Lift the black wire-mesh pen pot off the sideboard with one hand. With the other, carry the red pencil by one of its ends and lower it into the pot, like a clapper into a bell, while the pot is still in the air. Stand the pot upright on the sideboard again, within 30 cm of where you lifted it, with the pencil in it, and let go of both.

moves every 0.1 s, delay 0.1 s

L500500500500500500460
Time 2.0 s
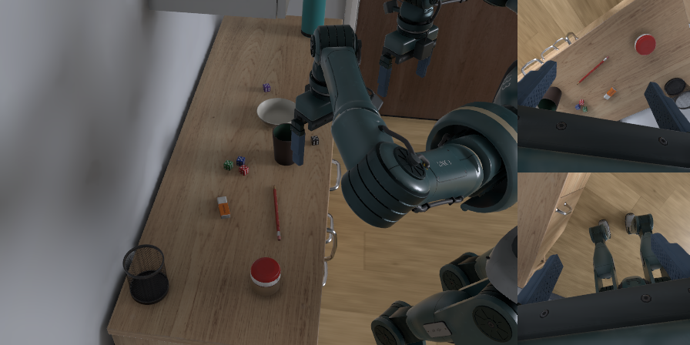C544 R576681505500600499580500560110e633645551 L528676447500600499420499440110e537623372

L499502501500497500460
L498506502500493499460
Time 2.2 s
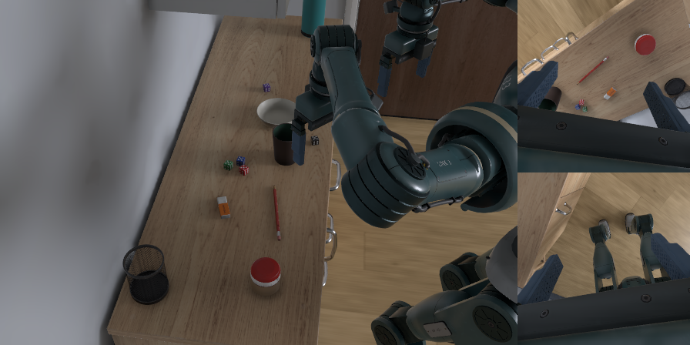C544 R576681505500600499580500560110e633645551 L528676447500600500421499439098e537623372

L495514504501486498460
L492521507501478498460
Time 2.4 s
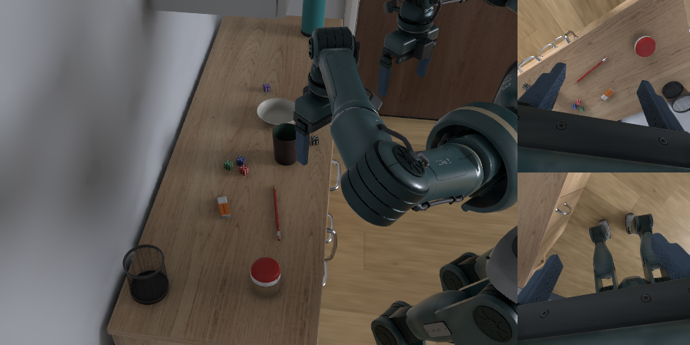C544 R576681505500600499580500560110e633645551 L527678447501600499424500435085e537623373

L490526509501472497460
L489528510501469497500e494495510
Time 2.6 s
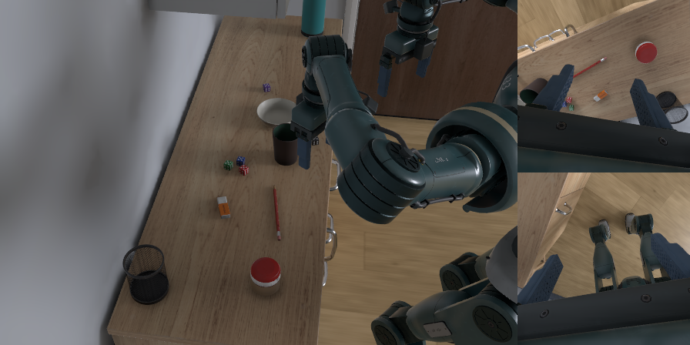C544 R576681505500600499580500560110e633645551 L525684449503600501441502419062e536622375

L488529510501469497500e493496511
L489529509501468497500e493497511
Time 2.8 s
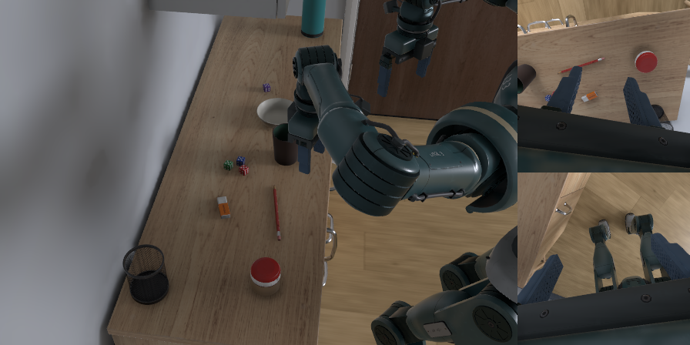C544 R576681505500600499580500560110e633645551 L523689451504600502456504410049e535622376

L489528509502468497500e493499510
L489528509502468497500
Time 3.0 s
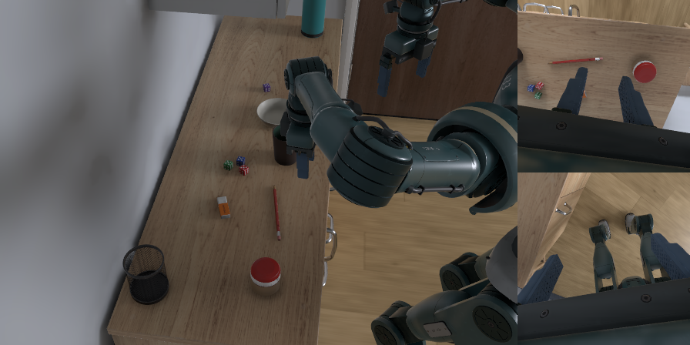C544 R576681505500600499580500560110e633645551 L520696453506600504483505402040e532621380

L490528509501469497500
L490529509501469497500
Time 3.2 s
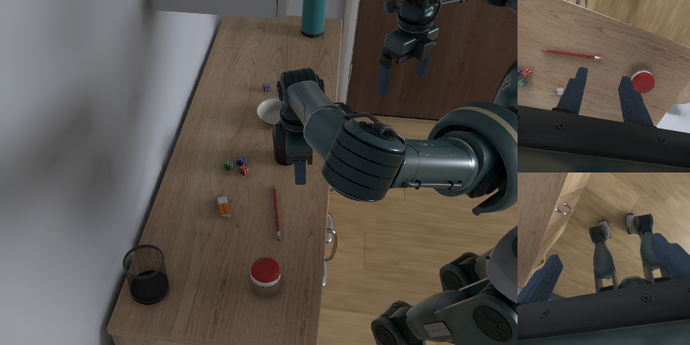C544 R576681505500600499580500560110e633645551 L518702455507600507505506400040e530622382

L490528509502469497500
L490528508502468497500
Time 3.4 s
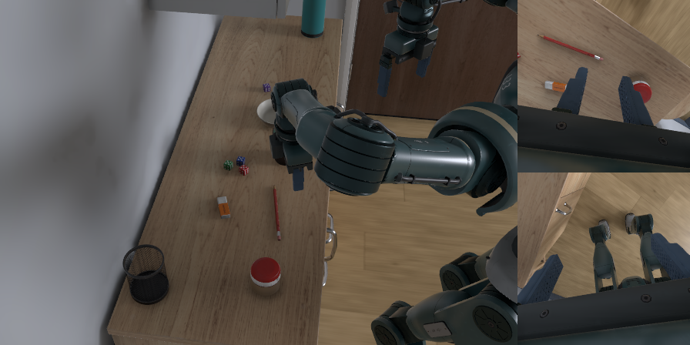C544 R576681505500600499580500560110e633645551 L516708457507599509527507404040e528623385

L491528507501468497500e491500515
L492528507501468497500
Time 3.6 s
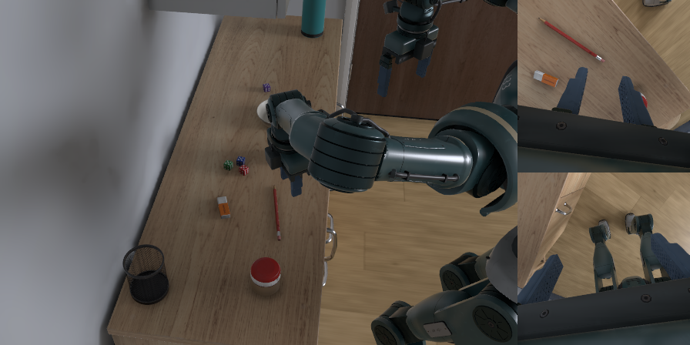C544 R576681505500600499580500560110e633645551 L514714458507599512549507413040e526623388

L492527507501468497500
L492527506502468497500
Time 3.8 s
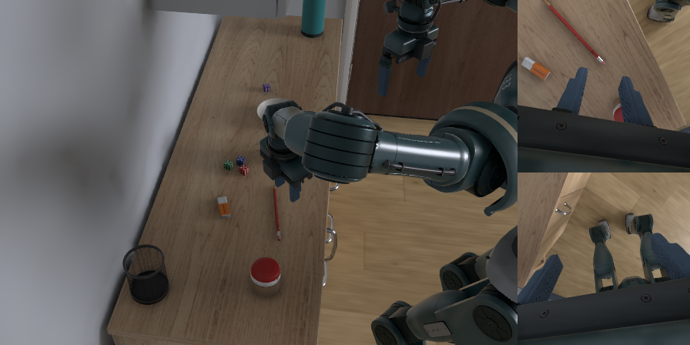C544 R576681505500600499580500560110e633645551 L513720460507599514567506426040e524623391

L493527505502468497500
L494527505501469497500
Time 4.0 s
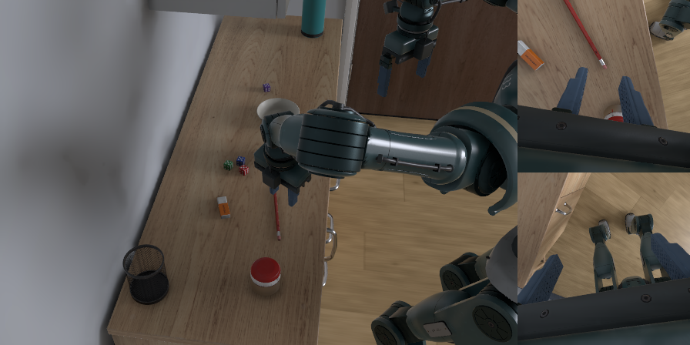C544 R576681505500600499580500560110e633645551 L512725460506599516579505439040e523624393

L495527504501469497500e492499525
L495527503501468497500e493497527
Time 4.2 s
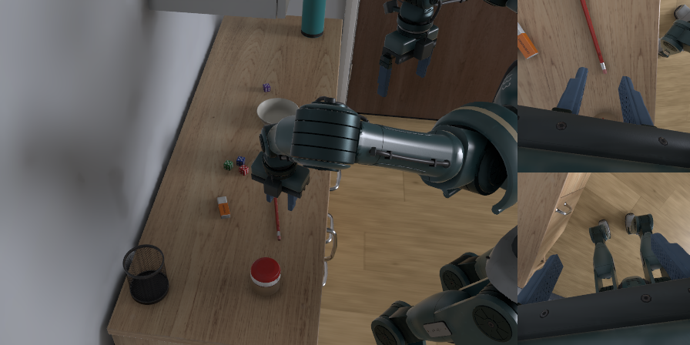C544 R576681505500600499580500560110e633645551 L511730461504598517591504458040e521625396

L496524502501471498500
L497520502501475498500
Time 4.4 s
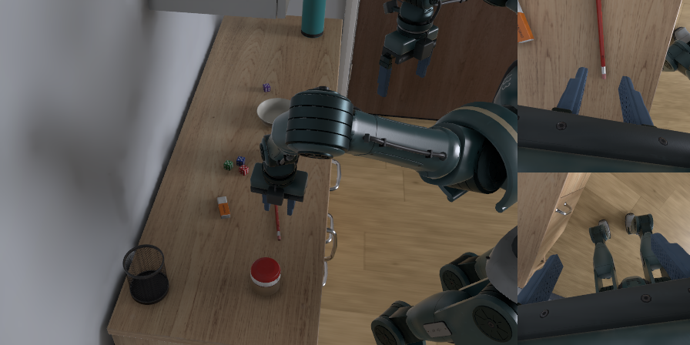C544 R576681505500600499580500560110e633645551 L510737462501598519599502484040e519624405

L499514501501482498500
L499510500501488499500
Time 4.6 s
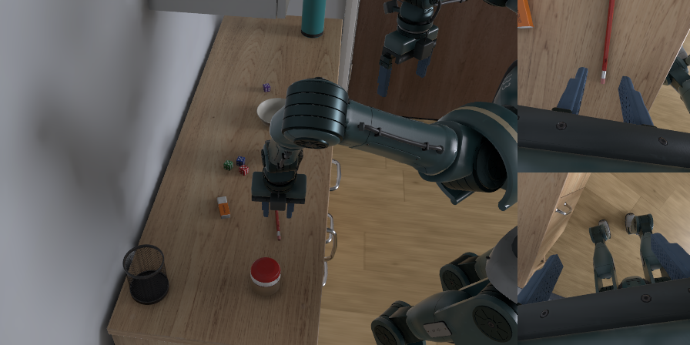C544 R576681505500600499580500560110e633645551 L510740462500598520600500498040e518624409

L500505500501493500500
hold
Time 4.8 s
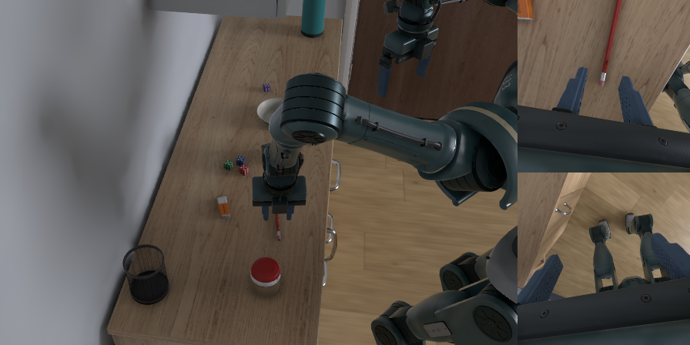C544 R576681505500600499580500560110e633645551 L510742462499598520600500504040e518623412

hold
hold
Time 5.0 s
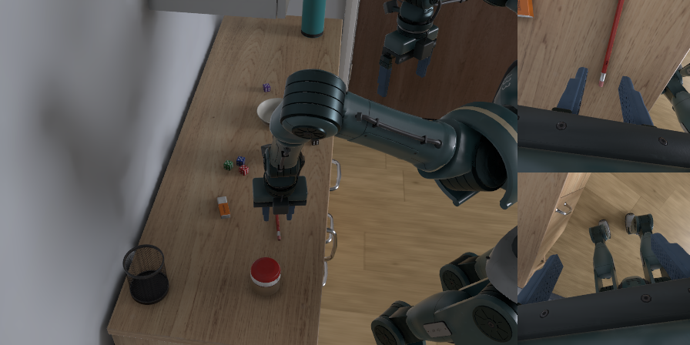C544 R576681505500600499580500560110e633645551 L510742462499598521600500504040e518623412

L501504499500501500490
L502508498
L501515498
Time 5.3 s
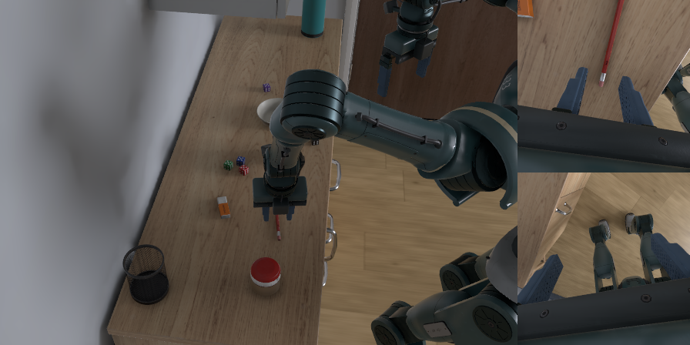C544 R576681505500600499580500560110e633645551 L510743462499598521600500504035e518624413

L500519498
L500519499e494511515
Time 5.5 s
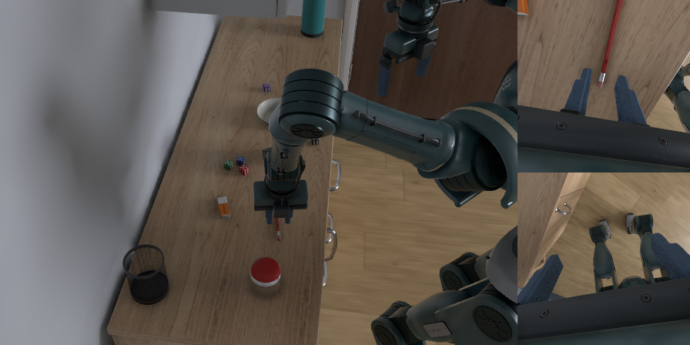C544 R576681505500600499580500560110e633645551 L510746462499598520600500504030e517626416

L500516500e495511510
L500511501500501500500e496509503
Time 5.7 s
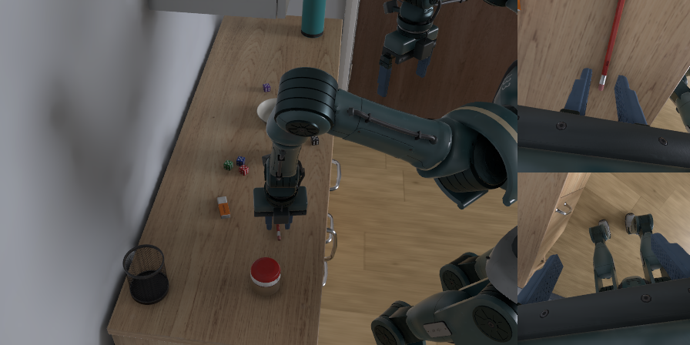C544 R576681505500600499580500560110e633645551 L510750461500598521600500503030e515628419

L500506500e497507498
L500502500e498504497
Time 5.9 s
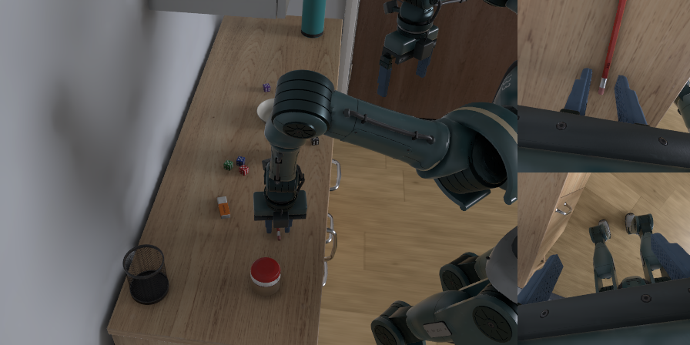C544 R576681505500600499580500560110e633645551 L510752462500598520600500502030e515629418

Le499502498
hold
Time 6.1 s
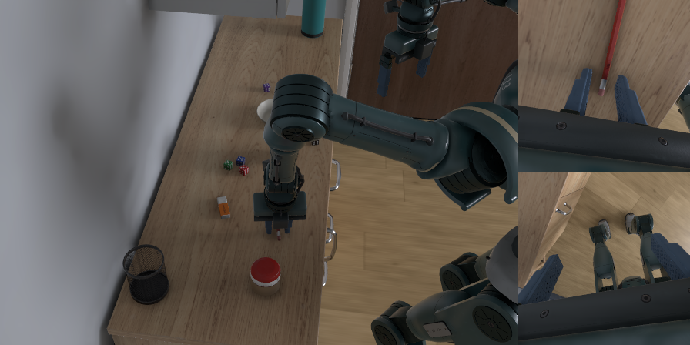C544 R576681505500600499580500560110e633645551 L510752461500598520600500502030e515630418

hold
L500501500e500501500
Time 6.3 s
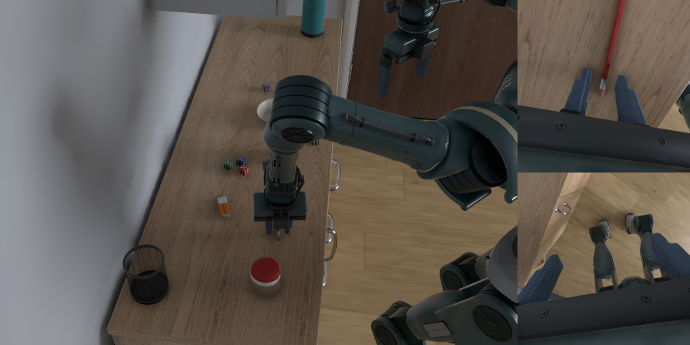C544 R576681505500600499580500560110e633645551 L510752461500598520600500502030e515630418

L500503500e499504498
L500504500e498507495
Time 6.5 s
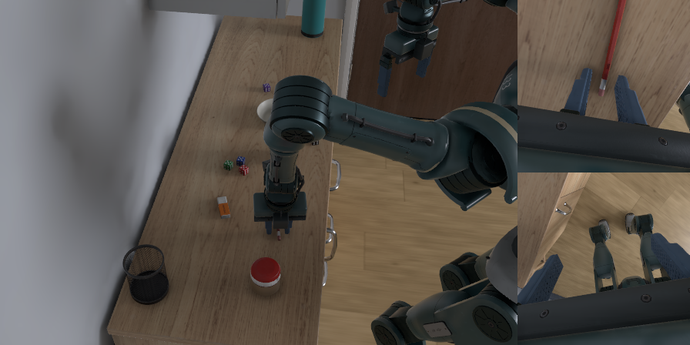C544 R576681505500600499580500560110e633645551 L510753461500598520600500502030e514631418

L500505500e497508494
L500505500e497507496
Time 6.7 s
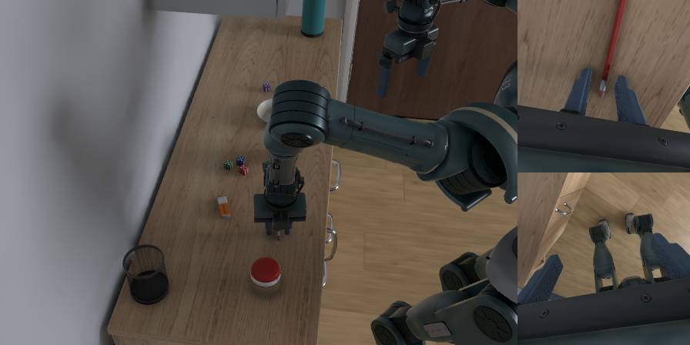C544 R576681505500600499580500560110e633645551 L510754462500598520600500503030e514632416

L500505500e498505499
R500500500 L500500500
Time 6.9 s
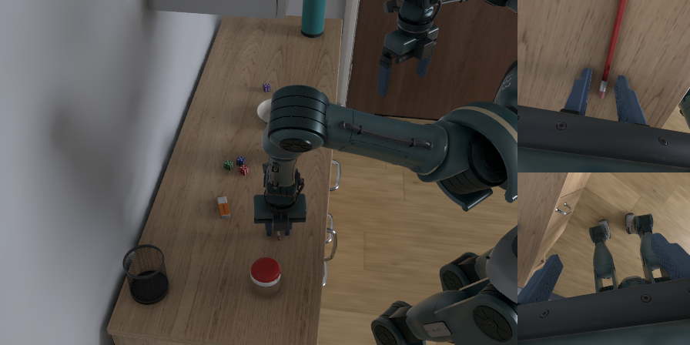C544 R576681505500600499580500560110e633645551 L511754461500598520600500502030e514633416

hold
hold
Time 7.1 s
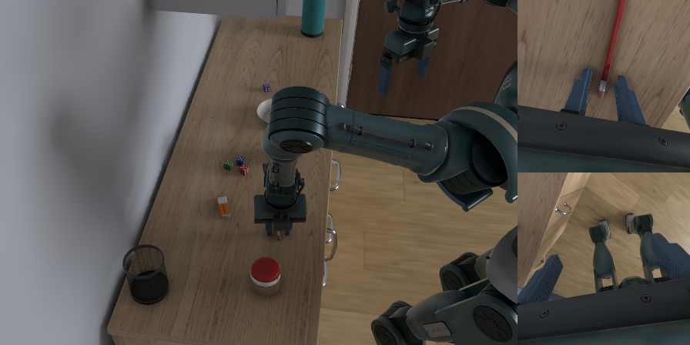C544 R576681505500600499580500560110e633645551 L510754461500598520600500503030e514633415

hold
hold
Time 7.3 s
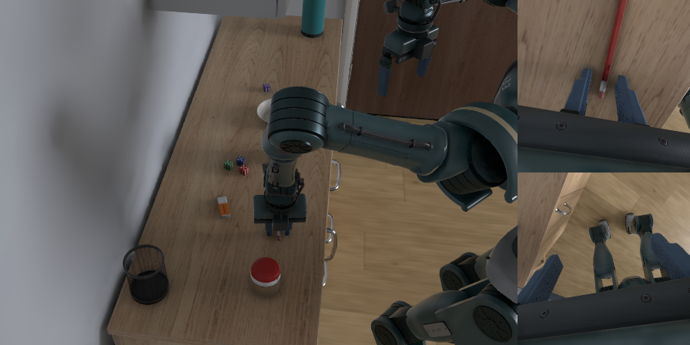C544 R576681505500600499580500560110e633645551 L511754461500598520600500503030e514633415

hold
R500500500500500500460 L500500500500500500470
hold
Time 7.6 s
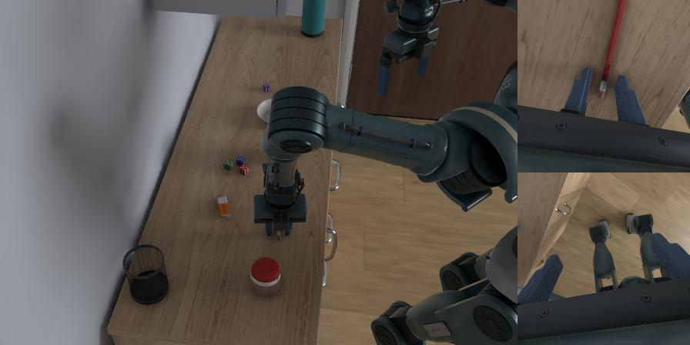C544 R576681505500600499580500560107e633645551 L511754461500598520600500503028e514633415

hold
hold
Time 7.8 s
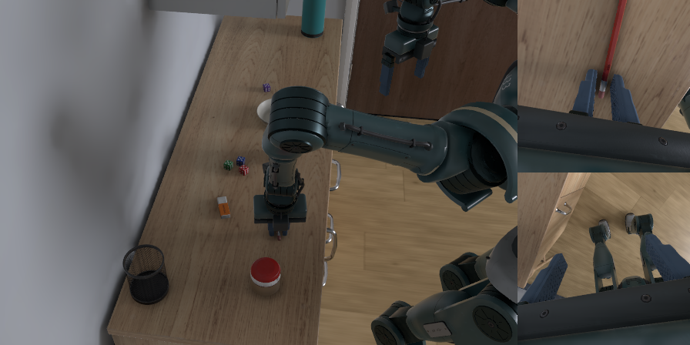C544 R576681505500600499580500560089e633645551 L511754461500598520600500503010e514633415

hold
hold
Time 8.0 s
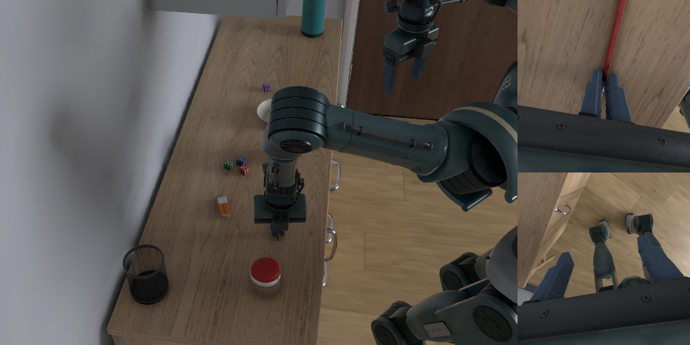C544 R576681505500600499580500560071e633645551 L511754461500598520600500503007e514633415

hold
R496501498499501502500e501496500 L500498500
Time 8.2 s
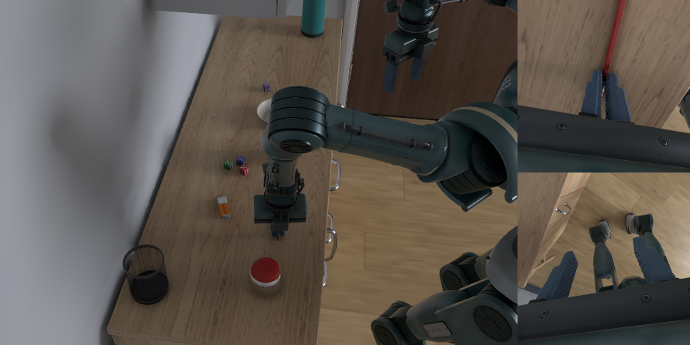C544 R576681505500600499580500560070e633645551 L511754461500598520600500503007e514633415

R489503494499503505500e500491498 L500494500
R478506487498506511500e498493497 L503486501503501500500
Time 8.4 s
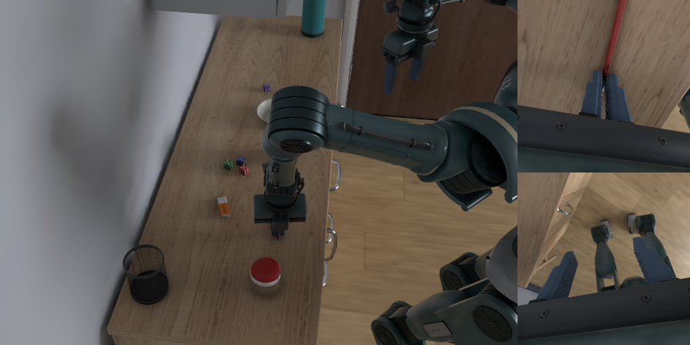C544 R575681505498600498580502559070e634644551 L511753461500598520600500502007e514633415

R467509479496509517500 L507478501508503501500
R461512476495510520500 L511472502514506501500
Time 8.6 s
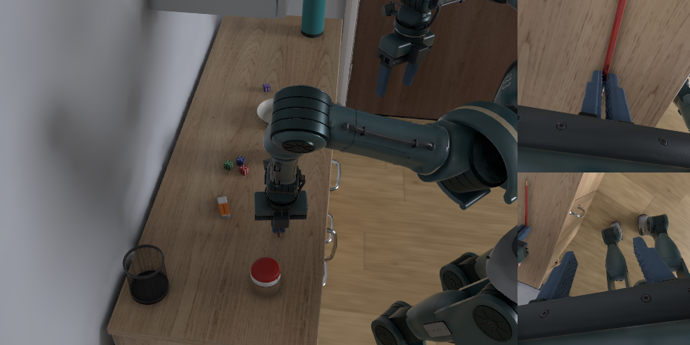C544 R568683500486599497583514553070e632643550 L512749462500597525600500501007e515629410

R461513477495510520500 L514470503519508500500e515497446
R464512481495509518500 L516471504521508500500e517507440
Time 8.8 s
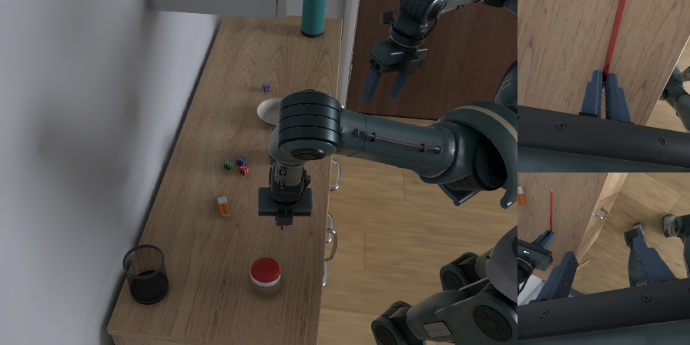C544 R560686496472596495584527546070e630646549 L514742462501593538600501495007e518628400

R471511486496508515500 L516476504518507500500
R478510490497507513500 L515479504514506500500
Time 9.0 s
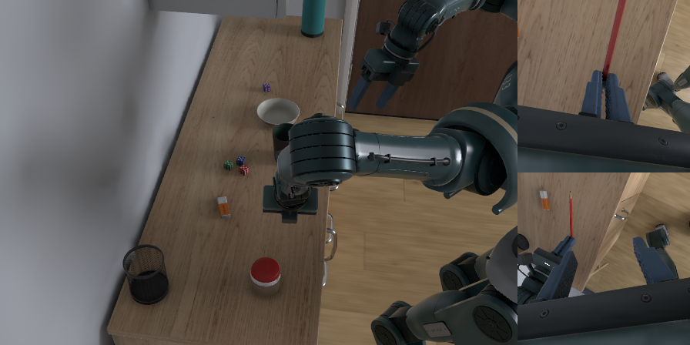C544 R553688492461592494583538540070e628648548 L517737463503587550600502491007e522630388

R481510492497506512500 L514481503513506500500
R481510493497506511500 L514481503513506501500
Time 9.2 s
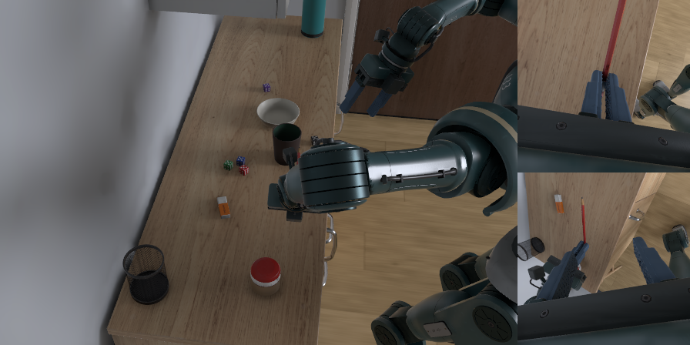C544 R549690491453588494581546536070e628650547 L520733463505582557599503488007e525634380

R482511494497506511500 L515480503513506501500
R483512496497505511500 L514480503513505500500
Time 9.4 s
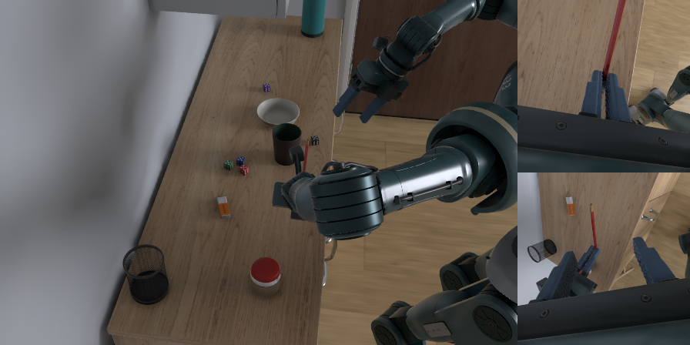C544 R545693489446584495579552531070e627652547 L523729464506576564599505484007e529636373

R486510498498504510500 L512483503511505500500
R490508498499503507500 L509487502508504500500
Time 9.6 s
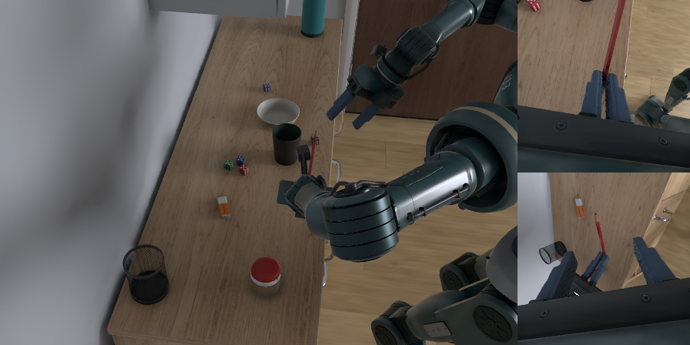C544 R542695489440580495576559528070e626655547 L526725464509571570598506481007e533640368

R494505499499502504500 L505493501505502500500
L502497500
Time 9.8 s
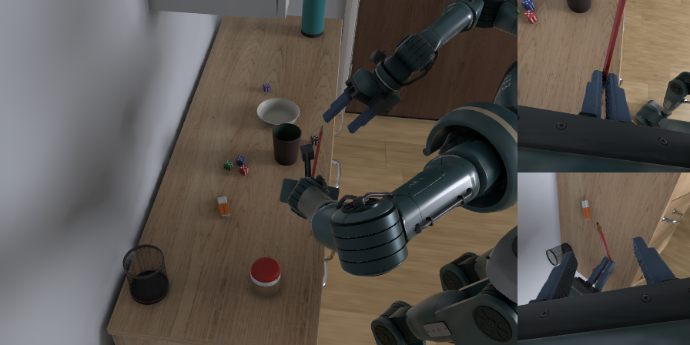C544 R541696488438578495575561526070e626656547 L527723465510568573598507480007e535641365

hold
hold
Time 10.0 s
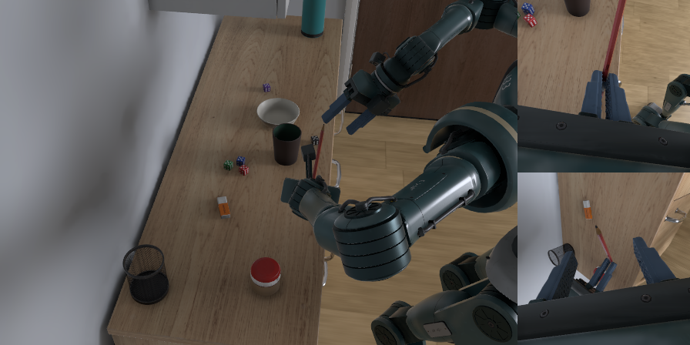C544 R541696489437578495574562526070e626657547 L527723464510567573598507480007e535642365

R497503500500500500464
R493507500
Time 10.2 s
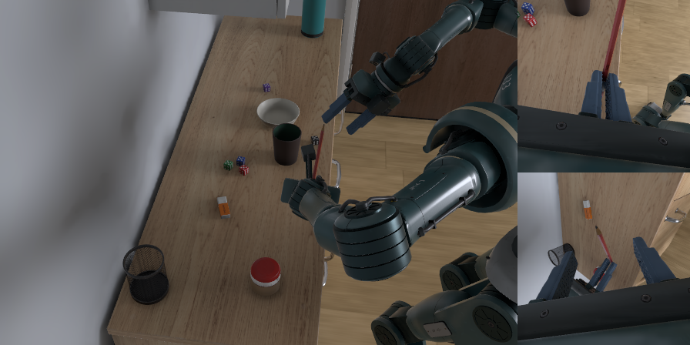C544 R540696489437578495574562526070e626657546 L527723464510567573598507480007e535642365

R487514500
R482519500500501500500
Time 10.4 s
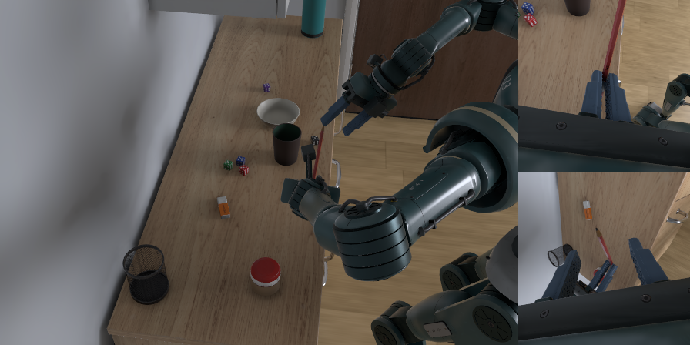C544 R539698489437578495574562526056e625657546 L527723464510567573598507480007e535642365

R482520500
R485517500
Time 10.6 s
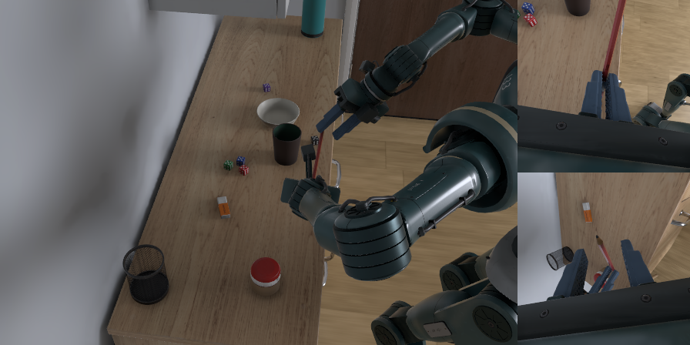C544 R535702488437578496575562525038e624660544 L527723464510568573598507480007e535642365

R490512500
R494508499
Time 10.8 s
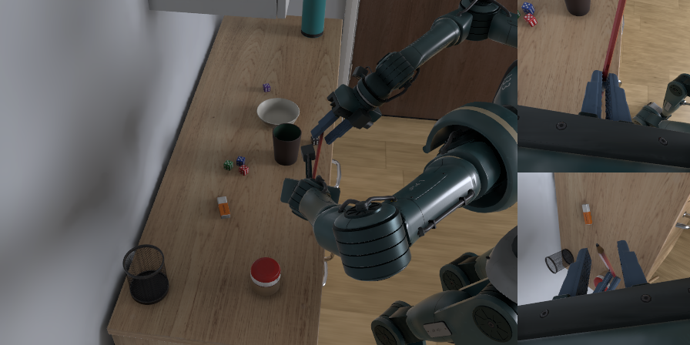C544 R532706488437578496575561525034e621662542 L527723464510568573598507480007e535642365

R497504500
hold
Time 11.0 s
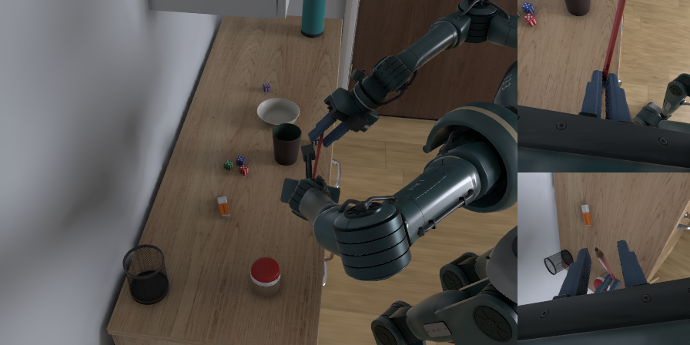C544 R531707488437578496575562525034e621663541 L527723464510568573598507480007e535642365

R500500500
hold
R500499500500500500466
hold
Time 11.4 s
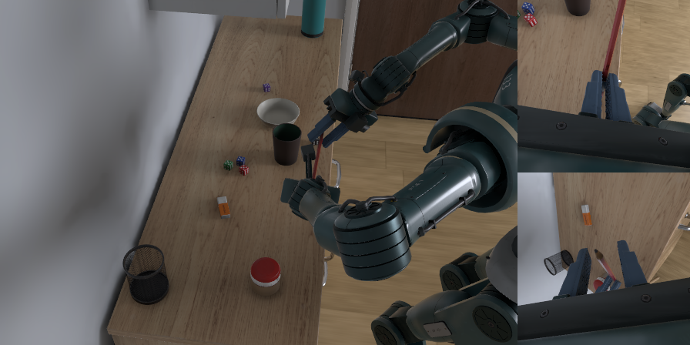C544 R531707488437578496575562525034e621663542 L527723464510568573598507480007e535642365

R500500500
hold
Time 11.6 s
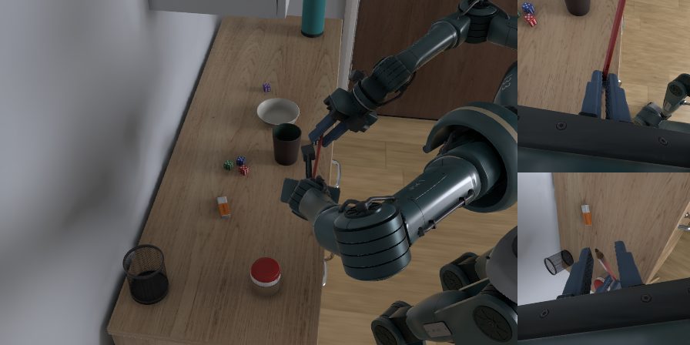C544 R531707488437578496575562525019e621663542 L527723464510568573598507480007e535642365

hold
hold
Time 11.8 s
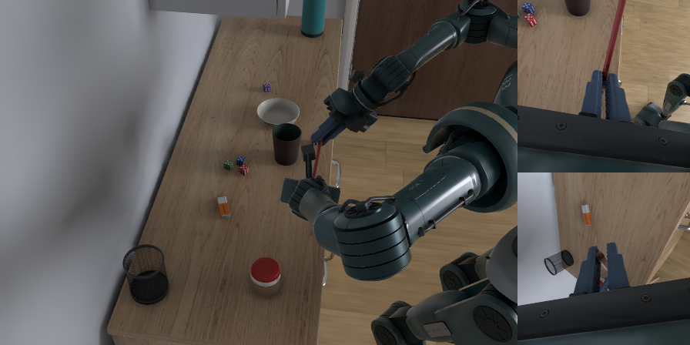C544 R531707488437578496575562525007e621663541 L527723464510568573598507480007e535642365

hold
hold
L500499500500500500540
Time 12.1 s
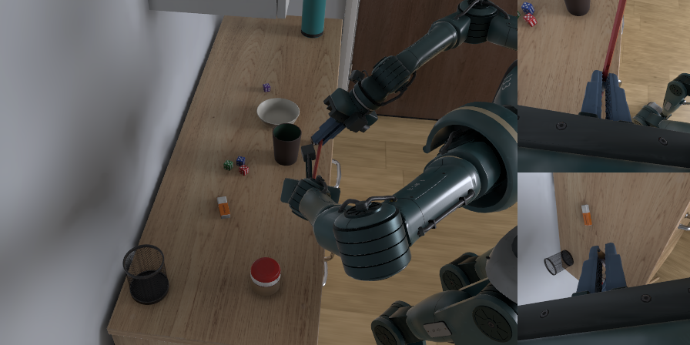C544 R531707488437578496575562525006e621663541 L527723464510568573598507480007e535642365

L500499499500500500540
L500499499500500500540
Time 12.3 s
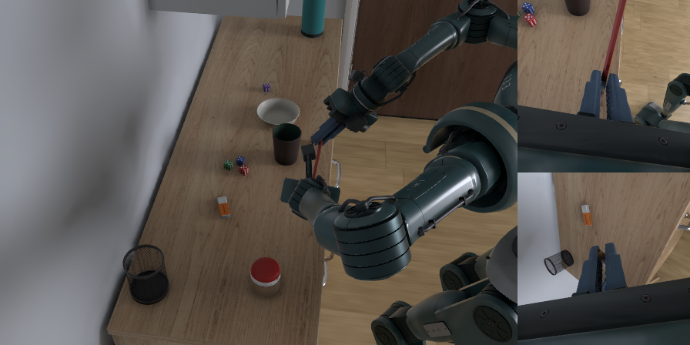C544 R531707488437578496575562525006e621663541 L527723464510568573598507480018e535641365

L500498498500500500540
L498495494500500500540
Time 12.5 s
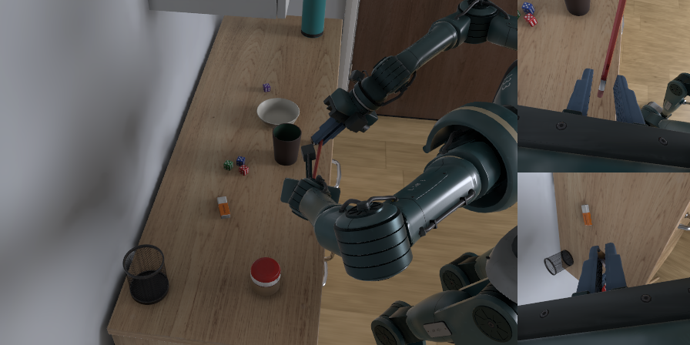C544 R531707488437578496575562525006e621663541 L527723464510568573598507480036e535641365

L494492487500499500540
L481491475498495500540
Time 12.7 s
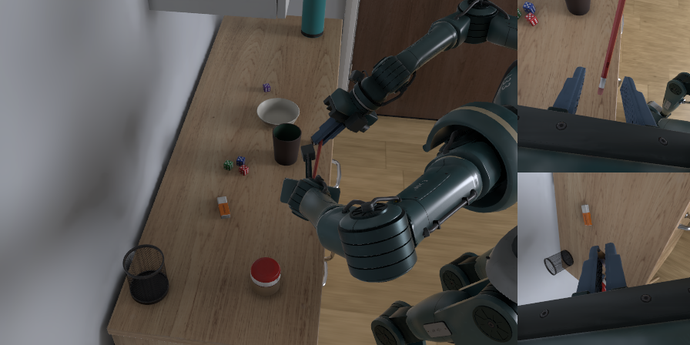C544 R531707488437578496575562525006e621663541 L526721461510568573598507480054e538640363

R500499500 L468493464495489501540
R499497499501499501500 L460498461492481502540
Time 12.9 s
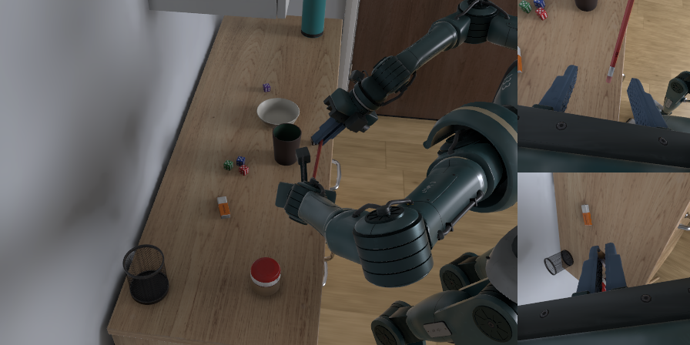C544 R531707488437578496575562525006e621663542 L520719454504570571599507487072e543637360

R498492497503496501500 L457505463490475503538
R495480491507492503500 L452510465491471506500
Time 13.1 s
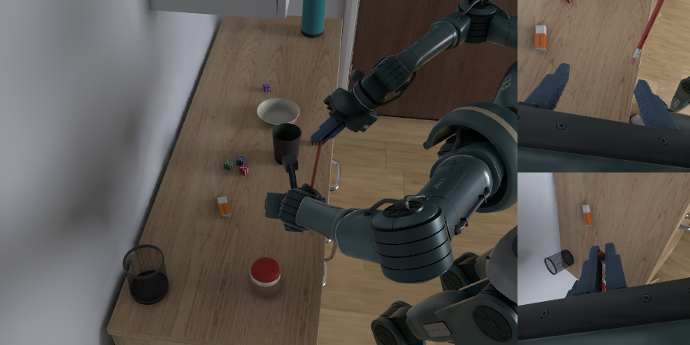C544 R531706488437577496574562526006e621663542 L513720448495574567600508499086e545635359

R491467486511487506500 L449513466493471508500
R488456480515482508500 L448513467496473510500
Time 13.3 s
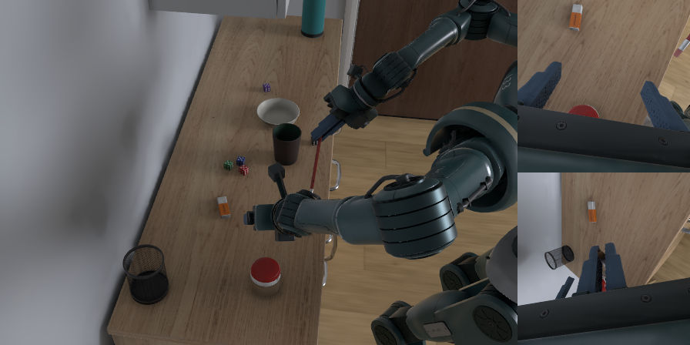C544 R529699485434575496568562539006e619658540 L500723439473577558596516523108e544625365

R486451478518479509500 L449513470499476511500
R486450477519478510500 L451514472503478511500
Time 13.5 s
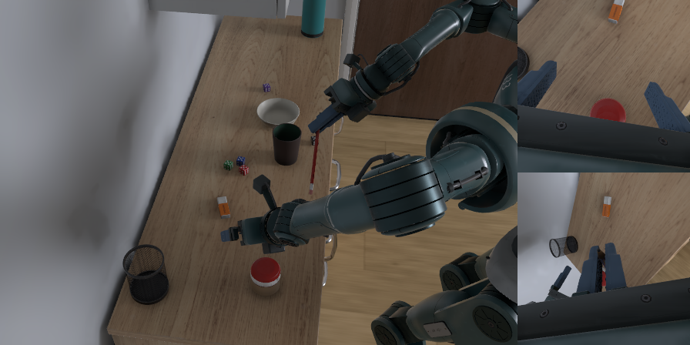C544 R526689481430571495557560556006e618651537 L490725433458575551589523539110e540623369

R487452478519478511500 L453515474506480511500
R488457480519477511500 L455514477509481512500
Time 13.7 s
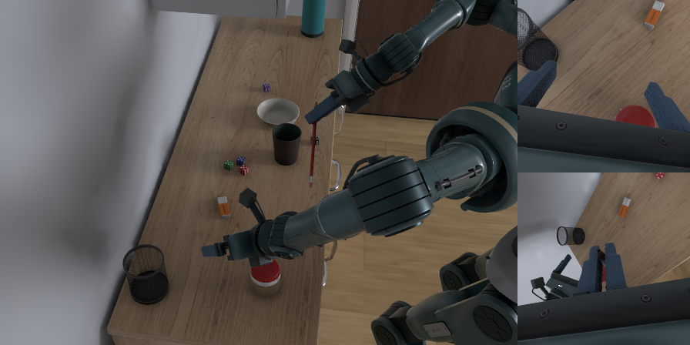C544 R523679476426566493543555572006e617645534 L480728427445569547580528553110e538628368

R489462481519477510500 L458512480511482512500
R490468483518478510500 L462511482514483512500
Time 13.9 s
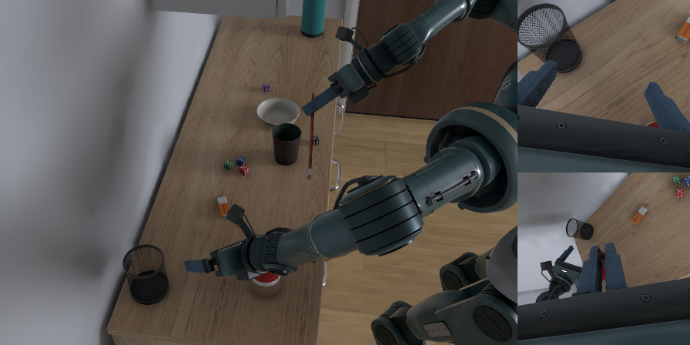C544 R521671472422562489526547584006e616640532 L471731423433560544570530565110e536636367

R491474484518478510500 L465510485517484512500
R493483487519478510500 L471507489521485511500
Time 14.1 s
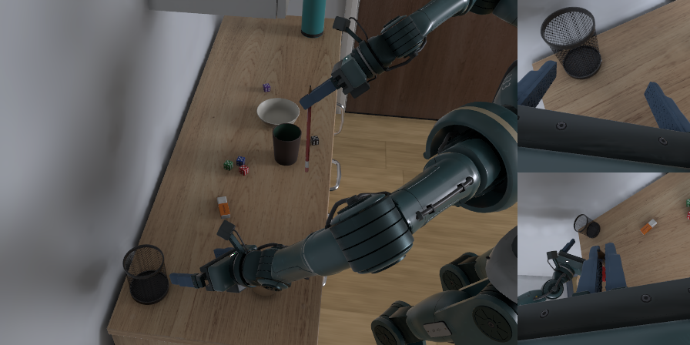C544 R519665468420558484509537593006e616637530 L464733420424549543560527576110e533643366

R494490490519478510500 L476505492523486510500
R497497493516481508500 L483502494522488508500
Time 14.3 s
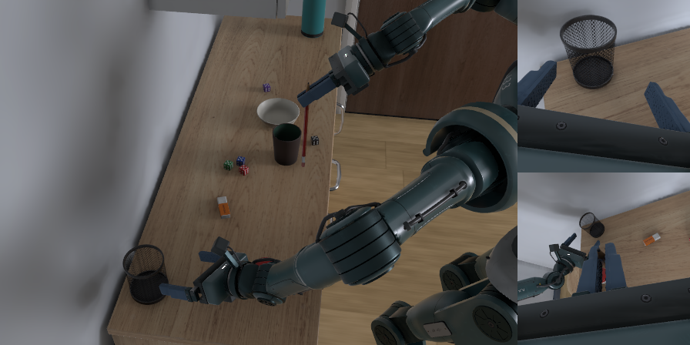C544 R518663466419555480491523597006e616636530 L459734418417536542550518585110e530649368

R498502496512485506500 L489501497519491505500
R500504498508490505500 L494499499514494503500
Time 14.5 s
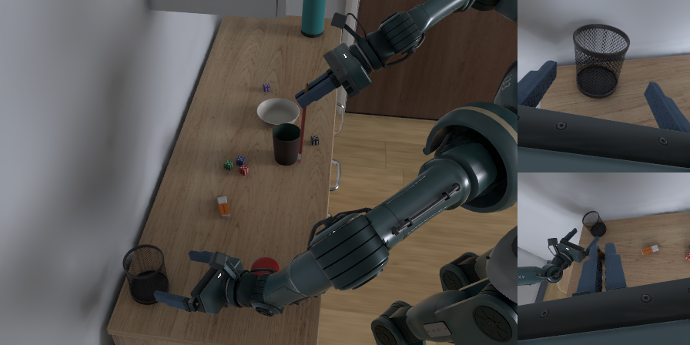C544 R517663465419553475480514597006e617636531 L456734417413526541544507590110e528653369

R500504499505494503500 L497499500509496502500
hold
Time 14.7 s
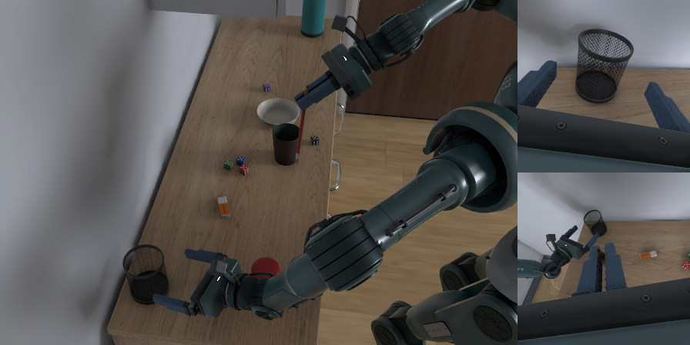C544 R517664465419552473474509596006e617637531 L456734417411522540541501591110e527655370

R500501500501499500500
L500500499500500500500
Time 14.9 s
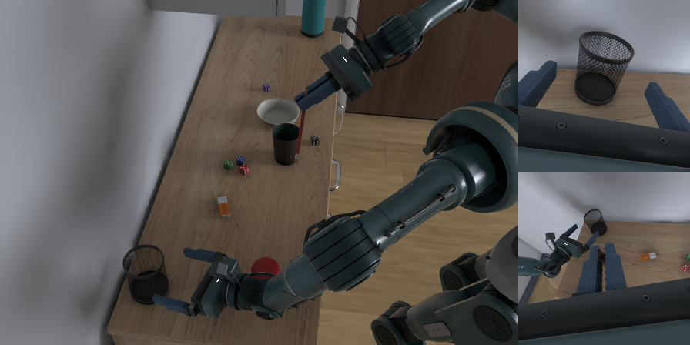C544 R517664465419552473474509596006e617637531 L455734417411522540541500591110e527655370

hold
hold
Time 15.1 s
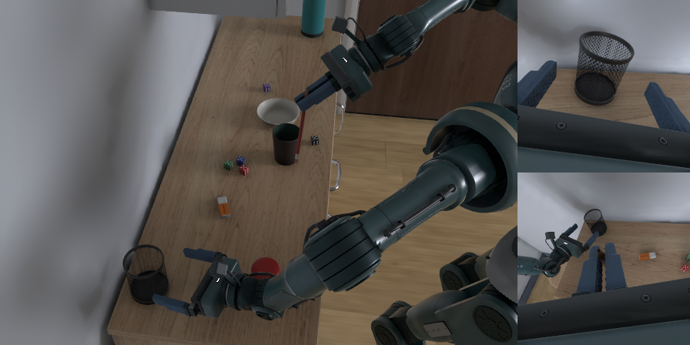C544 R517664465419552473473508596006e617637531 L455734417411521540541500591110e527655370

L496502502
L490503505
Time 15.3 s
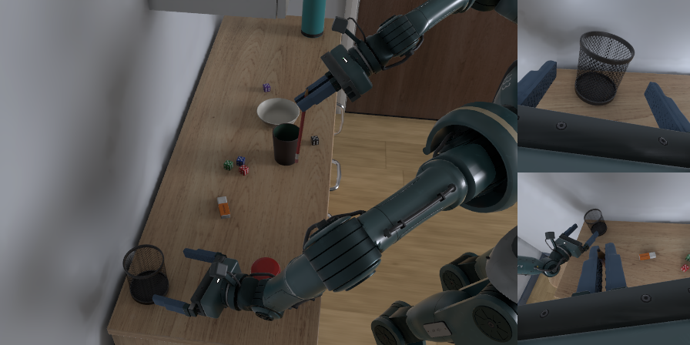C544 R518664465419552473474508596006e617637531 L455734417411522540541500591110e527655370

L481505509
L474506512
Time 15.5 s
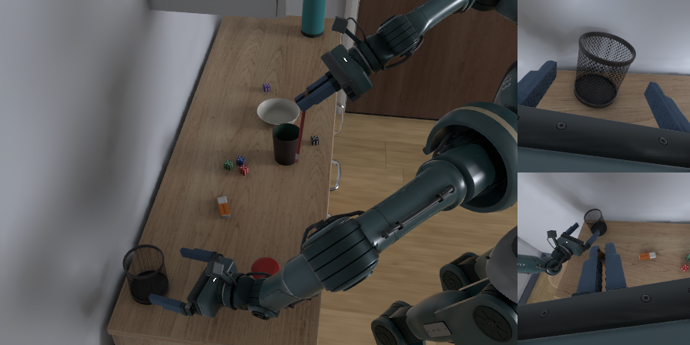C544 R518664465419552473474509596006e617637531 L451735419411522540541500591110e526657372

L472506513
L474505512
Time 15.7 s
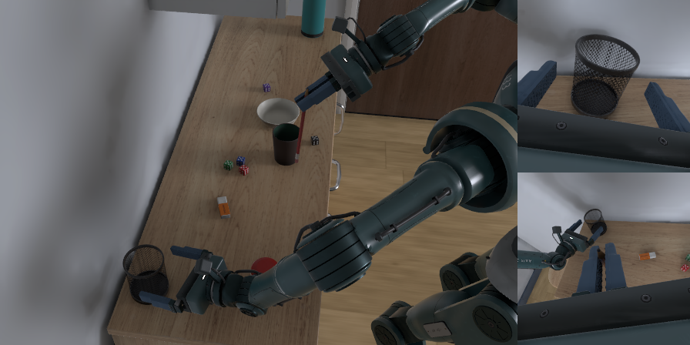C544 R517664465419552473474509596006e617637531 L447736421411521540541500591110e525659373

L478505510
L483504508
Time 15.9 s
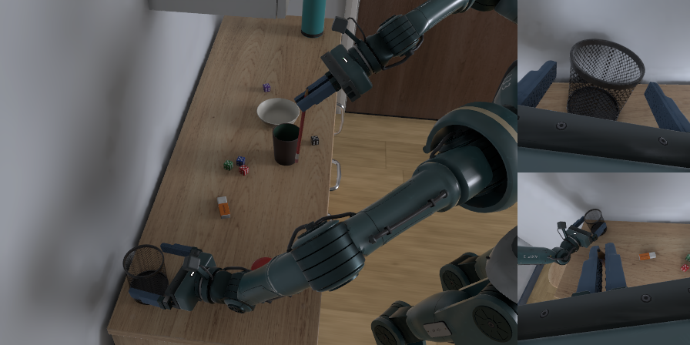C544 R517664465419552473474509596006e617637531 L441737424411521540541500591110e523663376

L488503505
L493501503
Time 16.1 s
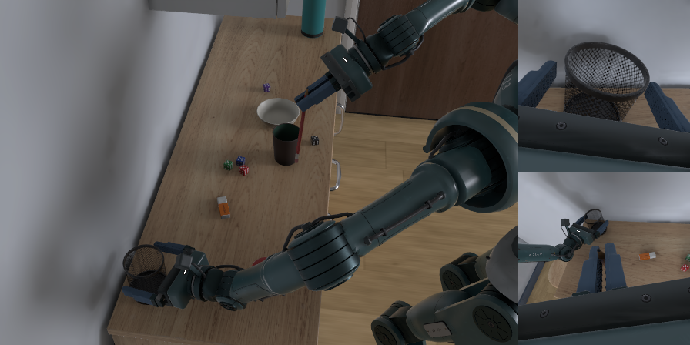C544 R517664465419552473474509596006e617637531 L438738425411521540541500591110e522664377

L497501502
L499500500
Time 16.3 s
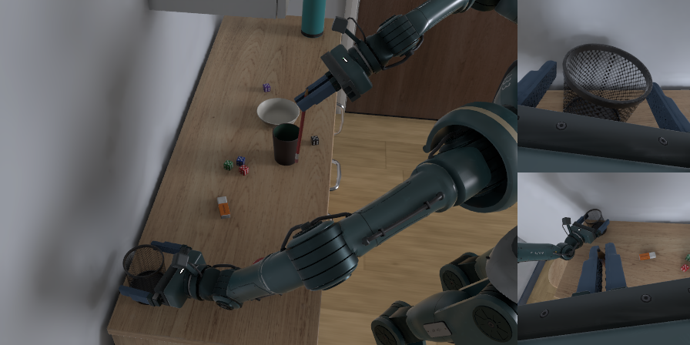C544 R517664465419552473474509596006e617637531 L437738425411522540541500591110e522666378

hold
hold
hold
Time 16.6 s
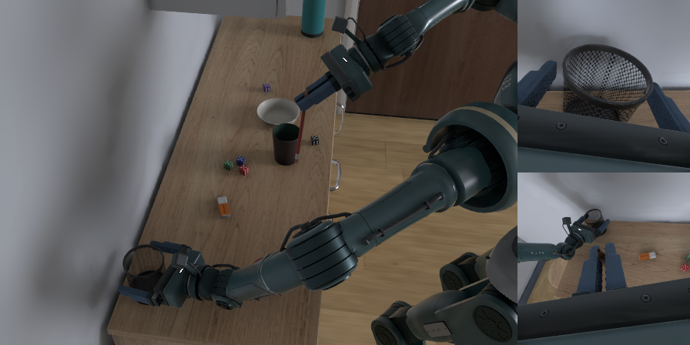C544 R517664465419552473474509596006e617637531 L437738425411522540541500591110e522666378

L500500500500500500464
hold
hold
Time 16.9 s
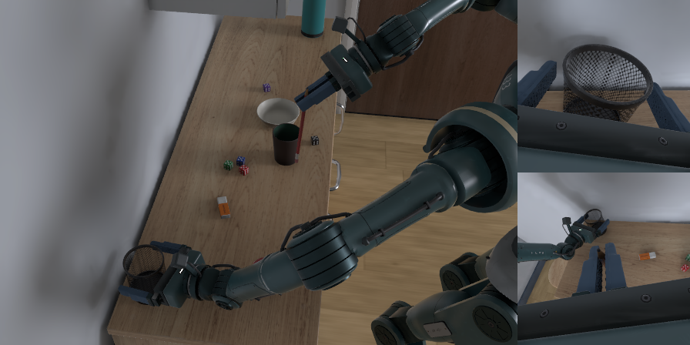C544 R517664465419552473474509596006e617637531 L437738425411522540541500591103e522665378

hold
hold
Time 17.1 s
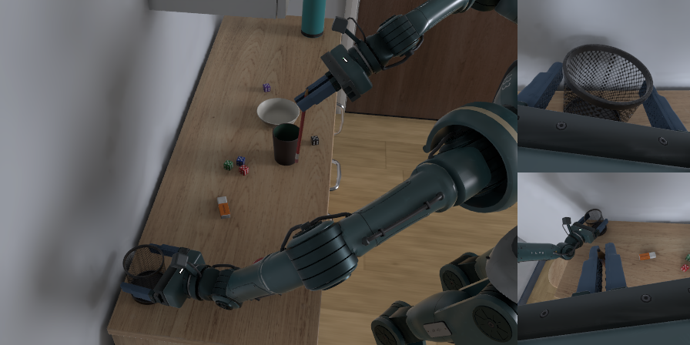C544 R517664465419552473474509596006e617637531 L437738425411522540541500591085e522665378

hold
L500499500
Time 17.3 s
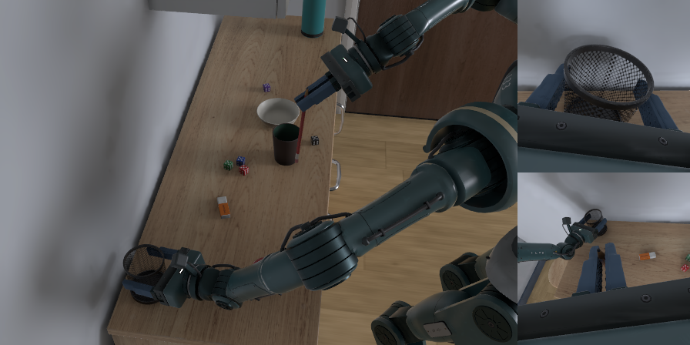C544 R517664465419552473474509596006e617637531 L437738425411522540541500591080e522665378

L502492501
L506483503500501500494
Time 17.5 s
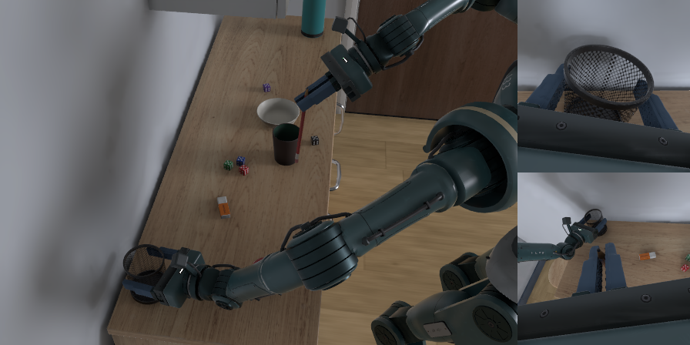C544 R517664465419552473474509596006e617637531 L437738425411522540541500591080e522665377

L518472510500506500500
L532466518501511500500
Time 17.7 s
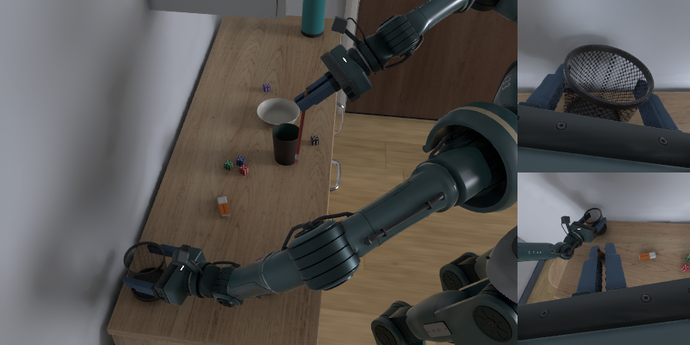C544 R517664465419552473474509596006e617637531 L439734426411522540542500591080e524661374

L544469525501516501500
L552475529500520501500e517478482
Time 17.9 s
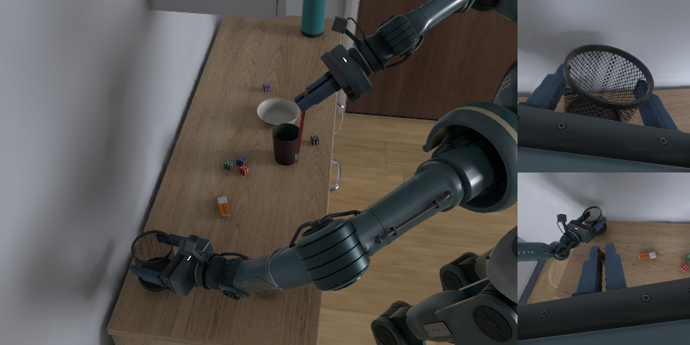C544 R517664465419552473474509596006e617637531 L446727431415522548550500587080e527655370

L556483531500521500500e515483486
R500500500 L558486532500519500500e512486490
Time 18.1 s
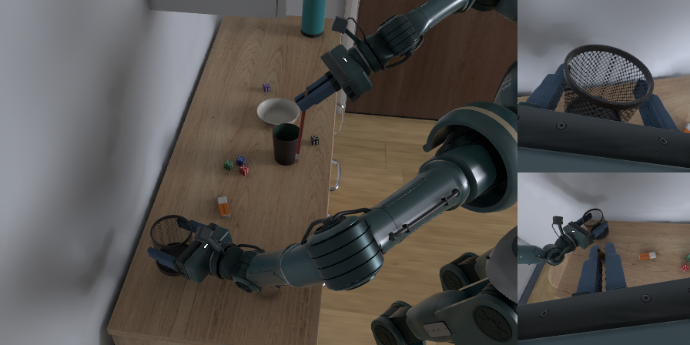C544 R517664465419552473474509596006e617637531 L457722437423522560562500579080e531651367

L559490532500518500500e509489493
L558490532500517501500e507493495
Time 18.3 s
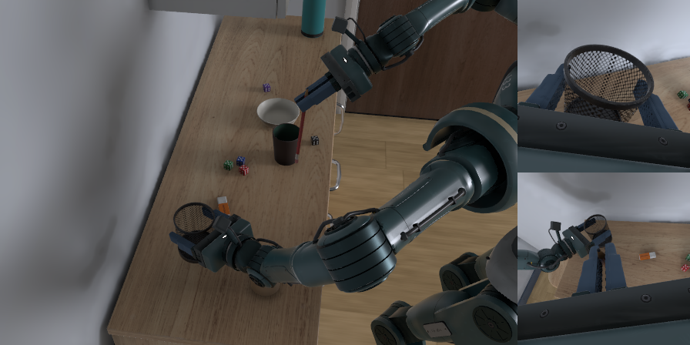C544 R517664465419552473474509596006e617636531 L469719443431522569571500570080e533648366

L559493531500516500500
L559494531500515500500
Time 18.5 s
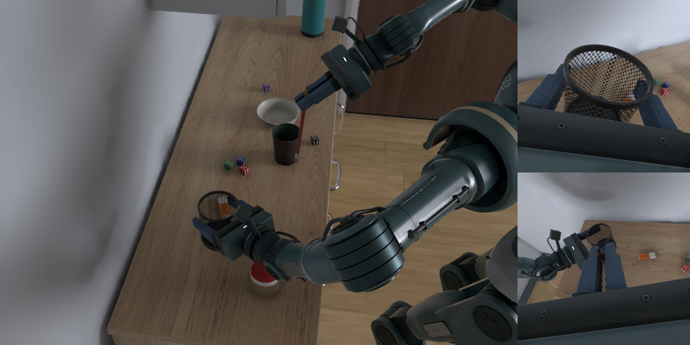C544 R517664465419552473474509596006e617637531 L481718450440521577579500562080e534647365

L560494531500515500500
L558495530501515500500
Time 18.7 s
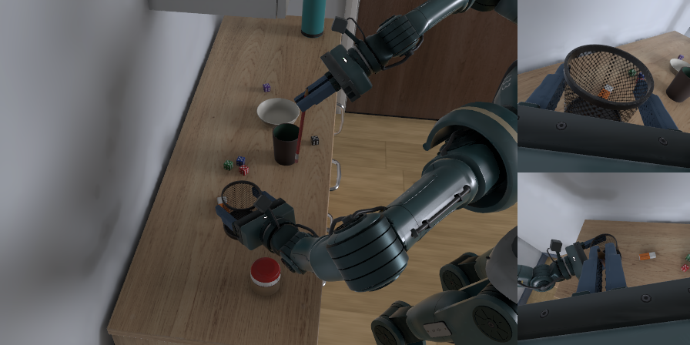C544 R517664465419552473474509596006e617637531 L493716456448522583585500553080e534646365

L551496527501513500500
L542497522500511500500
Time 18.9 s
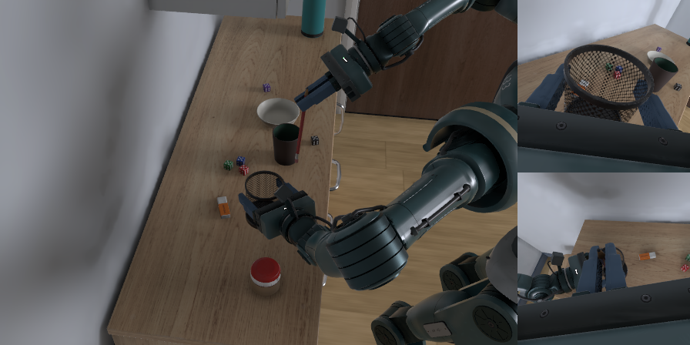C544 R517664465419552473474509596006e617637531 L505715462457521588590500544080e533647365

L530498515500508500500
L518498509500505500500
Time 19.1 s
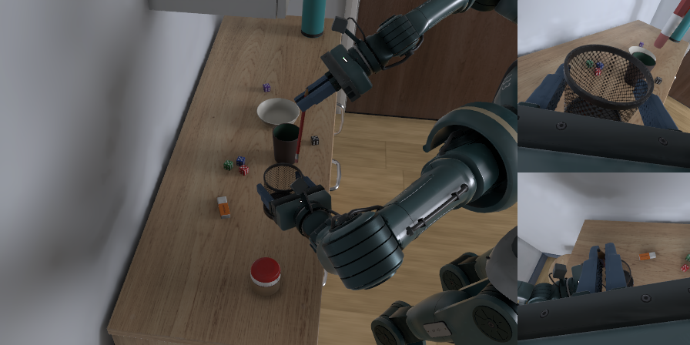C544 R517664465419552473474509596006e617637531 L513715466463521590592500538080e532648366

L508499504
hold
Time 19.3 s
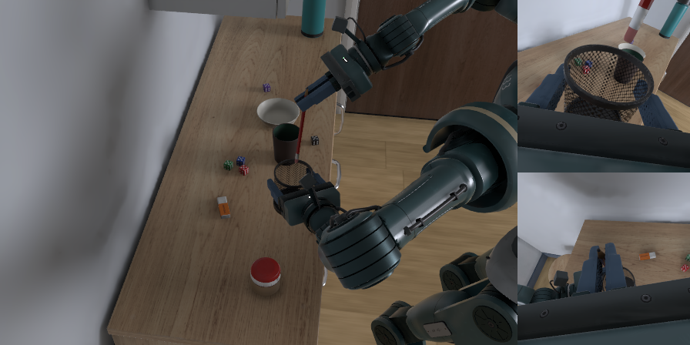C544 R517664465419552473474509596006e617637531 L516714468465521591593500536080e532648366

hold
hold
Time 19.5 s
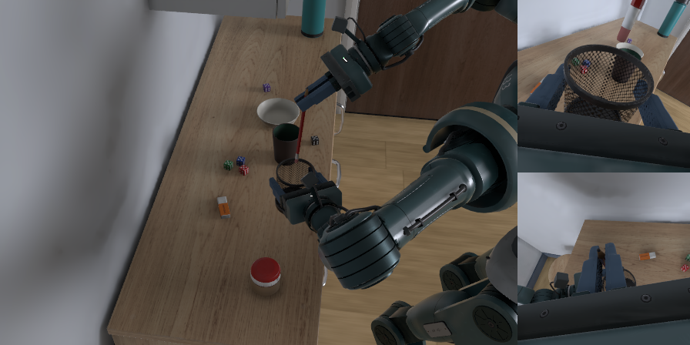C544 R517664465419552473474509596006e617637531 L516714468465521591593500536080e532648366

R499508500
R498518500
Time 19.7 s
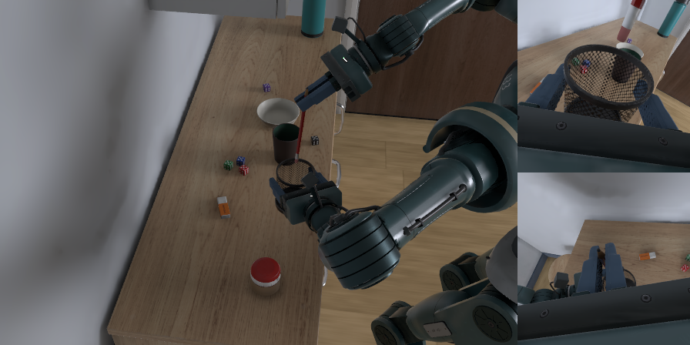C544 R517665465419552473474509596006e617637531 L516714468465521591593500536080e532648366

R498531500
R498541501
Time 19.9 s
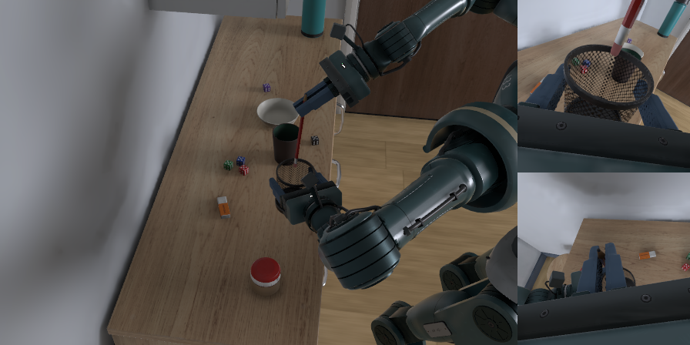C544 R517671465419552473474509596006e616640532 L516714468465521591593500536080e532648366

R499544500
R499542500
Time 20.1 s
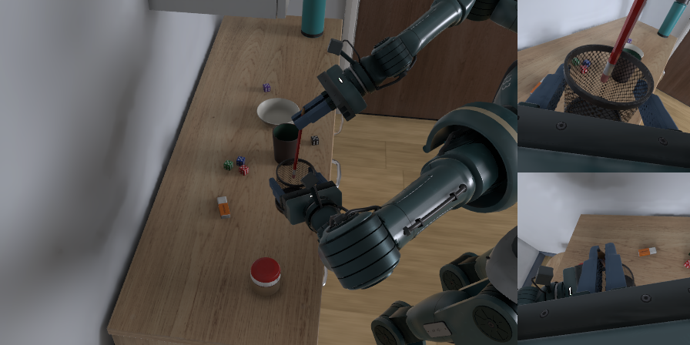C544 R516681465419552473474509596006e615645532 L516714468465521591593500536080e532648366

R500534500
R500527500
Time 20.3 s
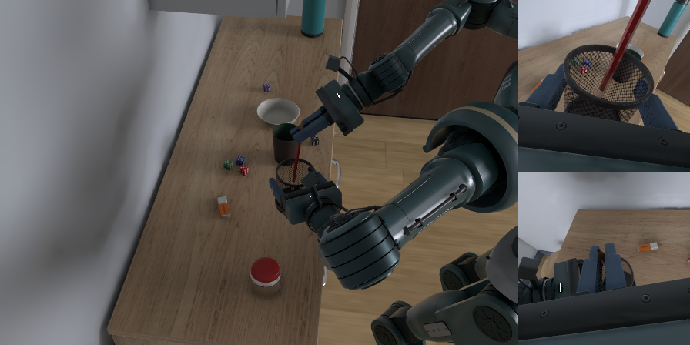C544 R516688465419552473474509596006e614650532 L516714468465521591593500536080e532648366

R501518500
R500511500
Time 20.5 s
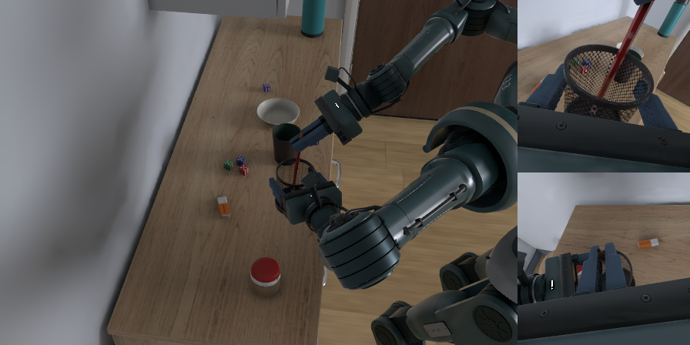C544 R516692465419552473474509596006e614653532 L516714468465521591593500536080e532648366

hold
hold
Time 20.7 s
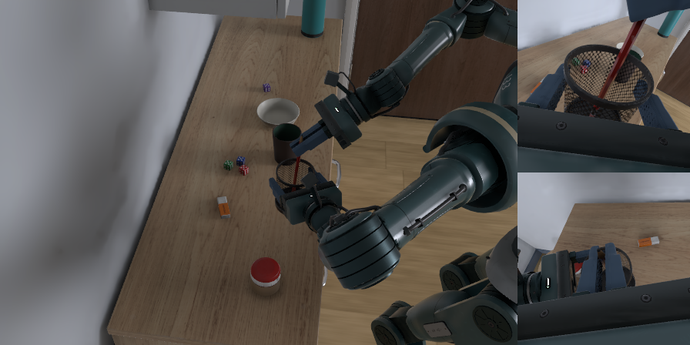C544 R516694465419552473474509596006e614654532 L516714468465521591593500536080e532648366

R500500500
hold
R500500500500500500540
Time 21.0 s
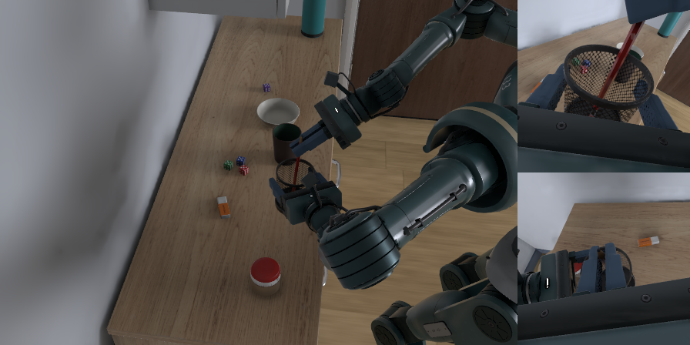C544 R516694465419552473474509596006e614654532 L516714468465521591593500536080e532648366

R501499501500500500540
R501499501500500500540
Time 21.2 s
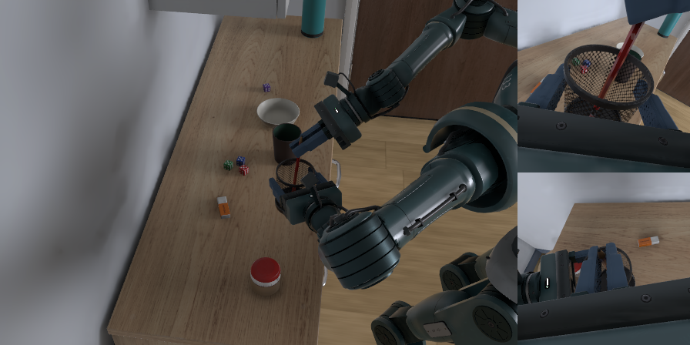C544 R516694465419552473474509596018e614654533 L516714468465521591593500536080e532648366

R501499501500500500540
R502499500500500500540
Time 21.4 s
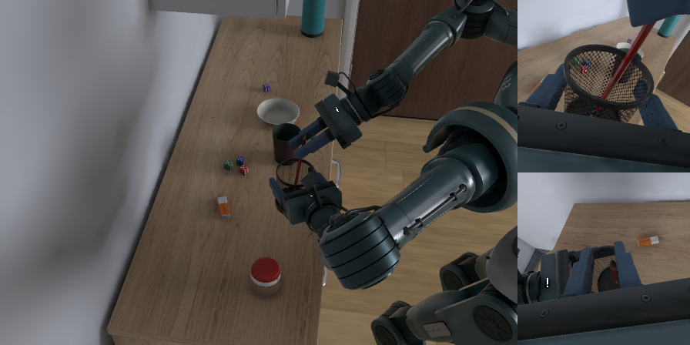C544 R517693465419552473474509596036e614654533 L516714468465521591593500536080e532648366

R505495501500500500540
R509491503500500500536 L498500499
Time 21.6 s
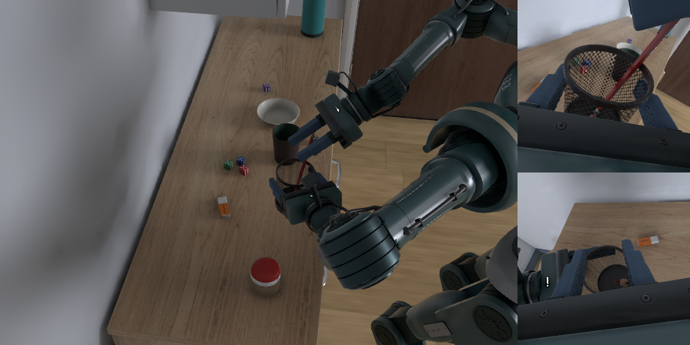C544 R517693465419552473474509596049e614654533 L516714468465521591593500536080e532648366

R514487505 L486501493500497500500
R517485506 L472503486500494500500
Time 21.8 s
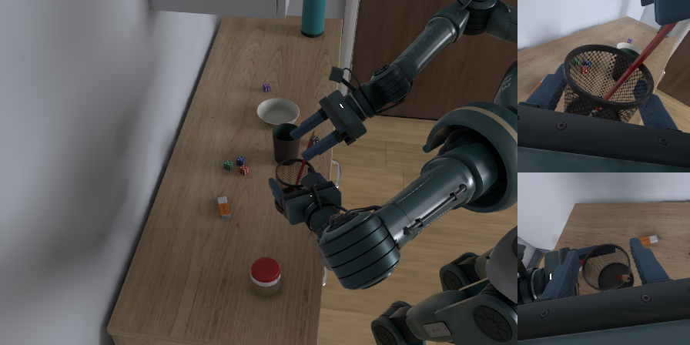C544 R520690467419552473474508596072e616652535 L514715467464521591593499537080e532648366

R515487505 L459504480500492500500
R511491503 L453505476500491500500
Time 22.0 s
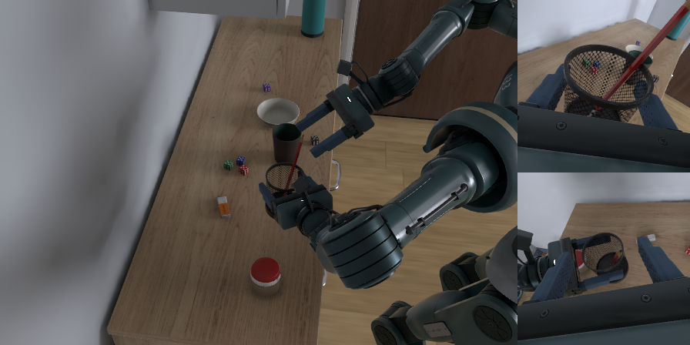C544 R524687468419552473474508596081e619650538 L506716463459521589591499542080e533647366

R507494502 L450506474500490500500e503500497
R506494502 L450506474500490500500e501503499
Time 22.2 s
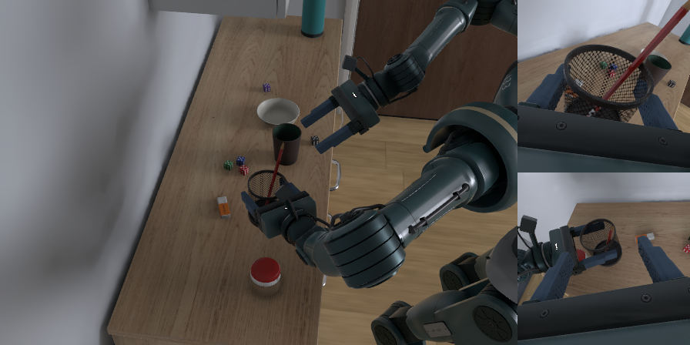C544 R525686468419552473474509596081e620649539 L496717457454521586588499548080e533646365

R506494502 L450506474500489500500e499504500
R507494502 L451507474499489500500e497505502
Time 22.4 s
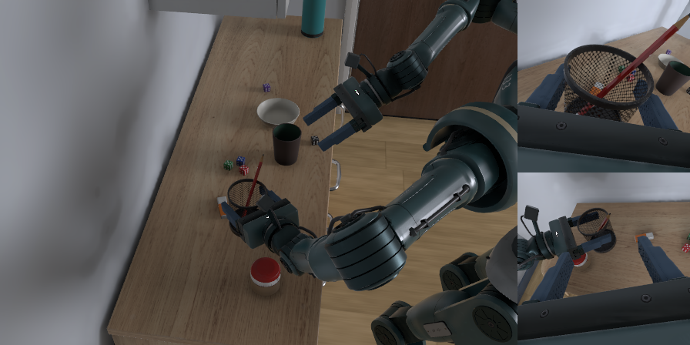C544 R526684469419552473474508596081e621648540 L486718452447521582584500554080e533647365

R506494503 L451508474500489500500e496508502
R507495502 L451508474500488500500e493509506
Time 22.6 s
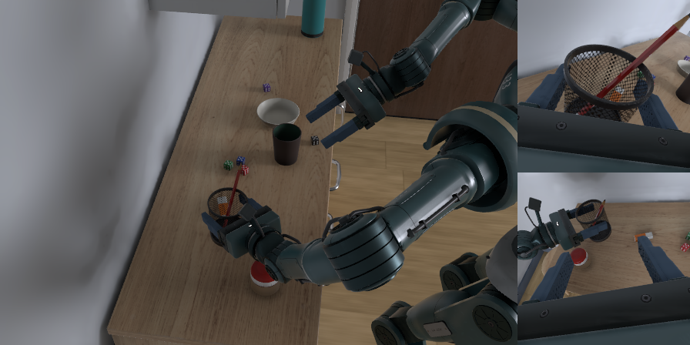C544 R528683469419552473474508596081e622647541 L475720447441521578580500560080e532648366

R507495502 L451509474500488500500e492509507
R507494503 L452511474499487500500e491511508
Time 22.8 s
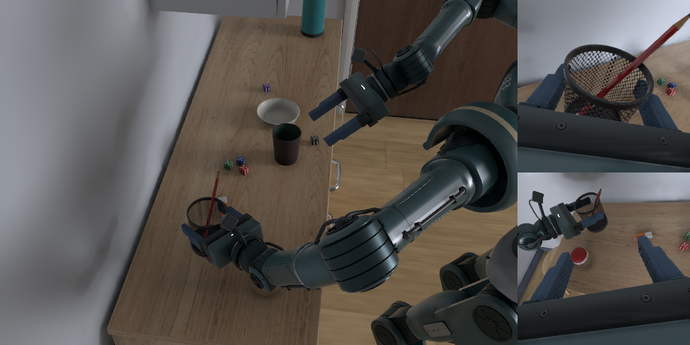C544 R529682470419552473474508596081e623646542 L465722441435521573575500567080e531650367

R508492503 L452513474500486500500e490516508
R509492502 L453516475500485500500
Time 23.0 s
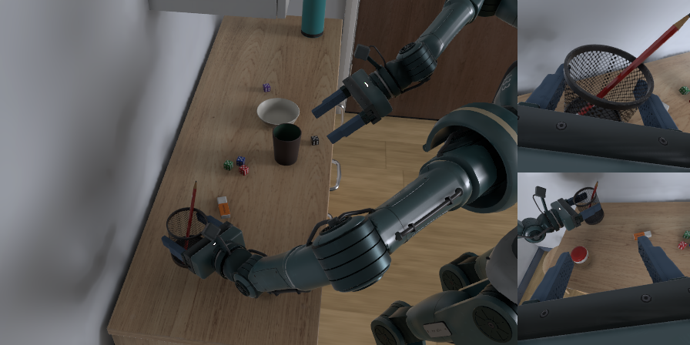C544 R531681470419552473474508596081e624645543 L455724436428521566568500574080e529653369

R509492503 L457519476500484500500
R509492504 L463522479499484500500
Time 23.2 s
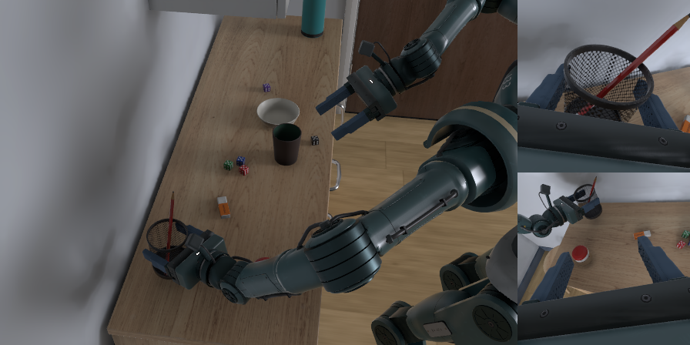C544 R533679471419552473474508596081e625644544 L446728431421521558559500580080e526657372

R509492503 L473523484499485500500
R508493502 L483522489499486499500
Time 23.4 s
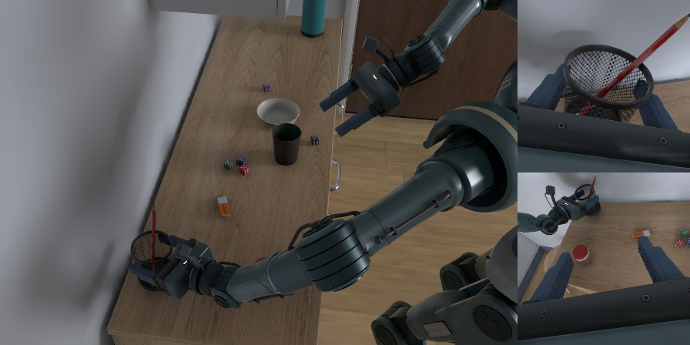C544 R535677472419552473474508596081e627643545 L439733427416521549550500586080e524661375

R506495502 L492518493500490499500
R504496501 L497512497500494500500
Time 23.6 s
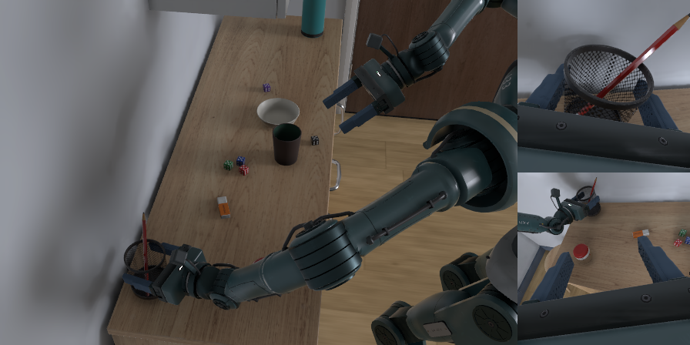C544 R536676472419552473474508596081e628642545 L437737426412522542543500590080e522664377

R502498501 L499506498500497500500
hold
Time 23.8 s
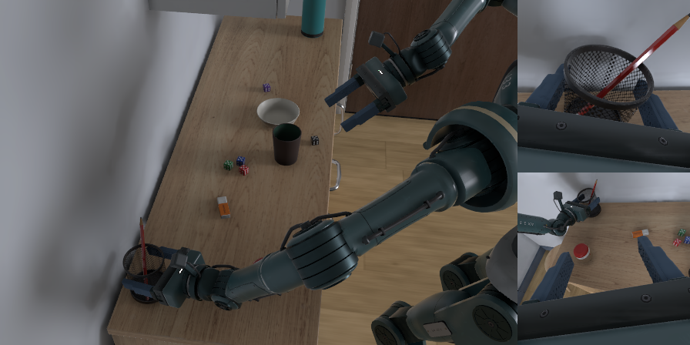C544 R537676472419552473474508596081e628641546 L437738425411522540541500591080e522665378

L501500500
hold
L500500500500500500530
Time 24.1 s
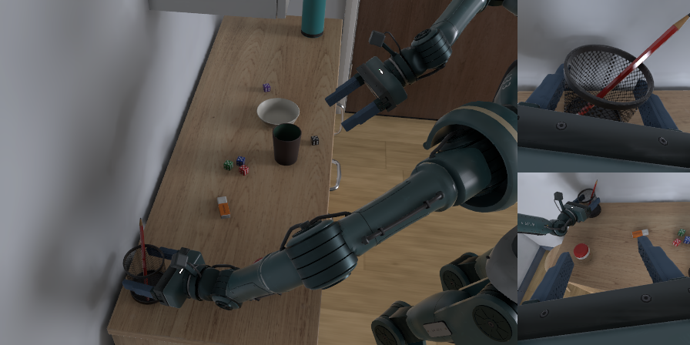C544 R537676472419552473474508596081e628641546 L437738425411522540541500591080e522665378

L500500500
hold
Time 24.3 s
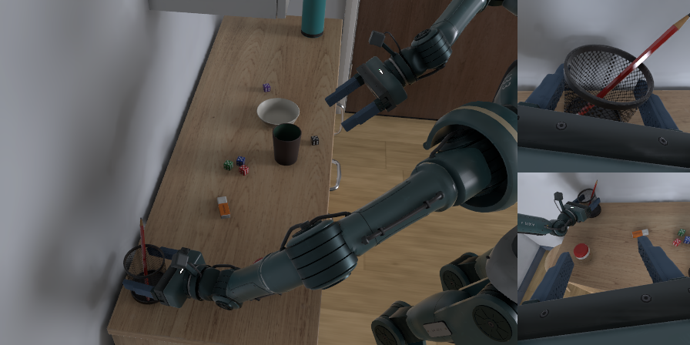C544 R537676472419552473474508596081e628641546 L437738425411522540541500591089e522665378

hold
hold
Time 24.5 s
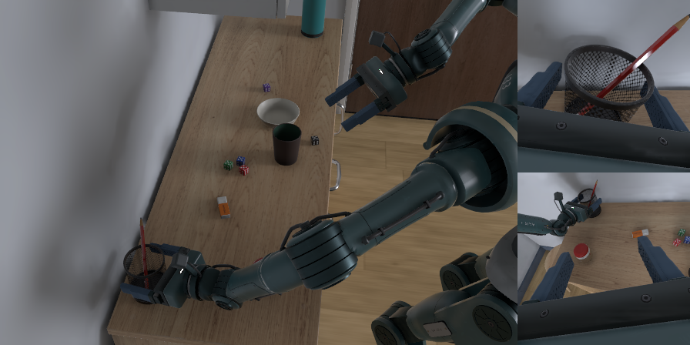C544 R537676472419552473474508596081e628641546 L437738425411522540541500591103e522665378

hold
L501500500
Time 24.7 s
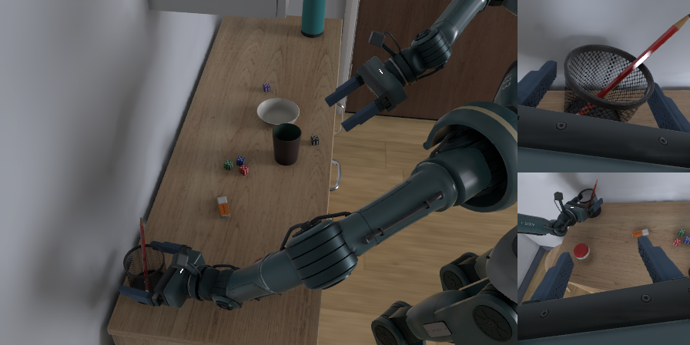C544 R537676472419552473474508596081e628641546 L437738425411522540541500591110e522665378

L505499498
L512497495
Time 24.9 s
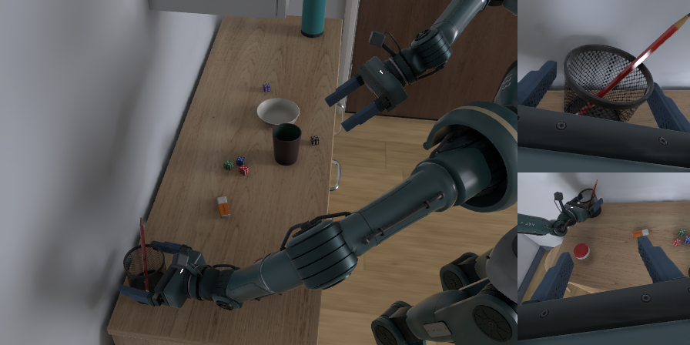C544 R537676472419552473474508596081e628641546 L438738425411522540541500591110e522665378

L522493490
L531490486
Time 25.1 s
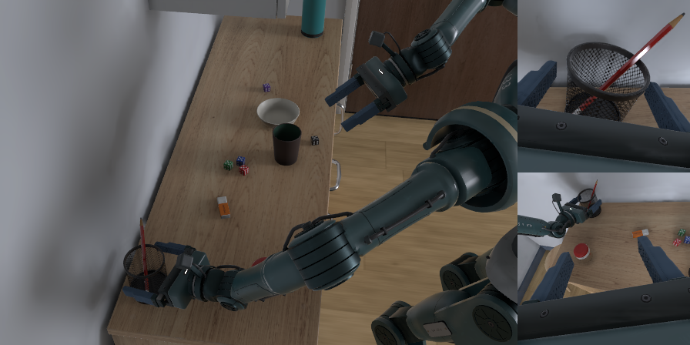C544 R536676472419552473474508596081e628641546 L442737423411522540541500591110e523662375

L536487483
L536485484
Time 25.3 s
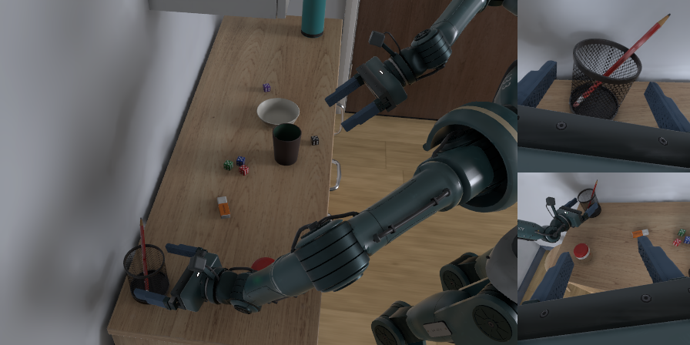C544 R537676472419552473474508596081e628641546 L450734420411522540541500591110e526657372

L532485486
L526486488
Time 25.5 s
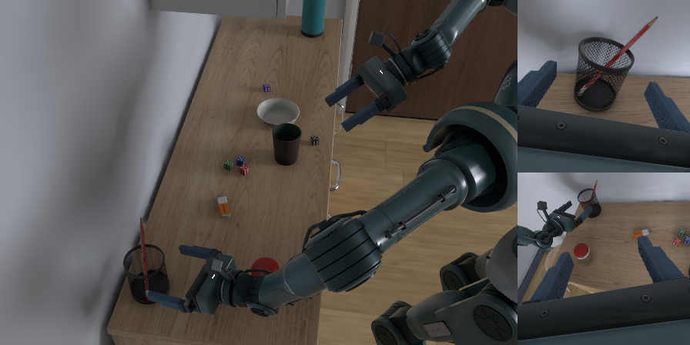C544 R537676472419552473474508596081e628641546 L457731417411522540541500591110e529652369

L518490492
L510494495
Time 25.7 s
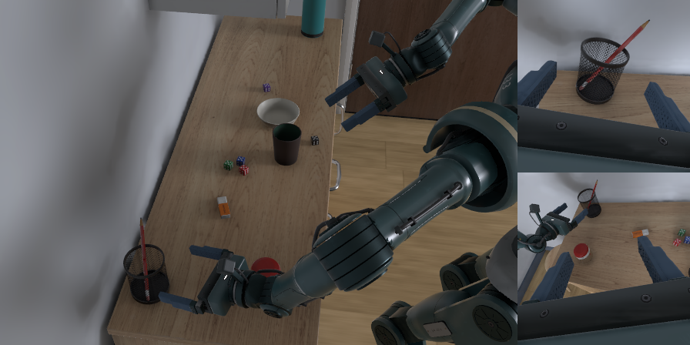C544 R537676472419552473474508596081e628641546 L461728415411522540541500591110e531649367

L504498498
hold
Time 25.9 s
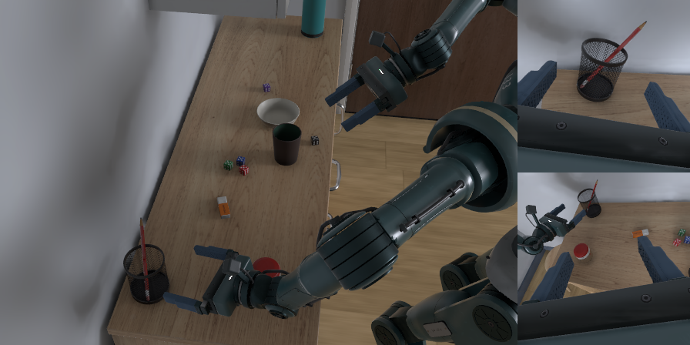C544 R537676472419552473474508596081e628641546 L462727414411522540541500591110e532648367

L500500500
hold
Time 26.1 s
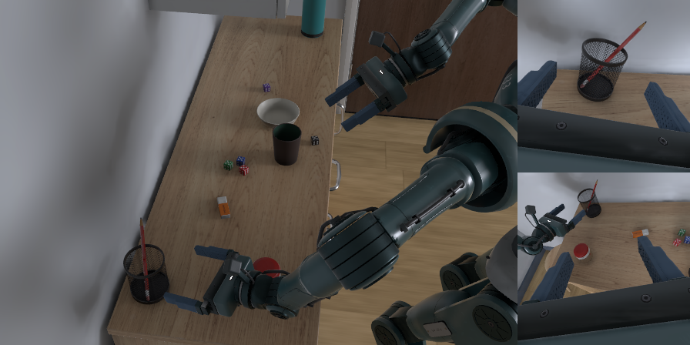C544 R537676472419552473474508596081e628641546 L462727414411522540541500591110e532648367

hold
hold
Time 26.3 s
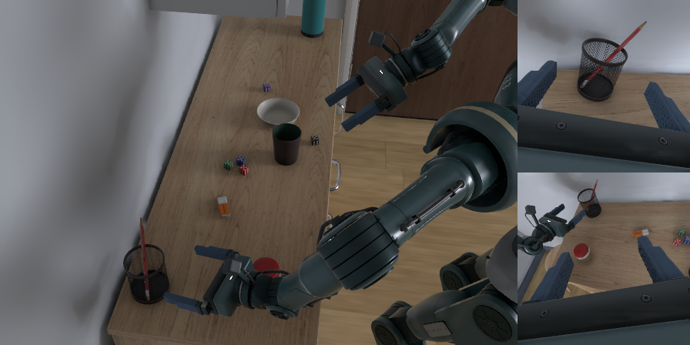C544 R537676472419552473474508596081e628641546 L462727414411522540541500591110e532648367

hold
hold
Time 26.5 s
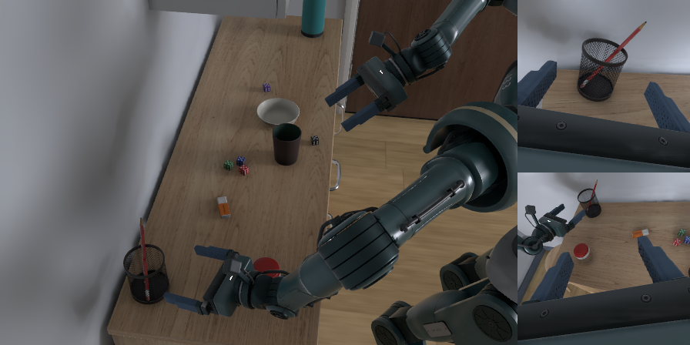C544 R537676472419552473474508596081e628641546 L462727414411522540541500591110e532648367

hold
hold
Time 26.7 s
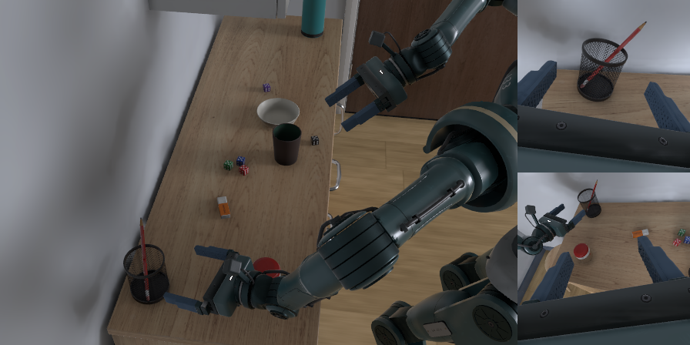C544 R537676472419552473474508596081e628641546 L462727414411522540541500591110e532648367

done
